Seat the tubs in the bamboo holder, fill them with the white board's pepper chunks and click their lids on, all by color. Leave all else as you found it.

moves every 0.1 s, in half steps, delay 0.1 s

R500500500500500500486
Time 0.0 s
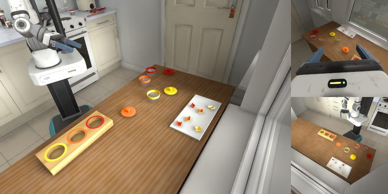C537 R413573449590543494504477403110e332480509

R514506505502498501500
R537514509503494503500
R565524514503492505500
R585534518505490507500
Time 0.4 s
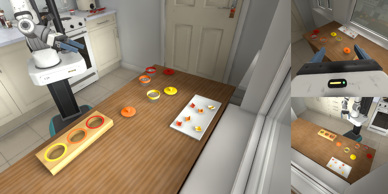C537 R421576451589545498508479403096e335481504

R597538523506486508500
R601538521506486508500
R602538523505486507500
R601538524505486507500
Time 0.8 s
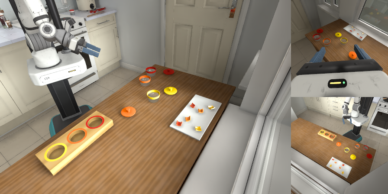C537 R442584456586550509519484403096e349484493

R599540523506486508500
R599538523505488510500
R599538523503488508500
R600538526502486507500
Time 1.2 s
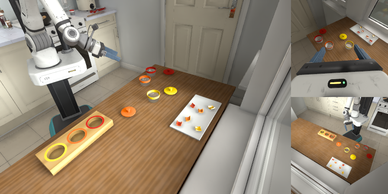C537 R461591460582555518528488405096e362489487

R596544530503486508500
R588550539503488508500
R573556553501488508500
R558560567501486508500
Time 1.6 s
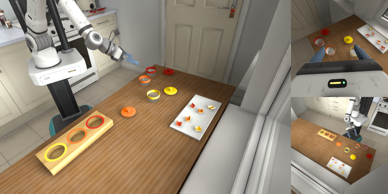C537 R483603470575560528540493409096e383500484

R539564580501488508500
R521566585501488508500
R503564590501486508500
R495564591501488508500
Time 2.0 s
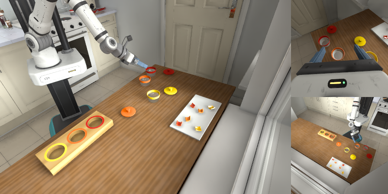C537 R488617488568565535549496413096e394507488

R496564592501488508500
R502562592501486508500
R517552581499488507500
R532540567498490506500
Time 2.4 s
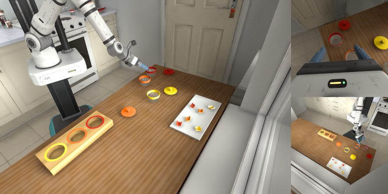C537 R489630508560569541557499418096e403514495

R535526549498492506500
R526514528
R514504512502498501500
R505502504
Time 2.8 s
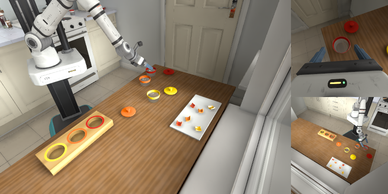C537 R495634515557571542560500420096e408518499

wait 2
R500498500
hold
R504502501
R517510504
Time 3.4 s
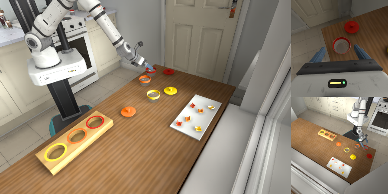C537 R495634515557570543560500420096e408519499

R529520509497500500500
R529532512
R522538511500500500460
R516532509500500500460
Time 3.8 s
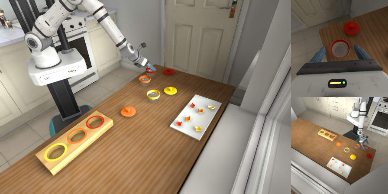C537 R500639517556571542560500420096e412523500

R510520506500500500460
R502508504500500500460
R499502502500500500460
R500500500500500500460
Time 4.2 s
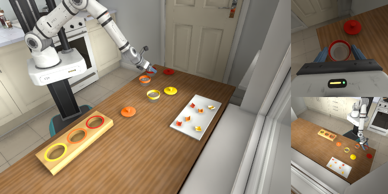C537 R502644518556571542560500420074e415528500

R500500500500500500490
R500500500500500500490
R500500500500500500490
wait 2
R498474499
R497446495
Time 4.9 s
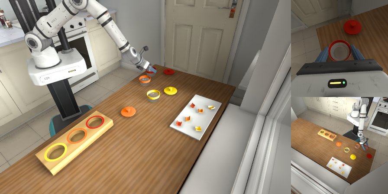C537 R502643518556571542560500420072e415528500

R486422477500504500500
R472418457500506500500
R456438435500510500500
R443466419500514500500
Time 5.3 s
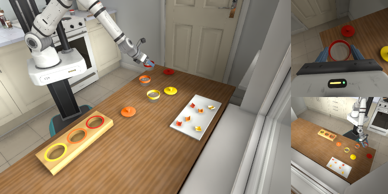C537 R498627511558571540558500418072e407517499

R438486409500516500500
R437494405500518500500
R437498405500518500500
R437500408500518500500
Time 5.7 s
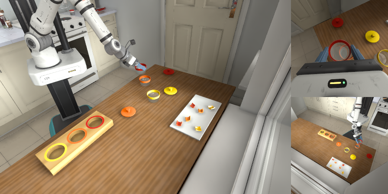C537 R485624492563571533547500412072e397509491

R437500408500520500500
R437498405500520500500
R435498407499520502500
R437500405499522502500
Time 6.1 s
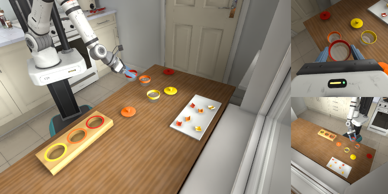C537 R469624468567570522532500405066e387505479

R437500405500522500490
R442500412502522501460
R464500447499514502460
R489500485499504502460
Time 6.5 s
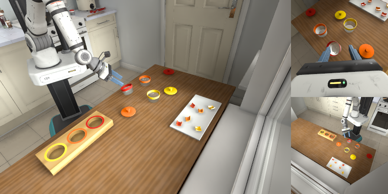C537 R458624451570571513518500402056e381503473

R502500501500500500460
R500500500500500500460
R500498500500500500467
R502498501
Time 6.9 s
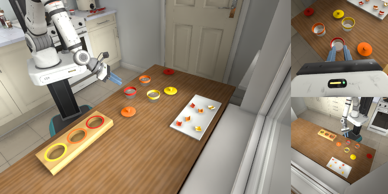C537 R458624451570571513518500402015e380503472

hold
hold
R508510507500498500540
R515522513499496502540
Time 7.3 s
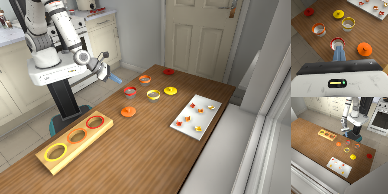C537 R459625452570571513519500402000e381504472

R520532517499494502540
R518532516502494501540
R514522512500496500540
R509514508500498500540
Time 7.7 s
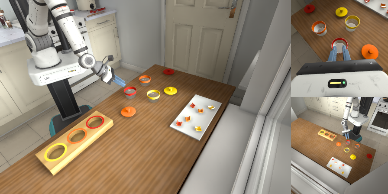C537 R463631455568571516522500403027e386508471

R505506504500500500540
R502502501500500500540
R500500500500500500540
R499498502500500500540
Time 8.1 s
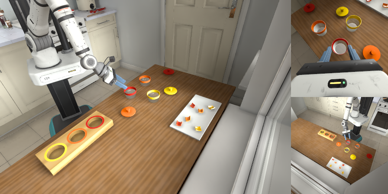C537 R463632455568571516523500403059e387509471

R500498500500500500533
hold
hold
hold
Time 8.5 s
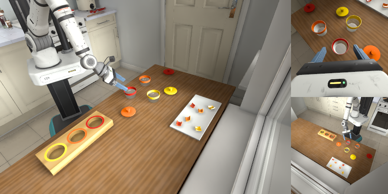C537 R463632455568571516523500403096e387509471

R511518502
R526534504
R531544504
R527544505499500502460
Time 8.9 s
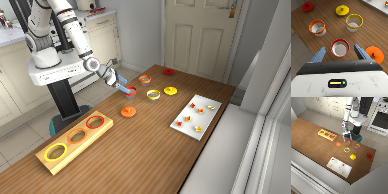C537 R468638456568571516523500403096e392514470

R520536504499500502460
R513526503500500500460
R506512502501500498460
R500504500500500500460
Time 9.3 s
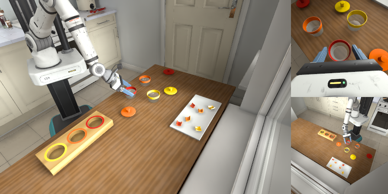C537 R471644457568572516523500403078e396518469

R500498500500500500460
R500498500500500500490
R500500500500500500490
R500500500500500500490
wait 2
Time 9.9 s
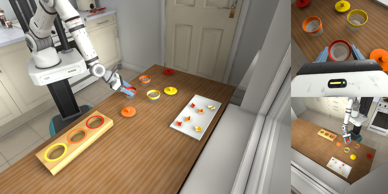C537 R471644457568572516523500403072e397519469

R498476499
R494454495500502500500
R477442475500506500500
R461442453500510500500
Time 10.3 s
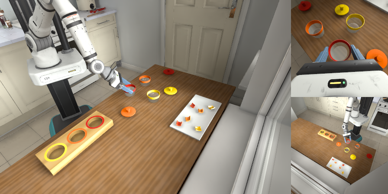C537 R470638456568572515522500402072e394515470

R446458434500514500500
R437476426500516500500
R435486422500518500500
R434486421500520500500
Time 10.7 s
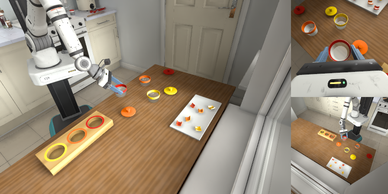C537 R456630439569572507509500400072e381507466

R434484421499520502500
R434486421499520502500
R434488421500520500500
R434486421500520500500
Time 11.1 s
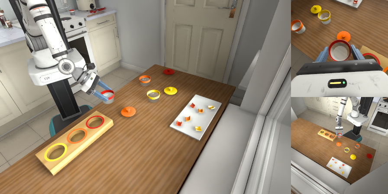C537 R441627421570572496494500400072e371505460

R434490421499520502500
R435496425499518502500
R444504433500516500500
R454510446498514499500
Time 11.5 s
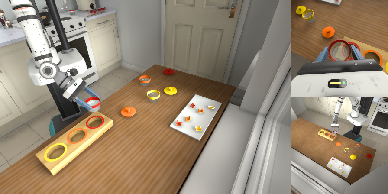C537 R428626405568572487481500402072e363505455

R468510464498510499500
R482506479500506500500
R492502491
hold
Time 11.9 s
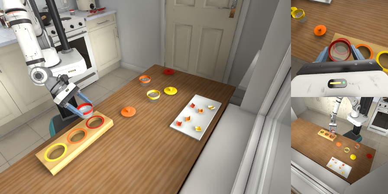C537 R423627400568571483476500403072e361506452

hold
R518506489
R537516479
R542530476
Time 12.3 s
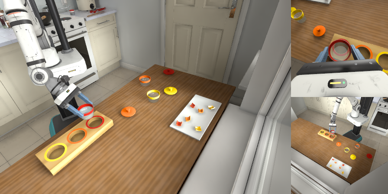C537 R427629397568572484476500403072e363509450

R536540481
R519544487
R507542495
R501530498
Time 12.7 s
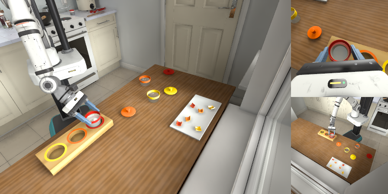C537 R432636395568571484476500403072e368515446

R498522499499500502516
R498510499
hold
hold
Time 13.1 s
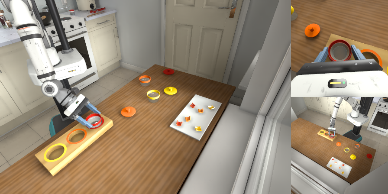C537 R432640394568572483476500403080e369518444

hold
hold
hold
hold
R496476505
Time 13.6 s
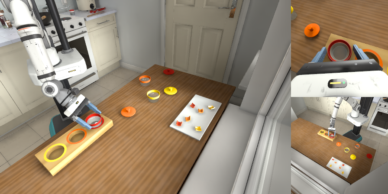C537 R432640394568572483476500403088e369518444

R498452511500498500508
R511444536500494500500
R533452563502488501500
R548472582502482501500
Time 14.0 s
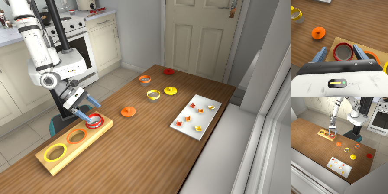C537 R435630402568572486481500402096e368510452

R556490591502480501500
R559498594500478500500
R559500594500478500500
R557498592500478500500
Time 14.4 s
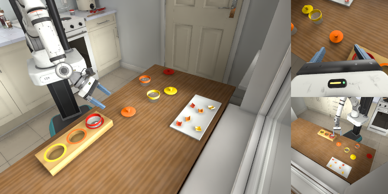C537 R446629420569572496494500400096e373508458

R557498592501478498500
R559500594501478498500
R559500594500478500500
R557500592500478500500
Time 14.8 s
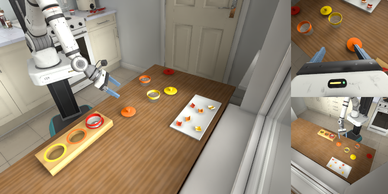C537 R460629442568572508513500401096e383507468

R557500592501478498500
R557500592501478498500
R559500591501478498500
R557502592501478498500
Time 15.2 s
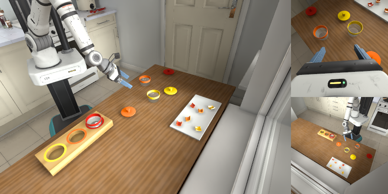C537 R471629460567572518527500404096e389508474

R556504591501480498500
R549508580501482498500
R540512564501486498500
R527510542501490498500
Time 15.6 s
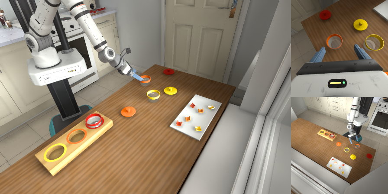C537 R483631480564572529541500409096e398512483

R517506526
R507502514501498498500
R502500504
hold
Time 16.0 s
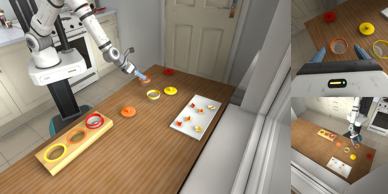C537 R485632484563571531543501410096e400514484

hold
R512516511
R524532518498500499500
R530544521
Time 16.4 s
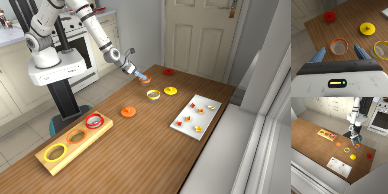C537 R488635486564571531543500410096e403517485

R525544517498500499460
R519536511500500500460
R512526508500500500460
R506512502500500500460
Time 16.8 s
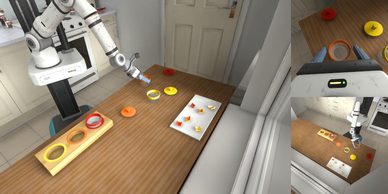C537 R492643488564571531543500410081e408523486

R500504500500500500460
R500500500500500500460
R500500500500500500490
R500500500500500500490
R500500500500500500490
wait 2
R498476499
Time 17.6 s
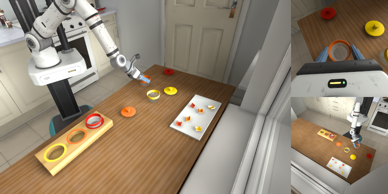C537 R492644488564571531543500410072e409524486

R494452492
R475440471500506500500
R455446445500510500500
R442464426500514500500
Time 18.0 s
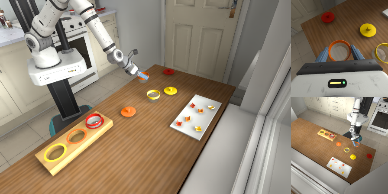C537 R487633482565571528540500408072e401515484

R436480418500516500500
R433490415500518500500
R432490414500518500500
R432490414500520500500
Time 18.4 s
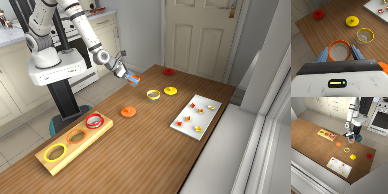C537 R473630464568570520528500404072e391509476

R435490414500520500500
R435490414499520502500
R432490414499520502500
R432490414500522500500
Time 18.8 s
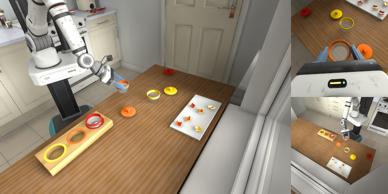C537 R459627445570570509513500401072e382506469

R432490414500522500500
R433490412500522500500
R432490414500520500500
R432490414499520502500
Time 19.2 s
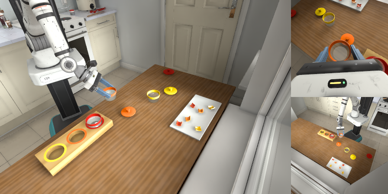C537 R444625426571570498497500400072e372504462

R433490412499522502500
R432490414500522500500
R432490414500522500500
R432490414500522500500
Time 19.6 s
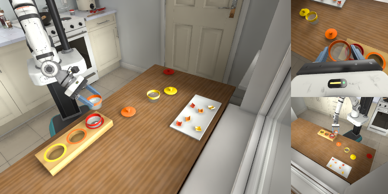C537 R429623407570570487481500402072e363504457

R432492414499520502500
R432500414499520502500
R433508415500520500500
R441518427500516500500
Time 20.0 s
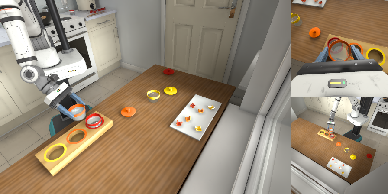C537 R416623390567571478468500405072e357505452

R453524441500512500500
R470522461500510500500
R482514479
R491506492499502502500
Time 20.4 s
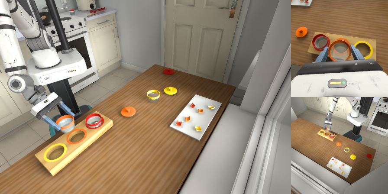C537 R407627379565570472461500408072e352509445

R497502497
R500500500
hold
R503500500
R521504491
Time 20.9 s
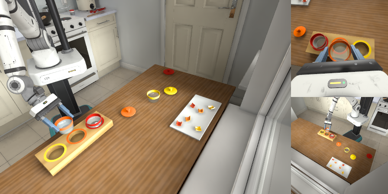C537 R407628378565571472460500408072e352510444

R538512480500502500500
R545524478
R540534482
R522542490
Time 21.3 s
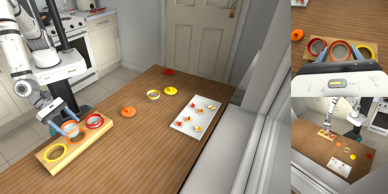C537 R414632375564571471460500409072e356514442

R508544497
R500532500
R499518502501500498516
hold
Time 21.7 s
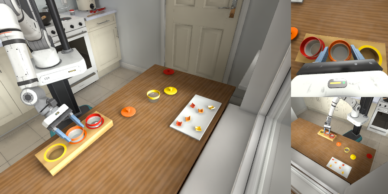C537 R416640374565570472460500409072e359521437

R498502499500500500500
hold
hold
hold
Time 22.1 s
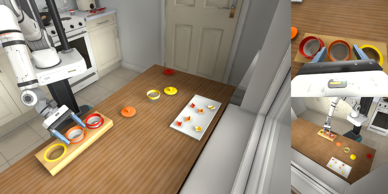C537 R416640373565570472460500409088e359521437

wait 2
R497476503
R501452511500498500508
R525444532500494500500
R555452553500486500500
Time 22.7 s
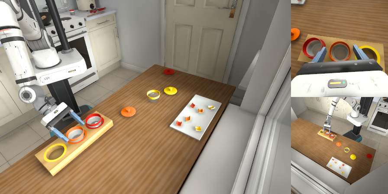C537 R417633375565570472461500408088e359515442

R575472566500482500500
R583490569500480500500
R586502572502478501500
R586502572502478501500
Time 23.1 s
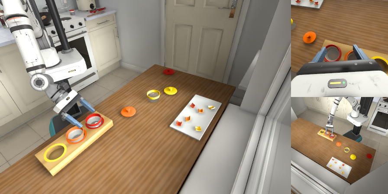C537 R433629390568571481473500404093e367513449

R586500572500478500500
R586500572498480499500
R586500572498480499500
R587500571501478498500
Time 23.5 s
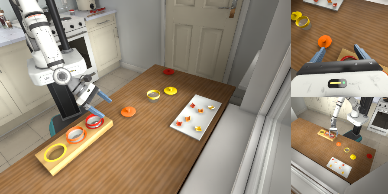C537 R452629405570571492488500401096e377513454

R587498571501478498500
R586498572501480498500
R584500574500482497500
R584500571500482497500
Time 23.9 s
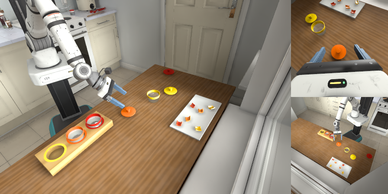C537 R470629421571571503504500400096e387516460

R586502569500480497500
R583506569501482498500
R574510562501484498500
R562510551500488497500
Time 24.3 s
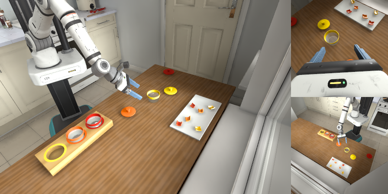C537 R488630437571570513517500402096e397522466

R542510534500492497500
R524508521500494500500
R511502509
hold
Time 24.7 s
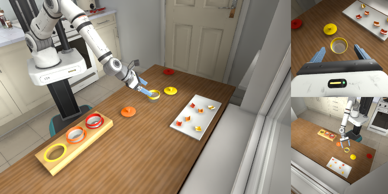C537 R497632443570569517524500403096e401525468

hold
hold
hold
R514516505
R527532508
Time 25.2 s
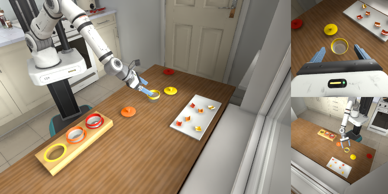C537 R498633444570569517523500403096e402526467

R530544511
R527542508498500499460
R519534506498500499460
R513524503500500500460
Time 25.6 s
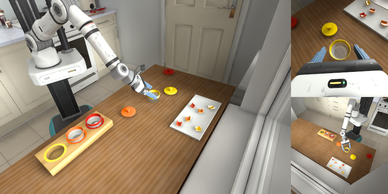C537 R504642445570569517523500403084e407534467

R506512502500500500460
R502504501500500500460
R500502500500500500490
R500502500500500500490
R500502500500500500490
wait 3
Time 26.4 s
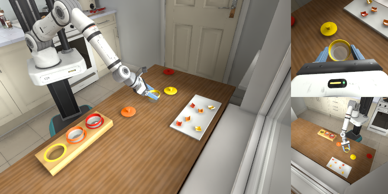C537 R505643446570569517524500403072e408536467

R498478499
R493450496500502500500
R472428481500504500500
R451428462500508500500
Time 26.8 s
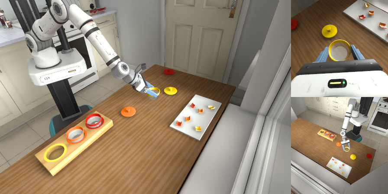C537 R503636445571569516522500403072e406532468

R430450444500512500500
R416474438502514501500
R412488434502514501500
R410492432500516500500
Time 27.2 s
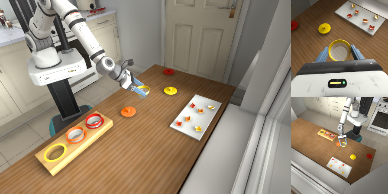C537 R485627431572569509512500401072e393519464

R410494432500518500500
R410494432500518500500
R410494432500516500500
R409494431500518500500
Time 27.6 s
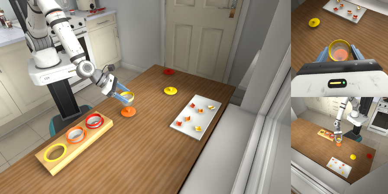C537 R466626416573569500499500400072e382514458

R409492431499518502500
R410492432499520502500
R410494432500520500500
R409494431500520500500
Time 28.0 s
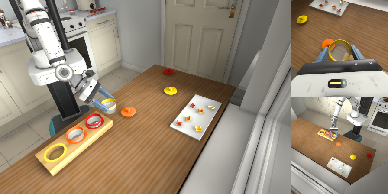C537 R448624402572569490487500401072e374511454

R409494431500520500500
R410492432500520500500
R412492431500520500500
R409492431502520501500
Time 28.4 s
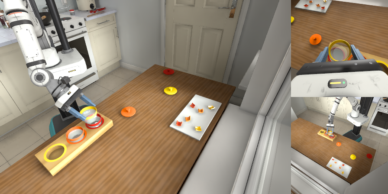C537 R426623385570568479470500404072e361509449

R409492431500520503500
R409494431499520502500
R410502432500520500500
R412510434500518500500
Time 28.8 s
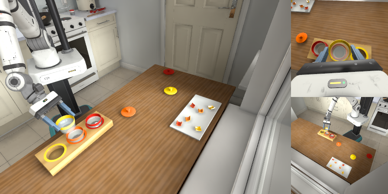C537 R409622372566569470458500409072e353509446

R422520440500516500500
R436526452500514500500
R457522468499510502500
R473516482499506502500
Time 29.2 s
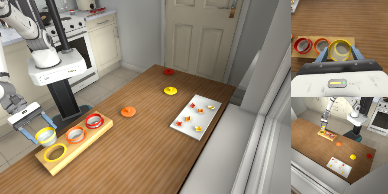C537 R393626360562569463449501414072e345513439

R490508494
R497502497
hold
hold
R519506490
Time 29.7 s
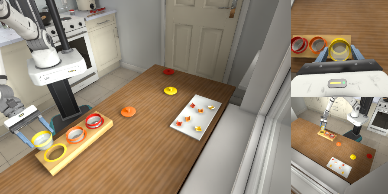C537 R391628359561569462447500415072e344515438

R540514479
R545526476
R537534479
R520540489
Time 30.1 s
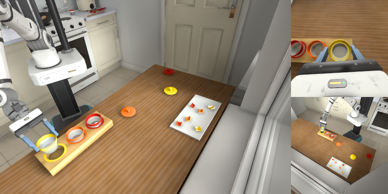C537 R399632354561569462447500415072e349521434

R508542497
R500532500
R500518500500500500516
R500508500
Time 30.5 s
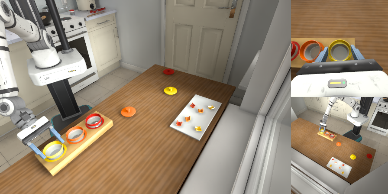C537 R400639353562569462447500415072e350526431

R500506500500500500500
hold
hold
hold
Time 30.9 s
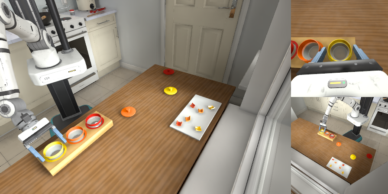C537 R401640353562569462447500415088e350527430

hold
R496482502
R495462503
R493442505
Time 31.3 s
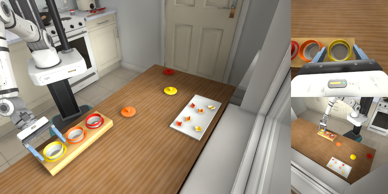C537 R400636354562569462447500415088e350524432

R493432505
R495434503
R497444503
R500464500
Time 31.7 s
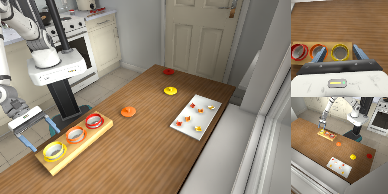C537 R399624354561569462447500415088e348517437

R500478500
hold
R500496500
hold
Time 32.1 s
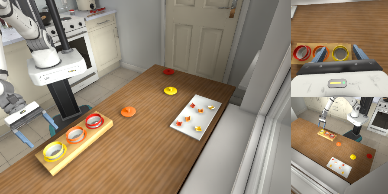C537 R399620354561569462447500415088e347514440

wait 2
B501500505
B502500515
B503500529
R503500503 B504501543
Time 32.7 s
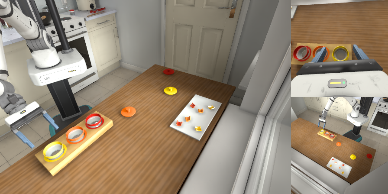C537 R401620355562569463449500414088e349514439

B505501556
B507503568
R502500501 B508504578
B509505588
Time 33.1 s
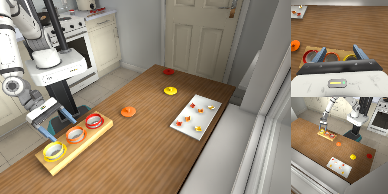C537 R423620364566569471460500409088e362514441

R504500501 B509506593
B511510597
B512512596
R502502501 B510513596
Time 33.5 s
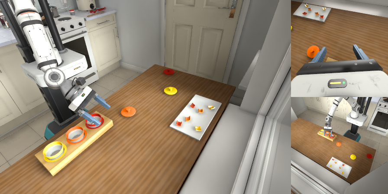C537 R460620388571569487482500402088e383514449

B510516589
B508520581
B507522578
B508526572
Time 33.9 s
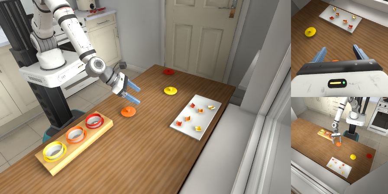C537 R491620421572569506508500400088e401514460

B509529560
B508531555
R497498497 B509533544
B509536532
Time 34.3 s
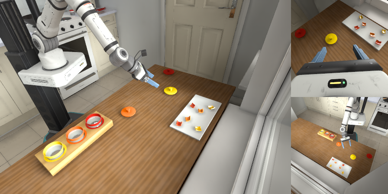C537 R508620449570569519526500404088e411514470

R501500498 B508536520
R497498497 B506537508
R497498497 B506538498
B511538490
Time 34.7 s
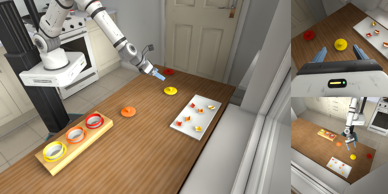C537 R513620459568569523532500405088e414513473

R501500498 B519538475
R503504497 B527537457
R500502497 B534536437
R498500496 B539533420
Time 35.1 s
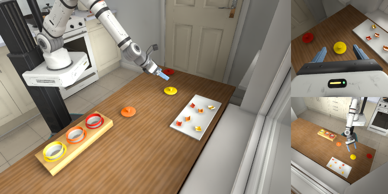C537 R521620456569569523531500405088e424514470

B543531407
R500500497 B545528399
R500498497 B545525398
B542523399
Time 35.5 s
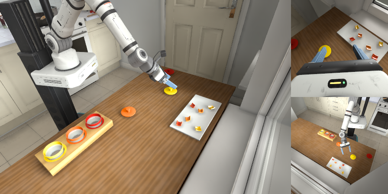C537 R529620431571569514519500402088e434514457

B538520406
B531518419
B522516432
R497498503 B513514448
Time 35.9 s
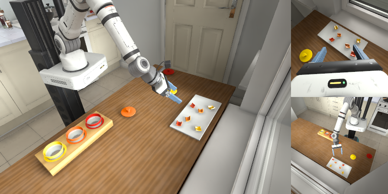C537 R530620407572569505507500400088e438514447

R499498502
hold
R502500504
hold
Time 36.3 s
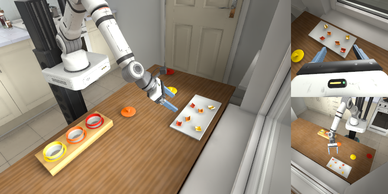C537 R524620396572569499499500400088e436514442

hold
hold
hold
hold
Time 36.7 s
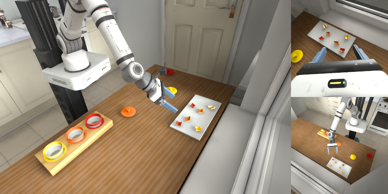C537 R524620395572569499498500400088e436514442

hold
R499514502500506500460 B500500500
R500530503500514503460
R500546506500520503460
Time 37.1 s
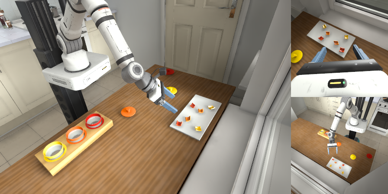C537 R524622395572569497495500400081e437514442

R502554504500524503463
R499554504500524503500
R499542504499520504500
R497530503500514503500
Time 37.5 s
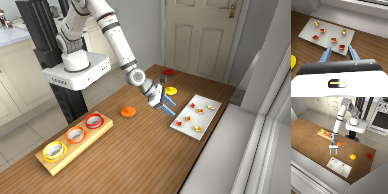C537 R524633396569571485478500402045e443518443

R499520502500508503500
R498508499500504500500
R500500500500502500500
hold
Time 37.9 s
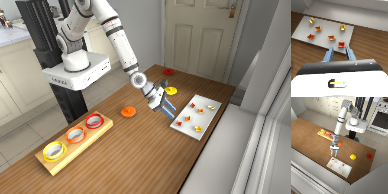C537 R524637396567572481473500404040e444520443

hold
hold
hold
R512516492
R524532484
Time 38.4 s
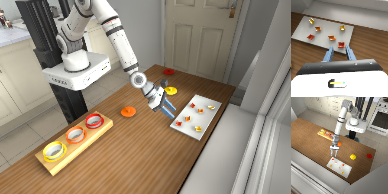C537 R524637396567572481473500404040e444520443

R529544482
R525542487500500500497
R517534493
R511524496
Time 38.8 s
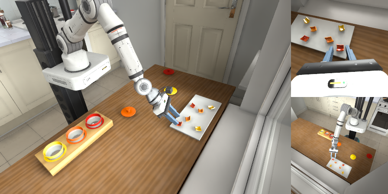C537 R530645393567572481473500404040e449528440

R507512498498500499497
hold
R499500502500500500497
hold
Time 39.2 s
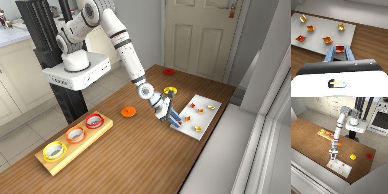C537 R531648392567572481473500404034e451531439

R500500500500500500497
R500500500
R500500500500500500497
hold
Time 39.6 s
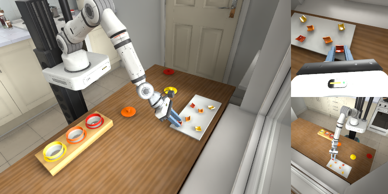C537 R531648393567572481473500404027e451531439

hold
R497474500
R490450499500498500497
R465436501500496500500
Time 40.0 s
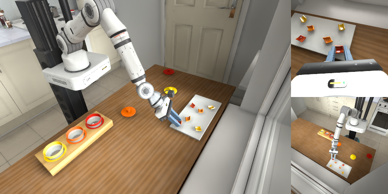C537 R531645393567572481473500404026e448527440

R436438503500496500500
R411454505500496500500
R397476506
R393488505502498501500
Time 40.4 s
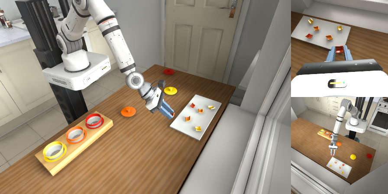C537 R516634393568572483476499403026e437515441

R393488505
R393488505
R393490505
R393490505502500501500
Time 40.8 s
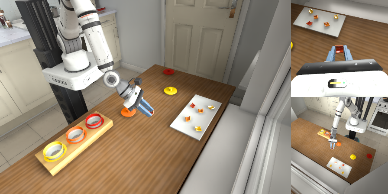C537 R492631394567572483476500403026e424508439

R393488505502502504500
R391490503503502508500
R390492505505504515500
R387492505506506524500
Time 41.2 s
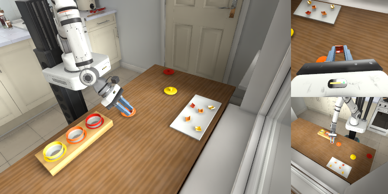C537 R469629395564575484475500403026e411501441

R387492505508506531500
R385498504511508533500
R388502503511508533500
R400508503509508529500
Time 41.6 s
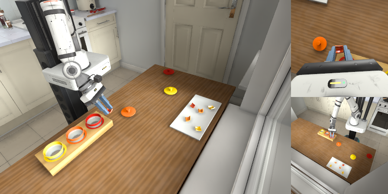C537 R447628396549586485471500404026e403496445

R416512501507508522500
R443512501504506514500
R466508500502504507500
R484504500502502504500
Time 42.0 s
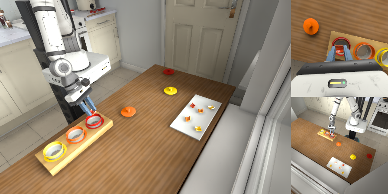C537 R429630396534593488466500406026e398494446

hold
hold
hold
R500520497
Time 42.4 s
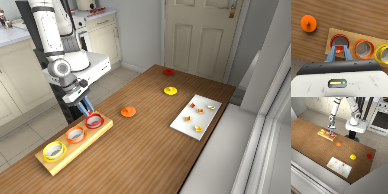C537 R427630396532594488465500406026e397494446

R501538496
R505548494
R510544495
R511534496
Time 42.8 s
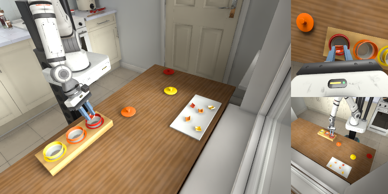C537 R428637395532594488465500406026e399498440

R508520497500500500507
R503508500
hold
hold
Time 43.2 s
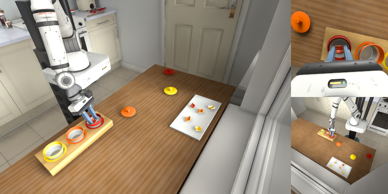C537 R429642395532594488465500406033e401502436

hold
hold
hold
hold
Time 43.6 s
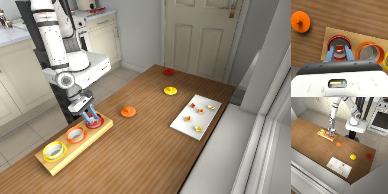C537 R429642395532594488465500406033e401502436

hold
R496478502
R496456505498500499506
R523444507495494490500
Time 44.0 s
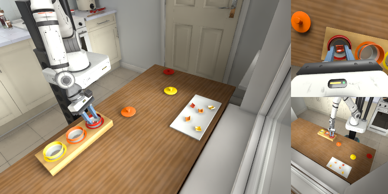C537 R429639395532594488465500406033e399499440

R557448507495488482500
R583468506494484476500
R594488502492482472500
R601500500492482469500
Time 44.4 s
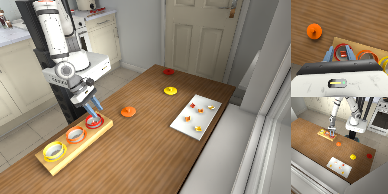C537 R442630397546588488474500404039e402497443

R603502500492482469500
R605502501495482472500
R608502501497482476500
R608504501498484485500
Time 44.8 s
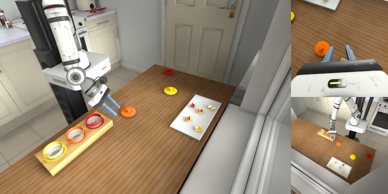C537 R464631397564576492487500401039e412504438

R606506503499484492500
R605506504500486494500
R605506501500486497500
R605504501500488497500
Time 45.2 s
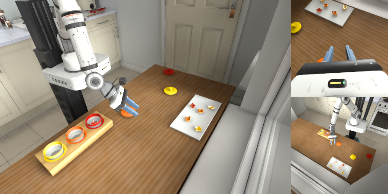C537 R488632398569572499498500400039e424510437

R605506501500488497500
R604506503498488499500
R604506503498490499500
R602508501498492499500
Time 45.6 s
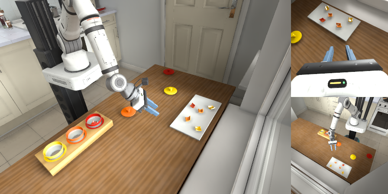C537 R511633398569572505508500400039e436517437

R601510500501492498500
R589512501501492498500
R571514501
R548510500498498499500
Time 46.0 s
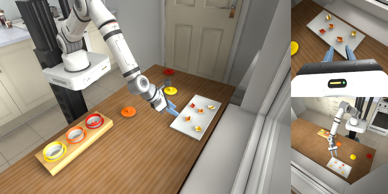C537 R531635399569572510514500401039e445527437

R528506501498498499500
R513502501
R503500500
hold
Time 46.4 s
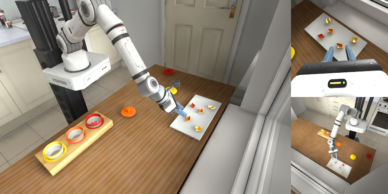C537 R536637399569571510515500401039e448529437

hold
R513516501
R526532504501500498500
R530544505
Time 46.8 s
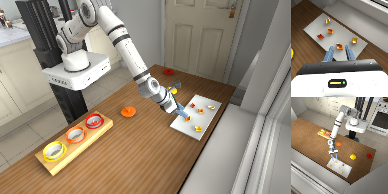C537 R538639399570571510515500401039e448530437

R524542505500498500497
R517534504500500500496
R511524502
R506510500500500500497
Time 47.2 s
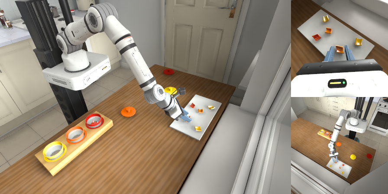C537 R543647400570571511515500401035e453539436

R500502500
R498500499500500500497
hold
R500500500500500500497
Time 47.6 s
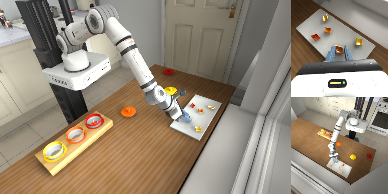C537 R544648400570571511515500401029e454540435

hold
R499498502500500500497
hold
hold
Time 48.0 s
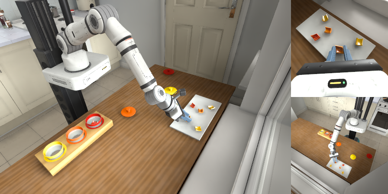C537 R543648400570571511515500401024e454540435

R498476499500500500497
R491452498
R466438494498502499500
R438440489500504500500
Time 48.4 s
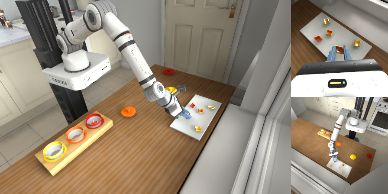C537 R542641400570571511515500401023e452536436

R415456485500508500500
R403478484500510500500
R395490483500510500500
R394492482502510501500
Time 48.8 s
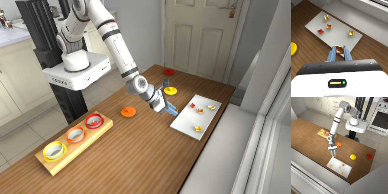C537 R523634396571571506509500400023e442523437

R394490482502512501500
R397492482500512503500
R397492482500512503500
R395492480500514503500
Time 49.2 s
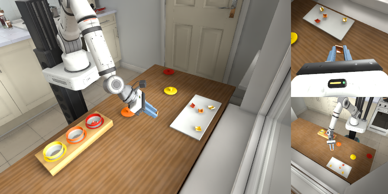C537 R500632392570571500500500400023e430515435

R395492480500516503500
R394492482500516503500
R395492480500516503500
R395492480500516503500
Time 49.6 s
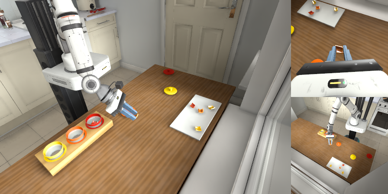C537 R474630387568572491487500401023e414507434

R395492480500518503500
R395492480502520504500
R395492480504520511500
R394494482505520518500
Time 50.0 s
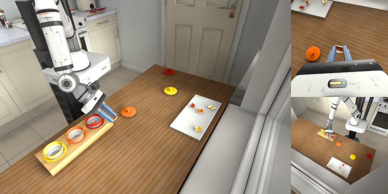C537 R451628383564575482473500404023e402503435

R395496483507518525500
R397498484511518530500
R401500483513520530500
R404504482512520529500
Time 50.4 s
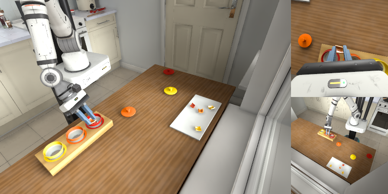C537 R429628379545587480459501409023e394498439

R411510486510518525500
R425512488508516518500
R447512491506510511500
R468508494505506507500
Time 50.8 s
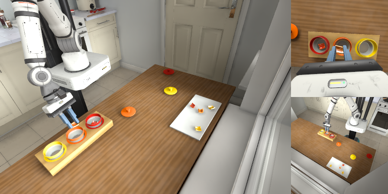C537 R413630377531593482449500414023e390498438

R486504498502504504500
hold
R500500500
hold
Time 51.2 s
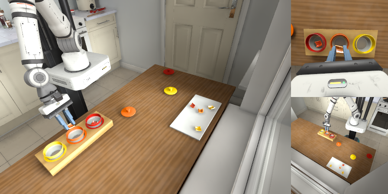C537 R411630376529594482448500415023e389499438

R500504500
R503518497
R507536495
R511544491
R512544492
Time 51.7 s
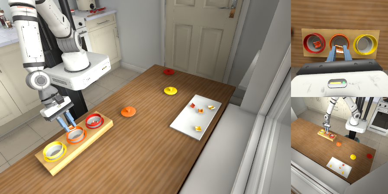C537 R412636376529594482448500415023e390503433

R510534495
R505520497500500500507
R504508498
hold
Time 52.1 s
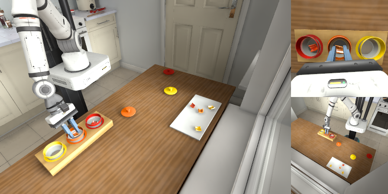C537 R414642374529594482448500415023e392506429

R500500500
hold
hold
hold
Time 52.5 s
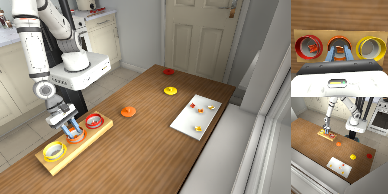C537 R414642374529594482448500415030e392506429

hold
hold
R496474505
R498450509498500499509
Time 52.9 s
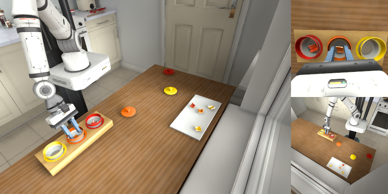C537 R414642374529594482448500415030e392506429

R531442513494496489500
R572450512489492480500
R598472509485488474500
R607490505484486470500
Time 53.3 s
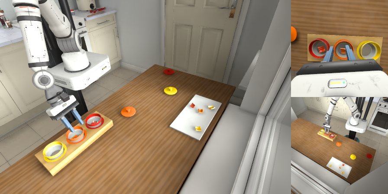C537 R424631377539589478451500413039e394500437

R614500504485484468500
R616500503487484470500
R618500505488486477500
R617504506493486486500
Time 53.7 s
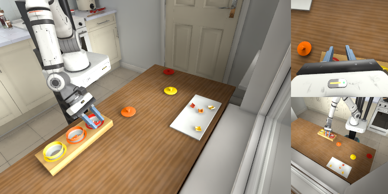C537 R448630378560576475462500408039e403504434

R617504506497486492500
R615504508500488494500
R613504508500490497500
R614506506500490497500
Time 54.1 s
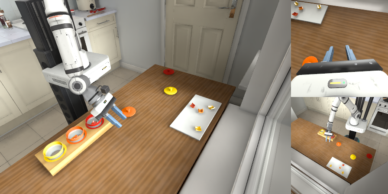C537 R473631380566573480471500404039e416509433

R614506506498490496500
R614504506498492496500
R613504508500492497500
R613504508498492499500
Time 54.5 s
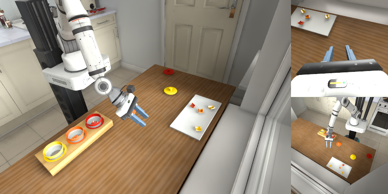C537 R498632382568571484477500403039e429515434

R612504505498494499500
R612504505498496499500
R611508507500496497500
R608510507501496498500
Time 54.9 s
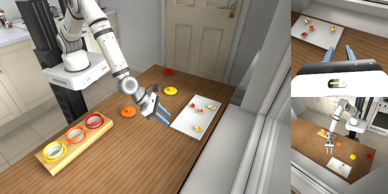C537 R520633383569571486481499402039e438521436

R600512505
R582512503498498499500
R557510502
R534508500
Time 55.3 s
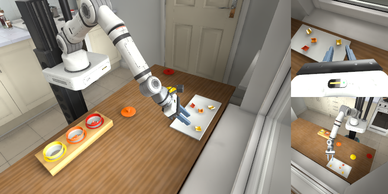C537 R541635385570570488484500401039e449531437

R516502500
hold
R498498499
hold
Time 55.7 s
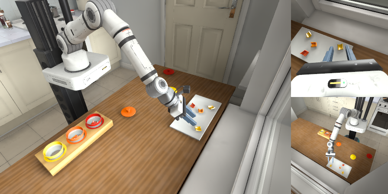C537 R546636385570570488484500401039e451534437

R501502498
R511516496
R522532496501498498500
R527544494
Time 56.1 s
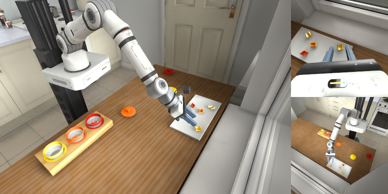C537 R547639384571570488484500401039e453538436

R524544494500500500497
R515534498498500499496
R511522499
R504510498500500500497
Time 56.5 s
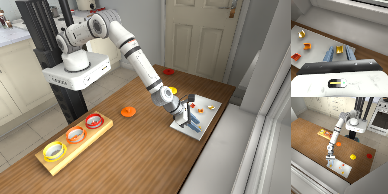C537 R552647383571569489485500401035e456546435

hold
R500500500500500500497
hold
R500500500500500500497
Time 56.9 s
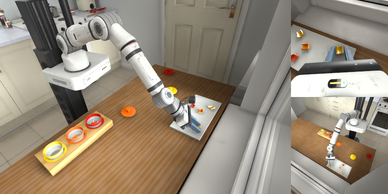C537 R552648383571570489485500401030e457547435

R499498502
R499498502500500500497
hold
R500500500500500500497
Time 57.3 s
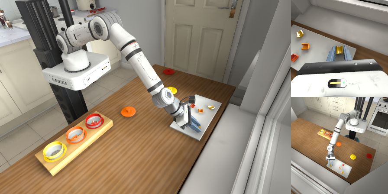C537 R552648383571570489485500401024e457547435

R498496499
R498476499
R493452496
R467438490
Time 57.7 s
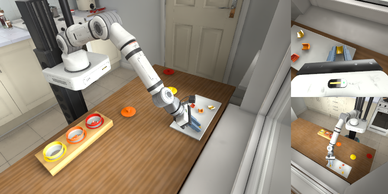C537 R552646383571570489485500401023e456546435

R439440479500502500500
R416458472500504500500
R404480467500506500500
R398492464500508500500
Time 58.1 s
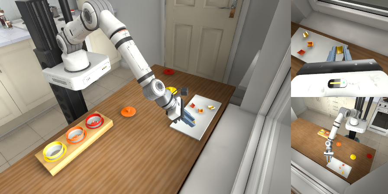C537 R540635379571569488483500401023e448533434

R398492464500508500500
R400492466500506500500
R399492467500508500500
R397492469502508501500
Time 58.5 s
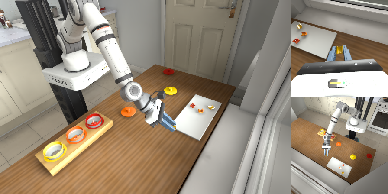C537 R516633370570569483477500403023e434524429

R396492470502508501500
R396494473500510503500
R395492477500510503500
R395492480502510501500
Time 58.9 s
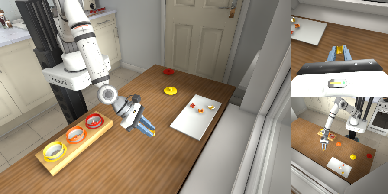C537 R493631364568570479470500405023e422518427

R394494482502510501500
R394494485500510503500
R394492490500510503500
R393492492502510501500
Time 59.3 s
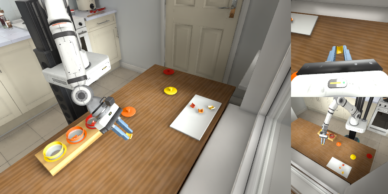C537 R470630360566571474463500407023e410513426

R393494492502512501500
R393494495500512503500
R394494497502512504500
R391494498505512510500
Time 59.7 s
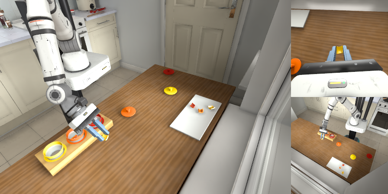C537 R449628359563571469456500410023e400510427

R391496498510514516500
R392498499514514523500
R395500499518514529500
R395502496519514530500
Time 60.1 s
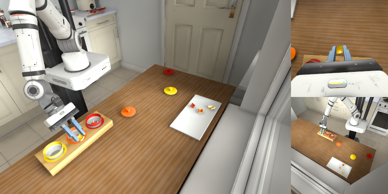C537 R426627358552580469448500415023e390505430

R398506496518514529500
R406510495516512522500
R422512493512510516500
R446512495508508512500
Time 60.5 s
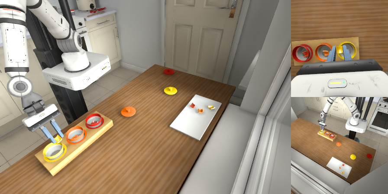C537 R404629358533591475440500420023e384504431

R470508495505504507500
R486504498
hold
hold
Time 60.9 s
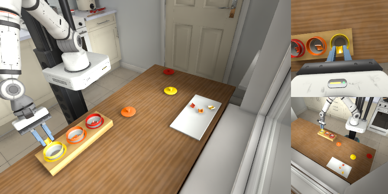C537 R395631357527594478437500423023e382505429

hold
hold
R507516495500502503500
R512534492
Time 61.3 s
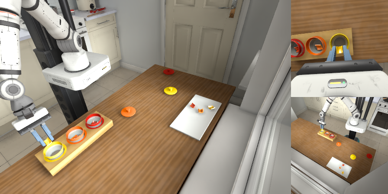C537 R396631356527594478437500423023e382505429

R515546489
R512544489
R510534495
R505520497500500500508
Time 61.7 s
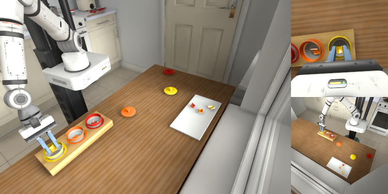C537 R399641354526594478436500423023e384512423

R503508497
hold
hold
hold
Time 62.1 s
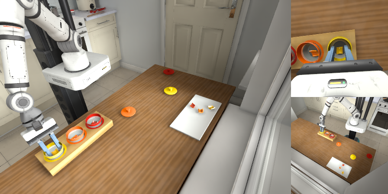C537 R399642354526594478436500423031e384513422

hold
hold
hold
R496476507498500499500
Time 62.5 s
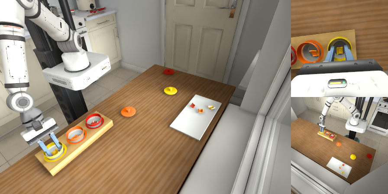C537 R399642354526594478436500423031e384513422

R497454513497500497510
R524442521494494492500
R559446527489486485500
R583466527484482478500
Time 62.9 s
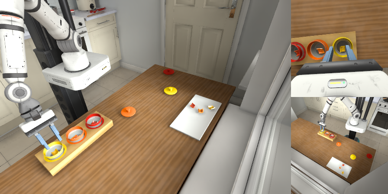C537 R405631358532591475440499420041e385505430

R591488524483482474500
R595500519484480473500
R596500520484480473500
R602498523487478475500
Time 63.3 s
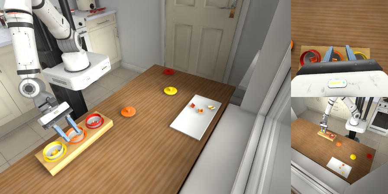C537 R422629362550581471450500413041e388504431

R607500527490476478500
R608502528495476485500
R607504530500478494500
R607502530500478497500
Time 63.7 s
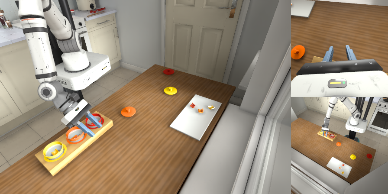C537 R448630369565572477468500405041e399508428

R607504532498476499500
R604504533500476500500
R603502534501478498500
R603502534500480497500
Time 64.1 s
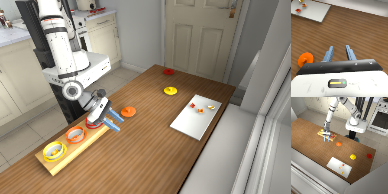C537 R471630376568572489484500401041e411510429

R603504537500480497500
R603504537501478498500
R602502536501480498500
R600502537500482497500
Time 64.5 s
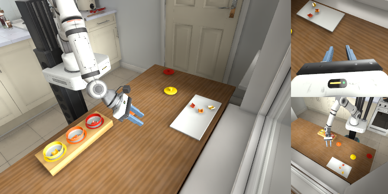C537 R493631384570572500500500400041e424515431

R602502538500482497500
R601502540500480497500
R601502540500482497500
R599502541500482497500
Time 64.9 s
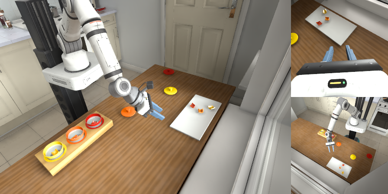C537 R515632393570570510513500401041e435520434

R601502543500484497500
R599504541500484497500
R598504543501484498500
R598504543501486498500
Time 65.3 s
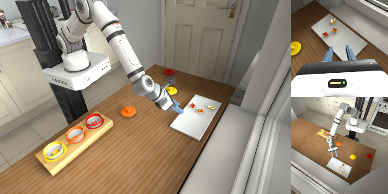C537 R537633403569570519526500403041e447528437

R599502541498486499500
R599504541498486499500
R596508539501486498500
R586512532501490498500
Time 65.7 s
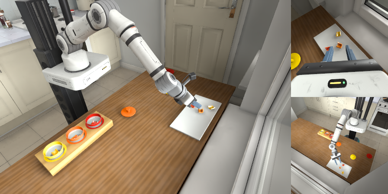C537 R556634411567570525535500406041e455536440

R571514525500492497500
R548510518498494499500
R528506511
R513502503
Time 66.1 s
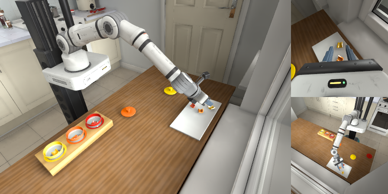C537 R569636416566570529540500409041e463548443

R504500501501500498500
hold
hold
R513514506
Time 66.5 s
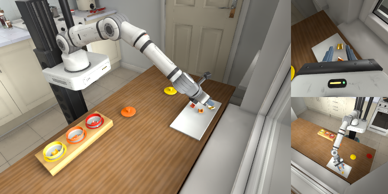C537 R571636416566569529540500409041e464550443

R526530512
R531544513
R525542511497500500497
R516534506498500499496
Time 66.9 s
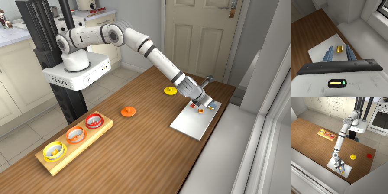C537 R576645419566569529541500409041e468560444

R510522506500500500500
R503512503500500500497
hold
R500500500500500500497
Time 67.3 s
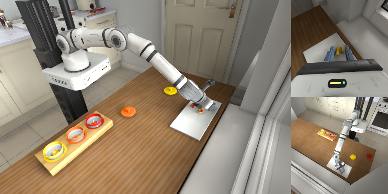C537 R578648420566569529541500409034e469563444

hold
R500500500500500500497
hold
R500500500500500500497
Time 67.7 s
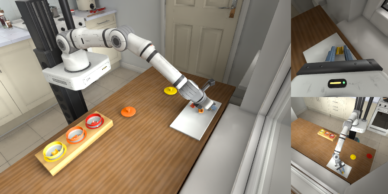C537 R578648420566569529541500409028e469563444

hold
R499500502500500500497
hold
hold
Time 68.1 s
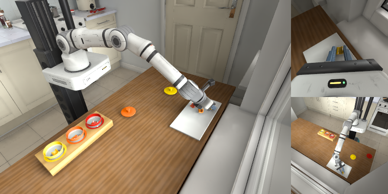C537 R578648420566569529541500409025e469563444

R498474499
R490448496
R461434487500504500500
R430442476500508500500
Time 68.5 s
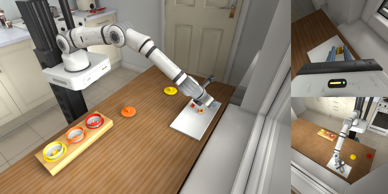C537 R574639418566569528539500408024e466553444

R409460468500510500500
R398482464500510500500
R394494463502512501500
R394494463502512501500
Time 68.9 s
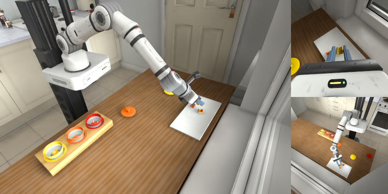C537 R553634411569569523532500405024e455535441

R394494463499512502500
R394494463499514502500
R392494462500514503500
R392494462500514503500
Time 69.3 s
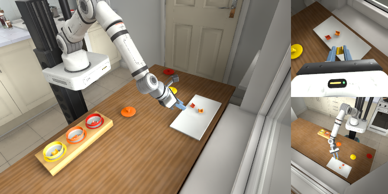C537 R533633404570569516523499403024e447527438

R394496463500516503500
R394496463500516503500
R394494463500516503500
R392494462500518503500
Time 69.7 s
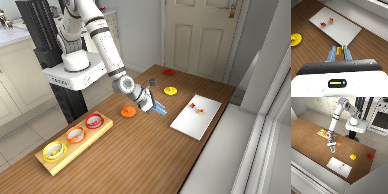C537 R507631394571570507510500400024e431516434

R394494463500518503500
R394494463500520503500
R395494462500520503500
R394496461500520503500
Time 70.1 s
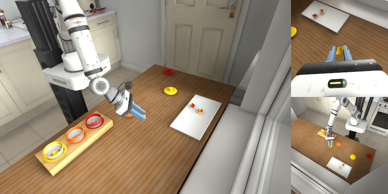C537 R487630387570571498497500400024e422512433

R392496462500520503500
R394494463500522503500
R395492462500524503500
R394494461500524503500
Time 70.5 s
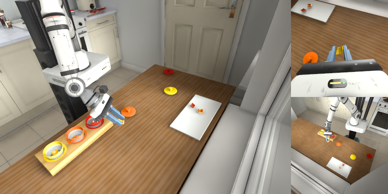C537 R461629377567573485479500402024e406507431

R392496462500522500500
R392496462502522501500
R391496464503524508500
R391496464507524517500
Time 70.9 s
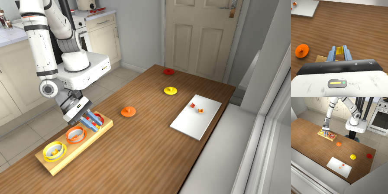C537 R437628369562574475462500407024e394505430

R396498467512522523500
R400500469513522527500
R402502470515522529500
R403504471516520530500
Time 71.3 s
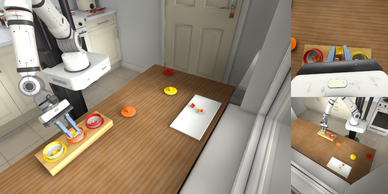C537 R415628362543586474447501415024e387503432

R410510472516518524500
R422512474513516519500
R444512483508512512500
R467508490505508507500
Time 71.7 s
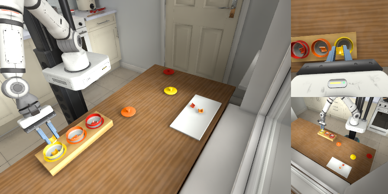C537 R398630357528593478438500422024e383505430

R486504495
hold
R500500500499500502500
hold
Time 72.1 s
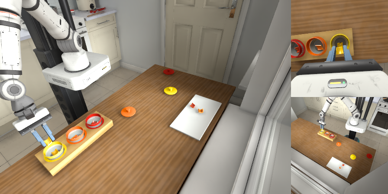C537 R396631357526594478437500423024e382506429

hold
R505516494
R511534488
R515546486
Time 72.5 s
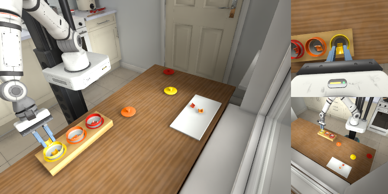C537 R397634355526594478437500423024e383508427

R513546488
R509534492
R505520494498500499507
R503508497
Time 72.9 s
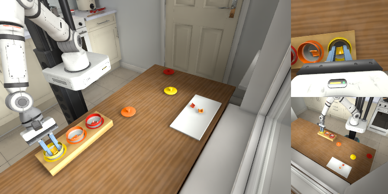C537 R400642353526594478437500423028e384513422

hold
hold
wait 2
R495476506
R498452511500500497512
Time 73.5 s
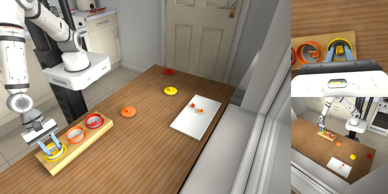C537 R400642353527594478437500423031e384512423

R528442514494498492500
R565448511488494484500
R591468505483490477500
R602486501481488473500
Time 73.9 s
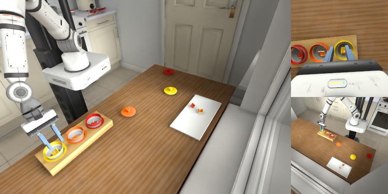C537 R406632356533591474438500421041e385506429

R608498498480486472500
R610498498481486473500
R612500499486488477500
R613500501489488482500
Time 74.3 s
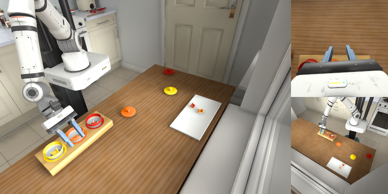C537 R432629356554577466447500415043e394509427

R614502504494488489500
R610502505498488496500
R610502508500488497500
R609504512500488497500
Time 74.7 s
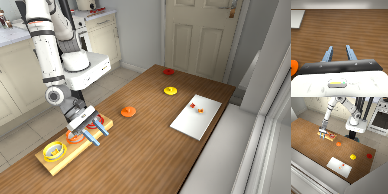C537 R456630357562572469455500411043e406512426

R607502517498490499500
R607502524498490499500
R604502530498490499500
R602502536500490497500
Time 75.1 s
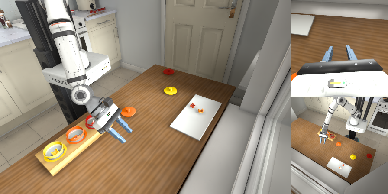C537 R477630361565571473461500408043e416515427

R599502544500488497500
R597502550500488500500
R593502555500490500500
R591502560500490497500
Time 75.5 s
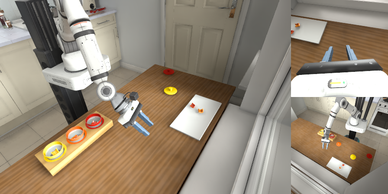C537 R501631371567571479470500405043e430518432

R587504565498490499500
R584504571500490500500
R582502574502490501500
R579502574500490503500
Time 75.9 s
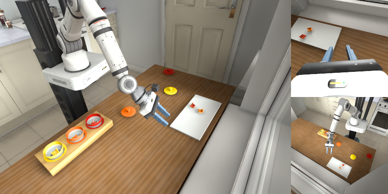C537 R520632386569570484477500403043e440519439

R579504574502488504500
R579506574502490507500
R580506570502490507500
R581508565502492507500
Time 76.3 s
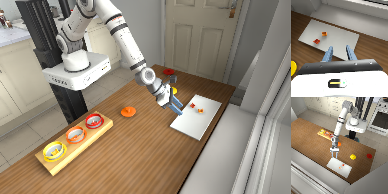C537 R535633400567573489484500401043e447521445

R576512553500494506500
R566514539499496504500
R547510522500496503500
R529506512
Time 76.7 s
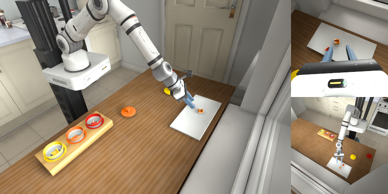C537 R551636412564576492488500401043e457527451

R513502503
hold
hold
hold
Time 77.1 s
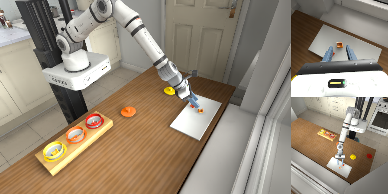C537 R555637414564577494489500401043e459529452

R513516501
R525532498
R530544497498500499500
R525542498498500499497
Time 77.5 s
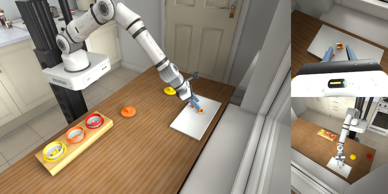C537 R558640414564577494489501401043e461533451

R517534499
R511524499500500500496
hold
R502502501500500500497
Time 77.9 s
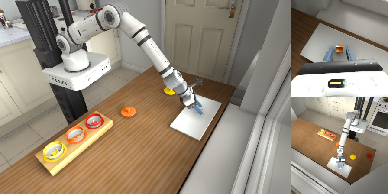C537 R562648413564576493489500401039e465541450

R500498500
R500500500500500500497
hold
R500498500500500500497
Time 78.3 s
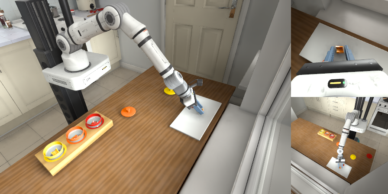C537 R562648413564576493489500401033e465541450

hold
R498500499500500500497
hold
R500500500500500500497
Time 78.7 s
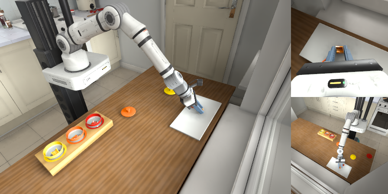C537 R562648413564576493489500401027e465541450

hold
R499498502500500500497
hold
R500498500
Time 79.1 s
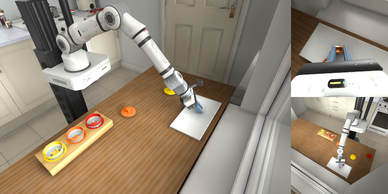C537 R562648413564576493489500401023e465541450

R498480499
R494456498
R468438494500500497500
R438438486500498494500
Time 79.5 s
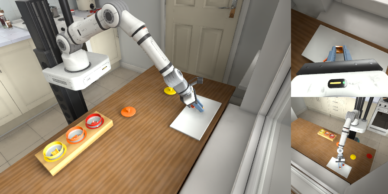C537 R561642413564576493489500401023e461534451

R412454479500500494500
R399478476499502492500
R395492475499502492500
R393494473500502494500
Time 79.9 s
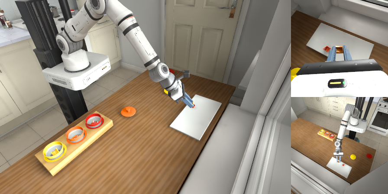C537 R542634408569572492489500401023e450522447

R392492475500502497500
R391492476500504500500
R390494473500506500500
R390494473502506501500
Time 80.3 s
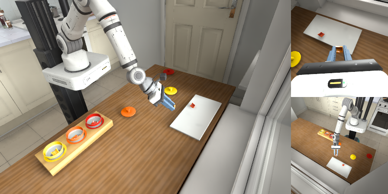C537 R519632402570571490486500401023e438514443

R392494475500506503500
R392494475500508503500
R393494473500508503500
R393494473502508504500
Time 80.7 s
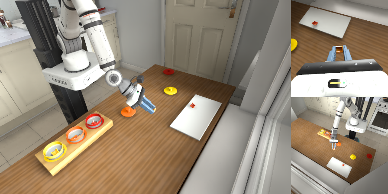C537 R495631396569571486481500402023e425508440

R392494475502510501500
R392492472502512501500
R392492472500512503500
R392492472500512503500
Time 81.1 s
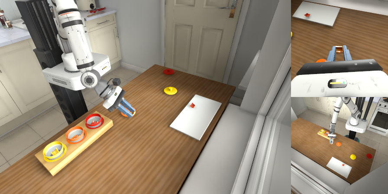C537 R474630391567572483474500403023e415505438

R392496475502514507500
R390496473505514512500
R390496473509514521500
R389498475510514528500
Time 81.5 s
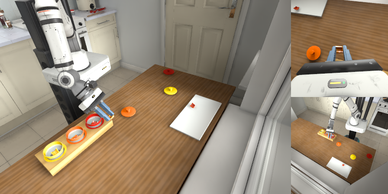C537 R450628385561576477465500406023e402501437

R389502475513516530500
R392504475515516532500
R401508477513514527500
R414512480510512522500
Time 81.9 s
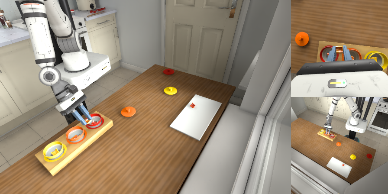C537 R426629380542588480455501411023e394498439

R438512486508510515500
R461510490503506508500
R481506494500504506500
R493502499500502503500
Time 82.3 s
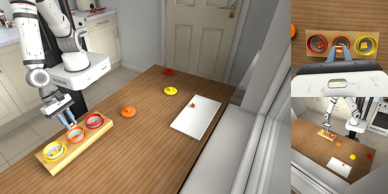C537 R412631377531593482449501414023e389499438

hold
hold
R508516494
R513532488502498501500
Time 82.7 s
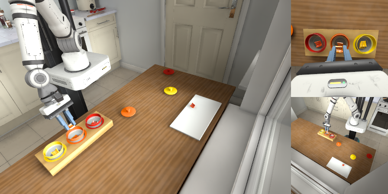C537 R411631377530594482448500415023e389499438

R515542486
R514542491
R510532495
R505518497498500499507
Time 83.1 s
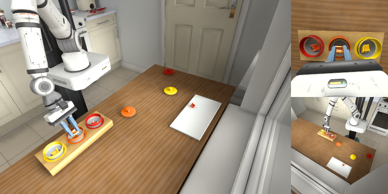C537 R415640374529594483449500414023e392506430

R503506500
R500502500
hold
R500500500
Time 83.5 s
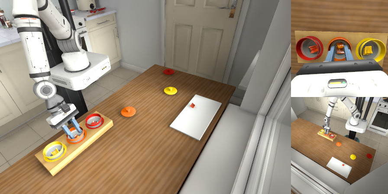C537 R415642374530594482448500414030e392506429

hold
hold
hold
R496476505
R496454510498498499510
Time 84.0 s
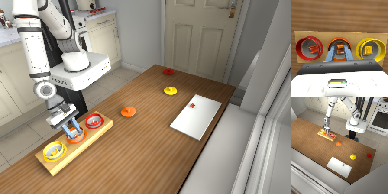C537 R415642374530594483448500414030e392506429

R521442521495490493500
R552448529492480485500
R574468528491476479500
R581490523491474476500
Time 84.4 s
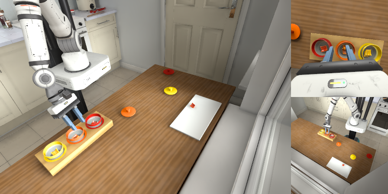C537 R424630380541590482459500409040e393499438

R584500520490474475500
R585500521491474474500
R588500527494472473500
R593500528495472475500
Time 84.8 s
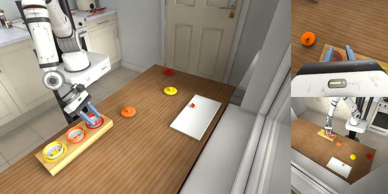C537 R443630385559579487478500402040e398502435

R598502530497470482500
R604504533499468489500
R606504534500468494500
R604504533500468497500
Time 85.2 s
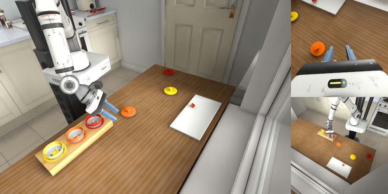C537 R462630391567574499498500400040e405505433

R603504534500468497500
R603506534501470498500
R603506534501470498500
R603504534500470497500
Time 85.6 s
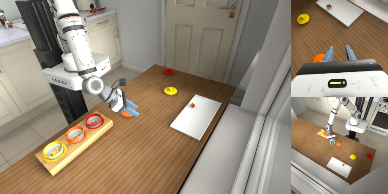C537 R484631398567573515522500402040e418510433

R601504533500472497500
R601504533501474496500
R603502531501476498500
R603504531501476498500
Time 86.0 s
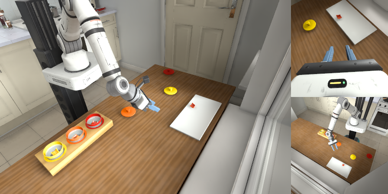C537 R510632406562572530544500410040e435519434

R601504533500476497500
R601506533500476497500
R600506531500476500500
R598510530500478500500
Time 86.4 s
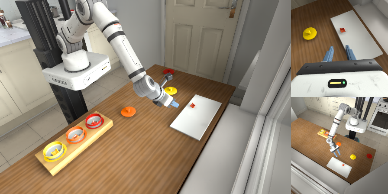C537 R532634414556572541560500420040e448530436

R588512527501482498500
R571512522500486497500
R548510515498490499500
R529506509500494500500
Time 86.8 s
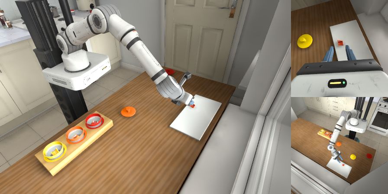C537 R546636418551572547568500427040e456540438

R514502505
hold
hold
hold
R508516509500500497500
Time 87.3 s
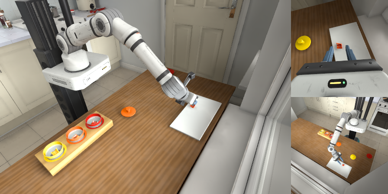C537 R549637419550572548569500428040e458544438

R517534520
R521544524
R520542520500500500497
R511534515500500500496
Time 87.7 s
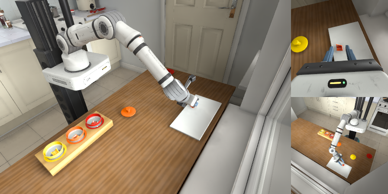C537 R553644423551571548569500428040e462550439

R506524508
R503512503501500498497
hold
R500498500500500500497
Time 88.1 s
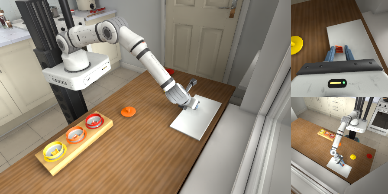C537 R554648425551571549569500428033e463553439

hold
R499498502500500500497
R500500500
R500500500500500500497
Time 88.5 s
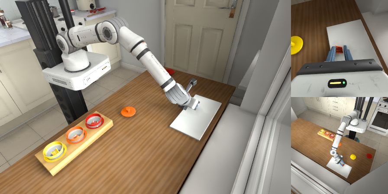C537 R554648425551571549569500428027e463553439

hold
R500498500500500500497
R500494500
R497476500
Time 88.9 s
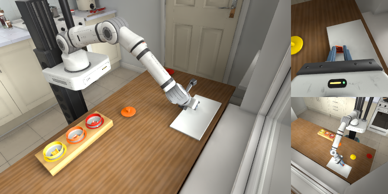C537 R554648425551571549569500428023e463553439

R490454499500502500500
R465438491500508500500
R435438486500514500500
R412456482500518500500
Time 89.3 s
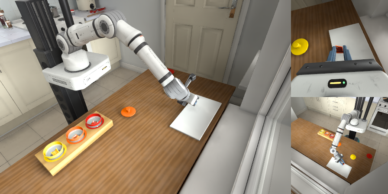C537 R549638423553571547566500425023e457539440

R401478480499518502500
R398490477499520502500
R395490477500520500500
R394490479500520503500
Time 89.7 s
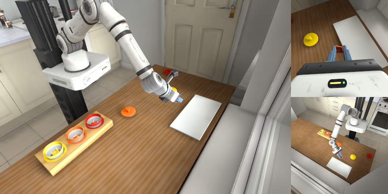C537 R528633419560571538554499416023e444523439

R395490477500522503500
R395492477500524503500
R393492476499524504500
R395490475499524504500
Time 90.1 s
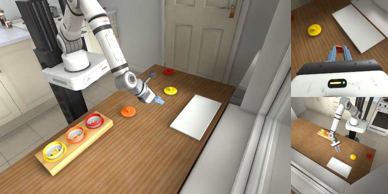C537 R505631414564572527539500408023e431513438

R396490476500526503500
R396492476500526503500
R395492477499526504500
R393490476499528507500
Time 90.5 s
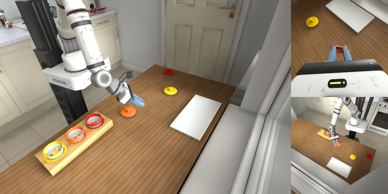C537 R485630409567573516523500403023e421507438

R395492475499530510500
R399494476498530517500
R405496478500528524500
R411496481502526525500
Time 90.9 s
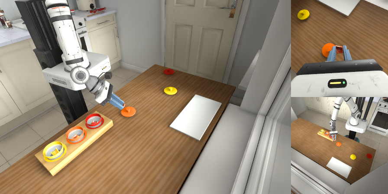C537 R460628403561579499498500400023e406498443

R414498480502526528500
R414502480505526528500
R415504482505526525500
R422510483504524522500
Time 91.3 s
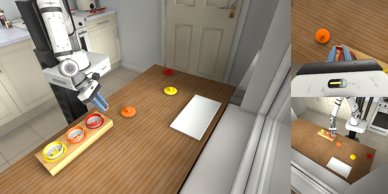C537 R440628399544589491479500402023e400494447

R434512485504522517500
R454510489504516511500
R471508493502510507500
R487504497
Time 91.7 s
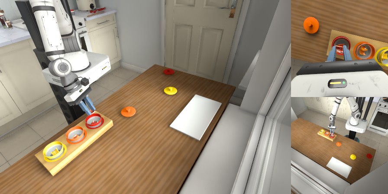C537 R429630397534593488466500406023e397494447

R496502499
hold
hold
R505518497
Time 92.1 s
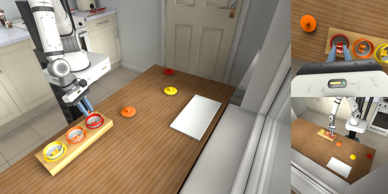C537 R427630396532594488464500407023e397494446

R511536494
R515546492
R517546493
R512534495
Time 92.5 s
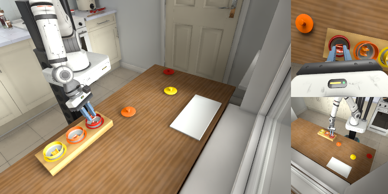C537 R429638395532594488464500407023e399498440

R508520497500500500507
R503508500
hold
hold
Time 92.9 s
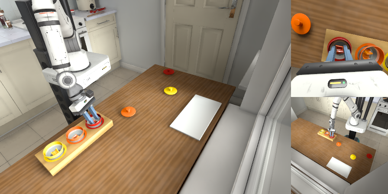C537 R431642394532594488464500407029e402502436

hold
hold
hold
R493478505
R492454512498500499514
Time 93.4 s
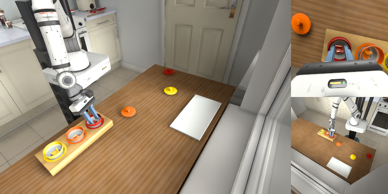C537 R431642394532594488464500407030e401501437

R509442532497496492500
R535446554495488485500
R557466566493482478500
R568488568494478473500
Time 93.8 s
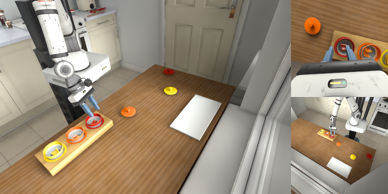C537 R433631401538592487468500405044e399494447

R574500564495478472500
R575500566495476472500
R576500571495474475500
R576500574497472479500
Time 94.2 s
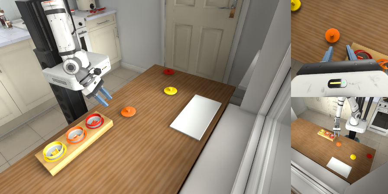C537 R448630416557582491484500401044e404494449

R578502578501472487500
R575504581502472494500
R574504583501472498500
R574504583500472500500
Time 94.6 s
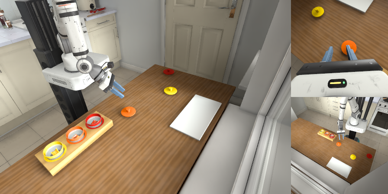C537 R467630435565576504507500400044e417496452

R572504584501472498500
R570504585501472498500
R568504586501472498500
R567504588501474498500
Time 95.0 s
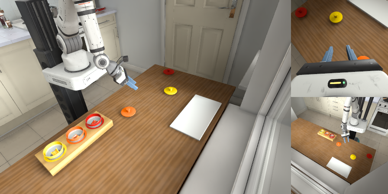C537 R482631453563576517527500404044e428498460

R567504588501474498500
R567504588501474498500
R564504588501476498500
R563504589501478498500
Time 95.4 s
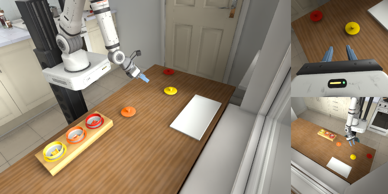C537 R496632472559575529545500411044e438500469

R563504589501480498500
R563504589501480498500
R561504588501480498500
R560504589501482498500
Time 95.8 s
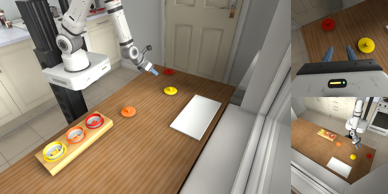C537 R510632491555575538558500418044e446503479

R561506588501484498500
R562510584501484498500
R556512573501486498500
R545512558501490498500
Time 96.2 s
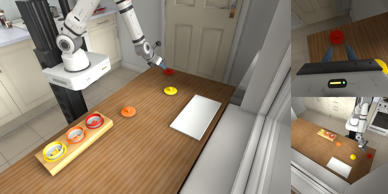C537 R521634508551574544566500425044e452507487

R531510540501494498500
R519506524
R509504511
hold
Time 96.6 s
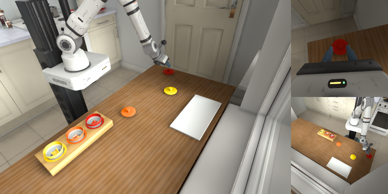C537 R528636518548573547570500429044e457511492

hold
hold
R508518507500498500500
R518536513
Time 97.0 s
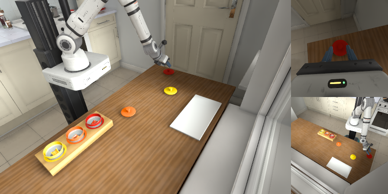C537 R529638519548573548570500429044e458513492

R522548517
R520546517501500498460
R514536515501500498460
R509524508500500500460
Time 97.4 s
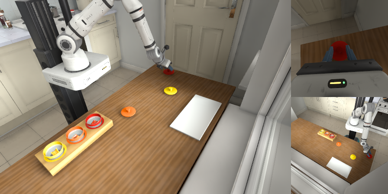C537 R534647522548573548571500429032e465521494

R505510504
hold
hold
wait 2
R498478499
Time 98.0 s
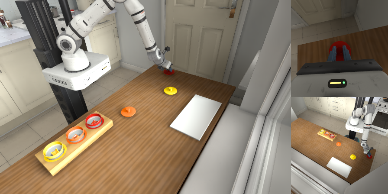C537 R534648523548573548571500429020e466522494

R497454492
R486440464500504500500
R476446434500508500500
R468464411500512500500
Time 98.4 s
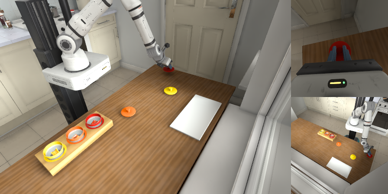C537 R533641519549573548570500429020e461516493

R464480402500514500500
R462490401500516500500
R460492399500516500500
R460490399500518500500
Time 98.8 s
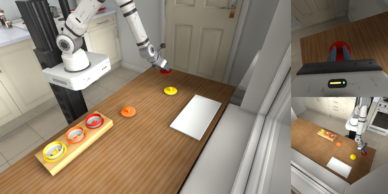C537 R524635496554573542561500421020e452509479

R459490401500518500500
R454490404500518500500
R448490404499518502500
R443490408499518502500
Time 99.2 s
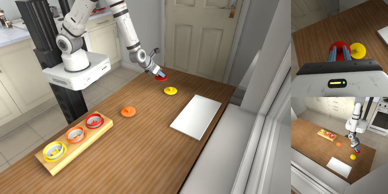C537 R515633474560573534550500413020e444505468

R437490414500518500500
R432492417500518500500
R428492421500520500500
R421492426499520502500
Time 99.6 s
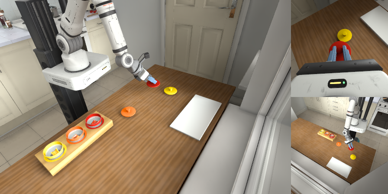C537 R503631458563573527539500408020e437503460

R417492431499520502500
R415490436500520500500
R411492441500520500500
R408492444500520500500
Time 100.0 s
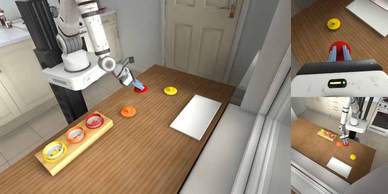C537 R485629442567573517525500403020e425499453

R407494445502522501500
R407494445500524503500
R407492445499524502500
R407492445500526500500
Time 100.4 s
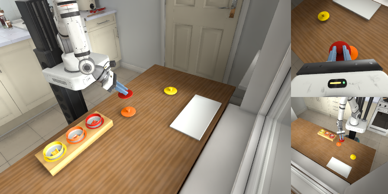C537 R465628430568573506509500400020e412496449

R405492444500526500500
R407494443499526502500
R407494443499528502500
R408498441500528500500
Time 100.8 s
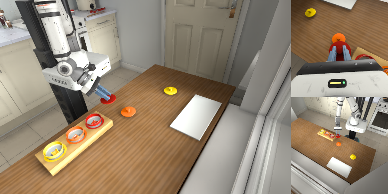C537 R442626416568573491487500401020e394494446

R411500438502528501500
R424506441500524503500
R441510449499518502500
R462512462499512502500
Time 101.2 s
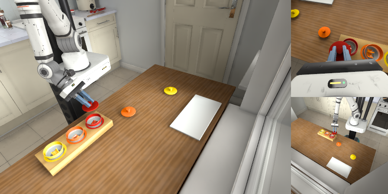C537 R424626404565573479469500405020e384496442

R476508476500508500500
R489504488
hold
R500500500
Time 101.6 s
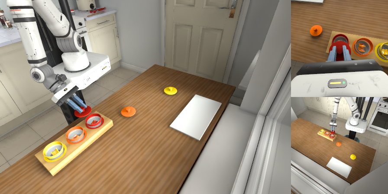C537 R420628399564573476464500407020e382497441

hold
hold
hold
R518502492
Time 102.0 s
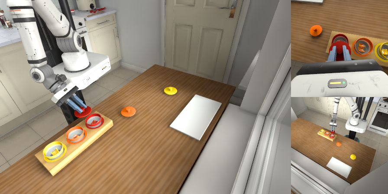C537 R420628399564573476464500407020e382497441

R539502483
R551506478
R549508477499502502500
R534520485
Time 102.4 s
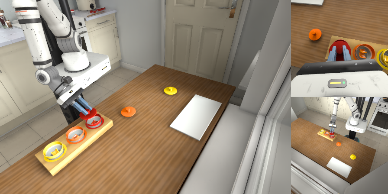C537 R428629395564573476464500407020e387498439

R517530493
R505530497
R503524500
R503520500
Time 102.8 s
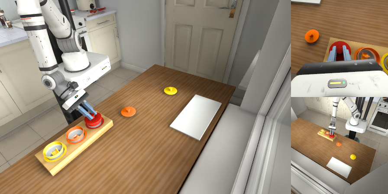C537 R432635394564573475464500407020e391503433

R503520500
hold
hold
R500508500
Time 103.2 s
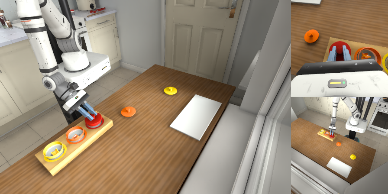C537 R432635394565572474464499407020e391504432

R499498502
R499490502
R499482502
R499486502
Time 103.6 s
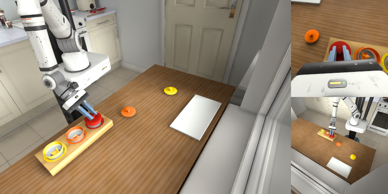C537 R431633394563573475464500407020e391502434

hold
hold
hold
R500504500
R498510499
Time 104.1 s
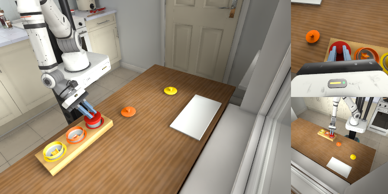C537 R431633394563573475464500407020e391501434

R498512499
R500510500500500500518
hold
R497502500
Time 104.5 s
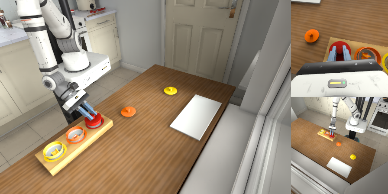C537 R431635394564573475464500407024e391503433

hold
R500500500
hold
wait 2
R496478505
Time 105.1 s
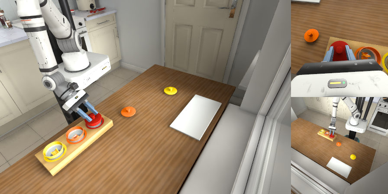C537 R431635394563573475464500407038e391503432

R496460510500498500506
R520462528500494500500
R550478546502490501500
R573500556502486501500
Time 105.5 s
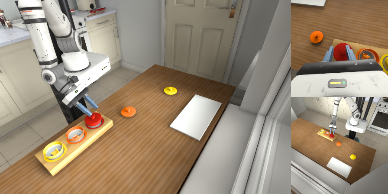C537 R436628400564573478468500405044e393497441

R579518558502484501500
R580528557502482501500
R579528556500482500500
R570524550501486498500
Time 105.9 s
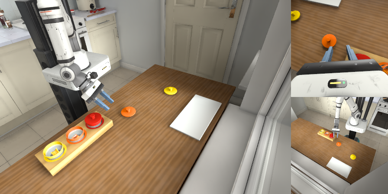C537 R453633412566574486480500402044e406500440

R557518539501488498500
R539512526500492500500
R522508517500494500500
R509504508
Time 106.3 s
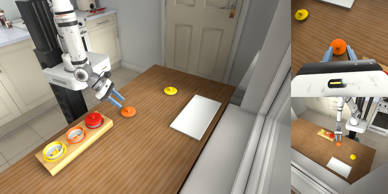C537 R462636419566574491486500401044e414502441

R503500503
hold
hold
R510520501
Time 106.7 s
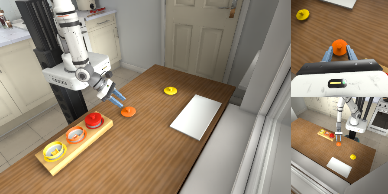C537 R463636419567574491487501401044e414502441

R523538501
R530548499497502500500
R528546498497502500460
R520538499500500500460
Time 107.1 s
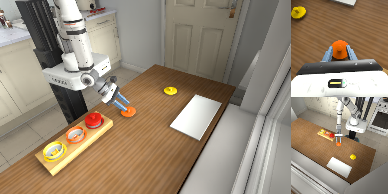C537 R468646419566574490486500401044e422511435

R511526499500500500460
R504512498500500500460
hold
R500500500500500500500
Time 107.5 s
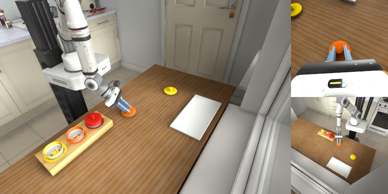C537 R470649419567574491486500401021e425514433

hold
hold
hold
R498476499
R493450496500502500500
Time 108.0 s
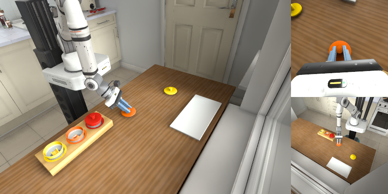C537 R470647419567574490486500401020e424512434

R469430484500508500500
R445426468500512500500
R426436457500518500500
R416450450500522500500
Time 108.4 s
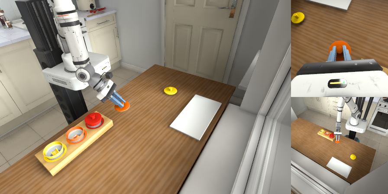C537 R459633413565574484477500403020e410500442

R411458447500524500500
R410458445500526500500
R410456448500526500500
R410456448500526500500
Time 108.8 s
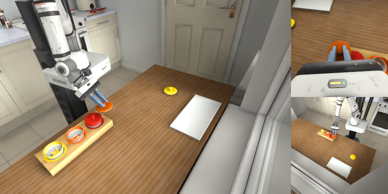C537 R440623401562574473460500408020e396493448

R408460447500526500500
R407468445500524500500
R407490445499524502500
R410516448500524503500
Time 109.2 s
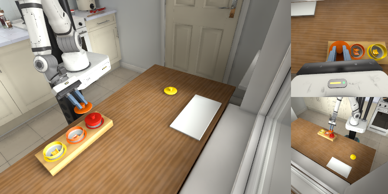C537 R419617390556574462444500417020e385490452

R426540457502520501500
R447550470500514500500
R467542480500508500500
R481528489499506502500
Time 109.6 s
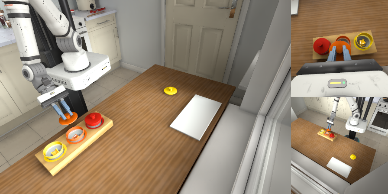C537 R407626382552574457435501424020e379496442

R493514496
hold
hold
hold
R515504486
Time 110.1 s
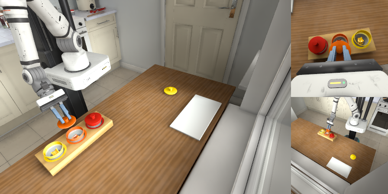C537 R406628382550574455434500425020e379497440

R528508471
R537514461
R537516461
R526524473
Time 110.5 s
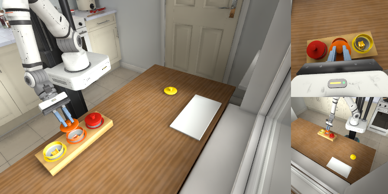C537 R412630375550574455434500425020e384501435

R513532488
R504532495
R503526497
R503524497
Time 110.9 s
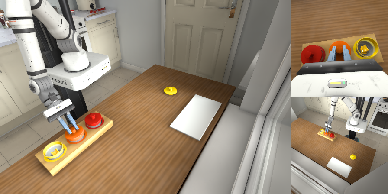C537 R415635373551573455434500425020e385505430

R501528496
R501528496
hold
hold
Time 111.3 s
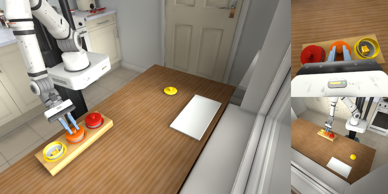C537 R415635373552572454434500425020e385506429

R497516497
R496504499
R496496499
R496488499
R497488497
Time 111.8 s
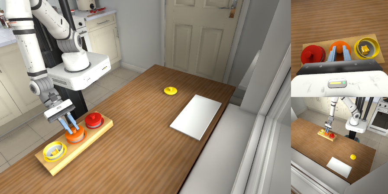C537 R415635373551573455434500425020e385505430

R498492499
hold
hold
R497506500
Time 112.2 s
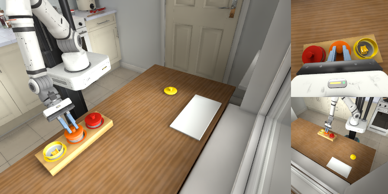C537 R415633373551574455434500425020e385504432

R497512500
R497514500
R496512499499500502518
hold
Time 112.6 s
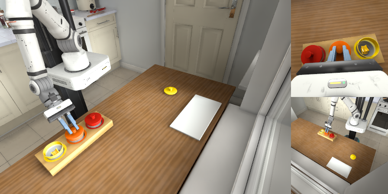C537 R415635373551574455434500425020e385505430

R497508497502500501500
hold
hold
hold
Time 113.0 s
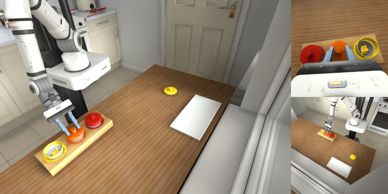C537 R415635373551573455434500425038e384505430

R498482506
R499458513
R519440530502494501500
R544442549502486501506
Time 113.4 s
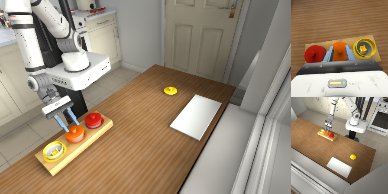C537 R416628376552574457435500424038e385499437

R567466561502480501500
R583492567502476501500
R590506568500472500500
R590508568500472500500
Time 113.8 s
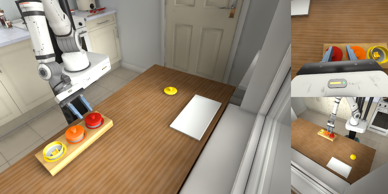C537 R433624390557575466449500414044e393495445

R588508569500472500500
R588510569500470500500
R588510569501470498500
R590508568501470498500
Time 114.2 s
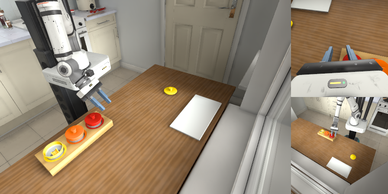C537 R452626405563575479469500405044e403495447

R590508568500470500500
R590508568500472500500
R588508569501472498500
R587508568500472497500
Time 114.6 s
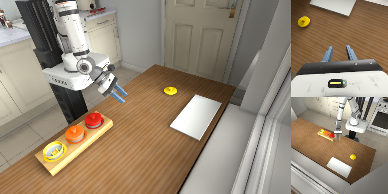C537 R471628420566575493490500401044e415497450

R587510568500472497500
R587510568501472498500
R587508568501474498500
R588508566500474497500
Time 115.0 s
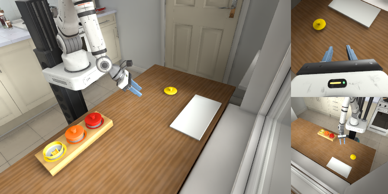C537 R490630435566575506510500400044e427500454

R588508566501476496500
R587508568501478496500
R585510566501478496500
R584512565501478498500
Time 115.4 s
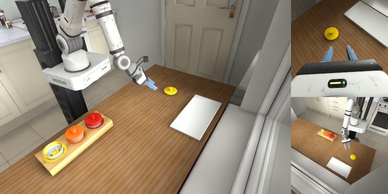C537 R507631448566573517525499403044e436503458

R576514556501482498500
R563514547500486497500
R541512533500492497500
R524506518501496498500
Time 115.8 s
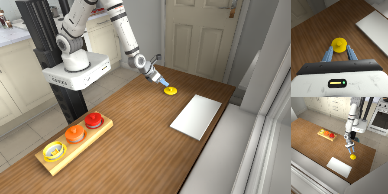C537 R522634460564572525537499407044e446508463

R512502508
hold
hold
hold
R510520504500498500500
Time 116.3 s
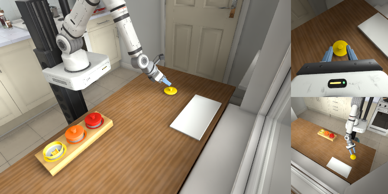C537 R524635462564572526538500407044e449510464

R523542507
R529554509
R526550510501500498460
R519538509501500498460
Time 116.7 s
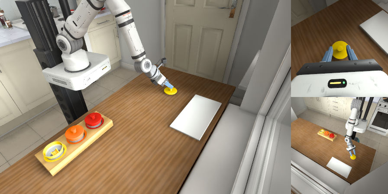C537 R529644463564572527539500408044e456519463

R513526506500500500460
R507512504500502500463
R502504501
hold
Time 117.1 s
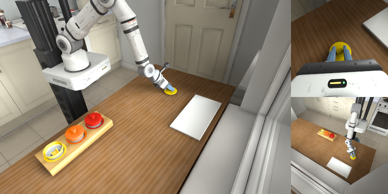C537 R531648464564572527538500408020e459522463

hold
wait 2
R498476499
R494450495
R476430482500504500500
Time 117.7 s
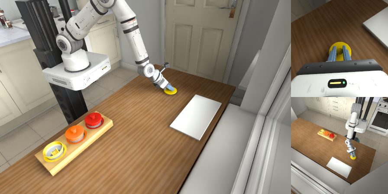C537 R531645464564572527538500408020e456518464

R455426466500508500500
R433446452500512500500
R418470442500514500500
R415484436500516500500
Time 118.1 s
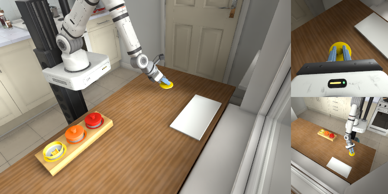C537 R520632456566572522532500405020e443507461

R413488435500518500500
R412490437500520500500
R412490437499522502500
R413488435499522502500
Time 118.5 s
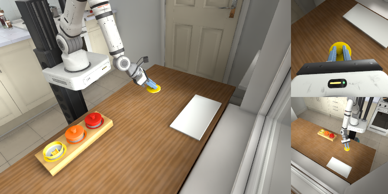C537 R501630442569571513518500402020e432502455

R412490434500522500500
R412490434500524500500
R412490434500526500500
R412488437499526502500
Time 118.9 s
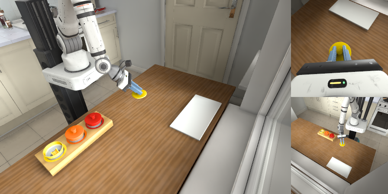C537 R484628429570571502503500400020e422499451

R411490435499526502500
R412490434500526500500
R412490434500528500500
R412488431499528502500
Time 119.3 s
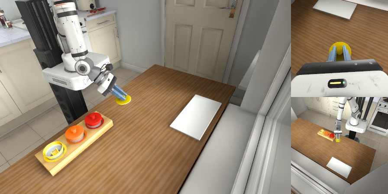C537 R462625413569571487481500402020e407496447

R410488432499528502500
R410490432502528501500
R410490432502528501500
R410490432499528502500
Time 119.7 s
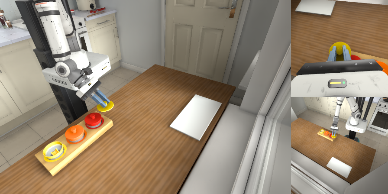C537 R443623398564572473461500408020e395494446

R409490434499528502500
R409490434500526500500
R410488432500526500500
R410490432499526502500
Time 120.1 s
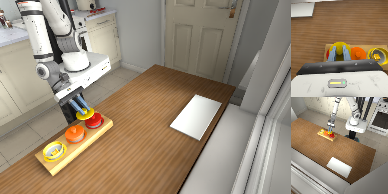C537 R425621386559572462446500416020e388494445

R409494434499524502500
R409508437500522500500
R412522439500522500500
R428532448499518502500
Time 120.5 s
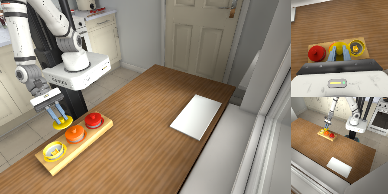C537 R406620372551572453432500427020e379496442

R445536460499514502500
R463532473
R478522486500504500500
R491510495
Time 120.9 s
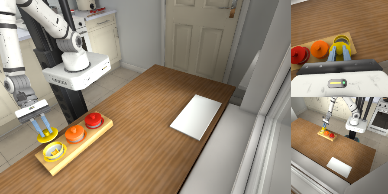C537 R392628362546571447425500434020e372503433

hold
hold
hold
R513500485500502500500
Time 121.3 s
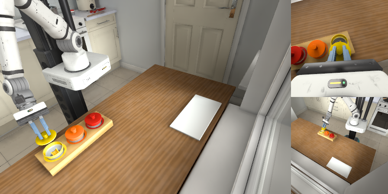C537 R392629362546572447424500435020e372504433

R526502467
R535506456
R537510455502502501500
R525520469
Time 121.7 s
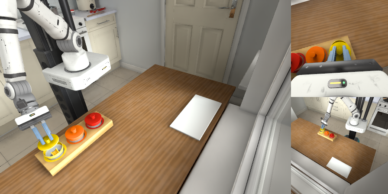C537 R398630353545572447424500436020e377507429

R512530486
R502530494
R503526497
R503522497
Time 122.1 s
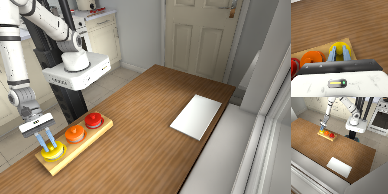C537 R400635351545572447423500436020e378510425

R503526497
R503526497
hold
hold
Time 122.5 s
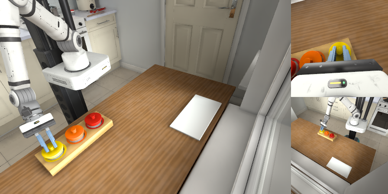C537 R400635351545571446423500436020e377511424

R500512500
R499500502
R499492502
R499484502
R500486500
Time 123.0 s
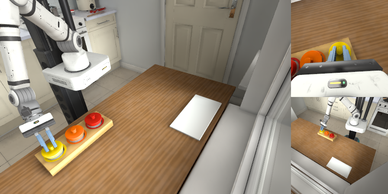C537 R400634351544572447423500436020e378509426

hold
hold
hold
hold
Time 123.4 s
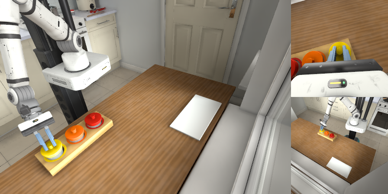C537 R400633351544572447423500436020e378509426

R500504500
R499510502
R499512502
R498510499500500500518
R498506499
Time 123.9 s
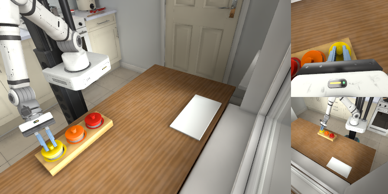C537 R400634352545572447423500436020e377510425

hold
hold
hold
hold
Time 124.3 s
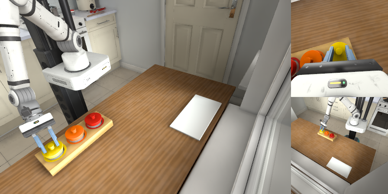C537 R400635351545572447423500436037e377510424

R495480506
R488452514500500500533
R478426526
R470416537
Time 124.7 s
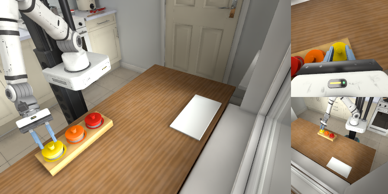C537 R398628354545572447423500436038e377507428

R467422541
R471434536
R479456524
R487474515
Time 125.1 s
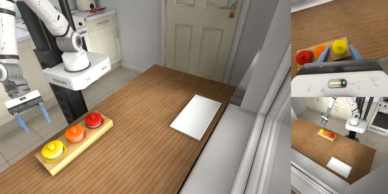C537 R391612362544572447423500436070e375494446

R495488506
hold
hold
hold
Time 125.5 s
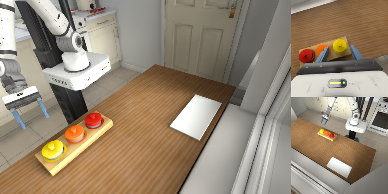C537 R390610363544572447423500436070e375493447

hold
hold
hold
hold
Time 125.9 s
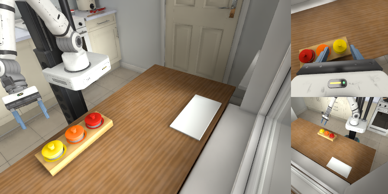C537 R390610363544572447423500436070e375493447

hold
hold
hold
hold
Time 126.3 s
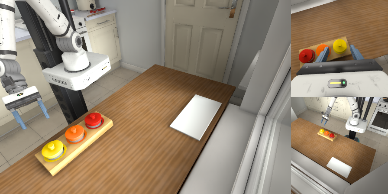C537 R390610363544572447423500436070e375493447

done
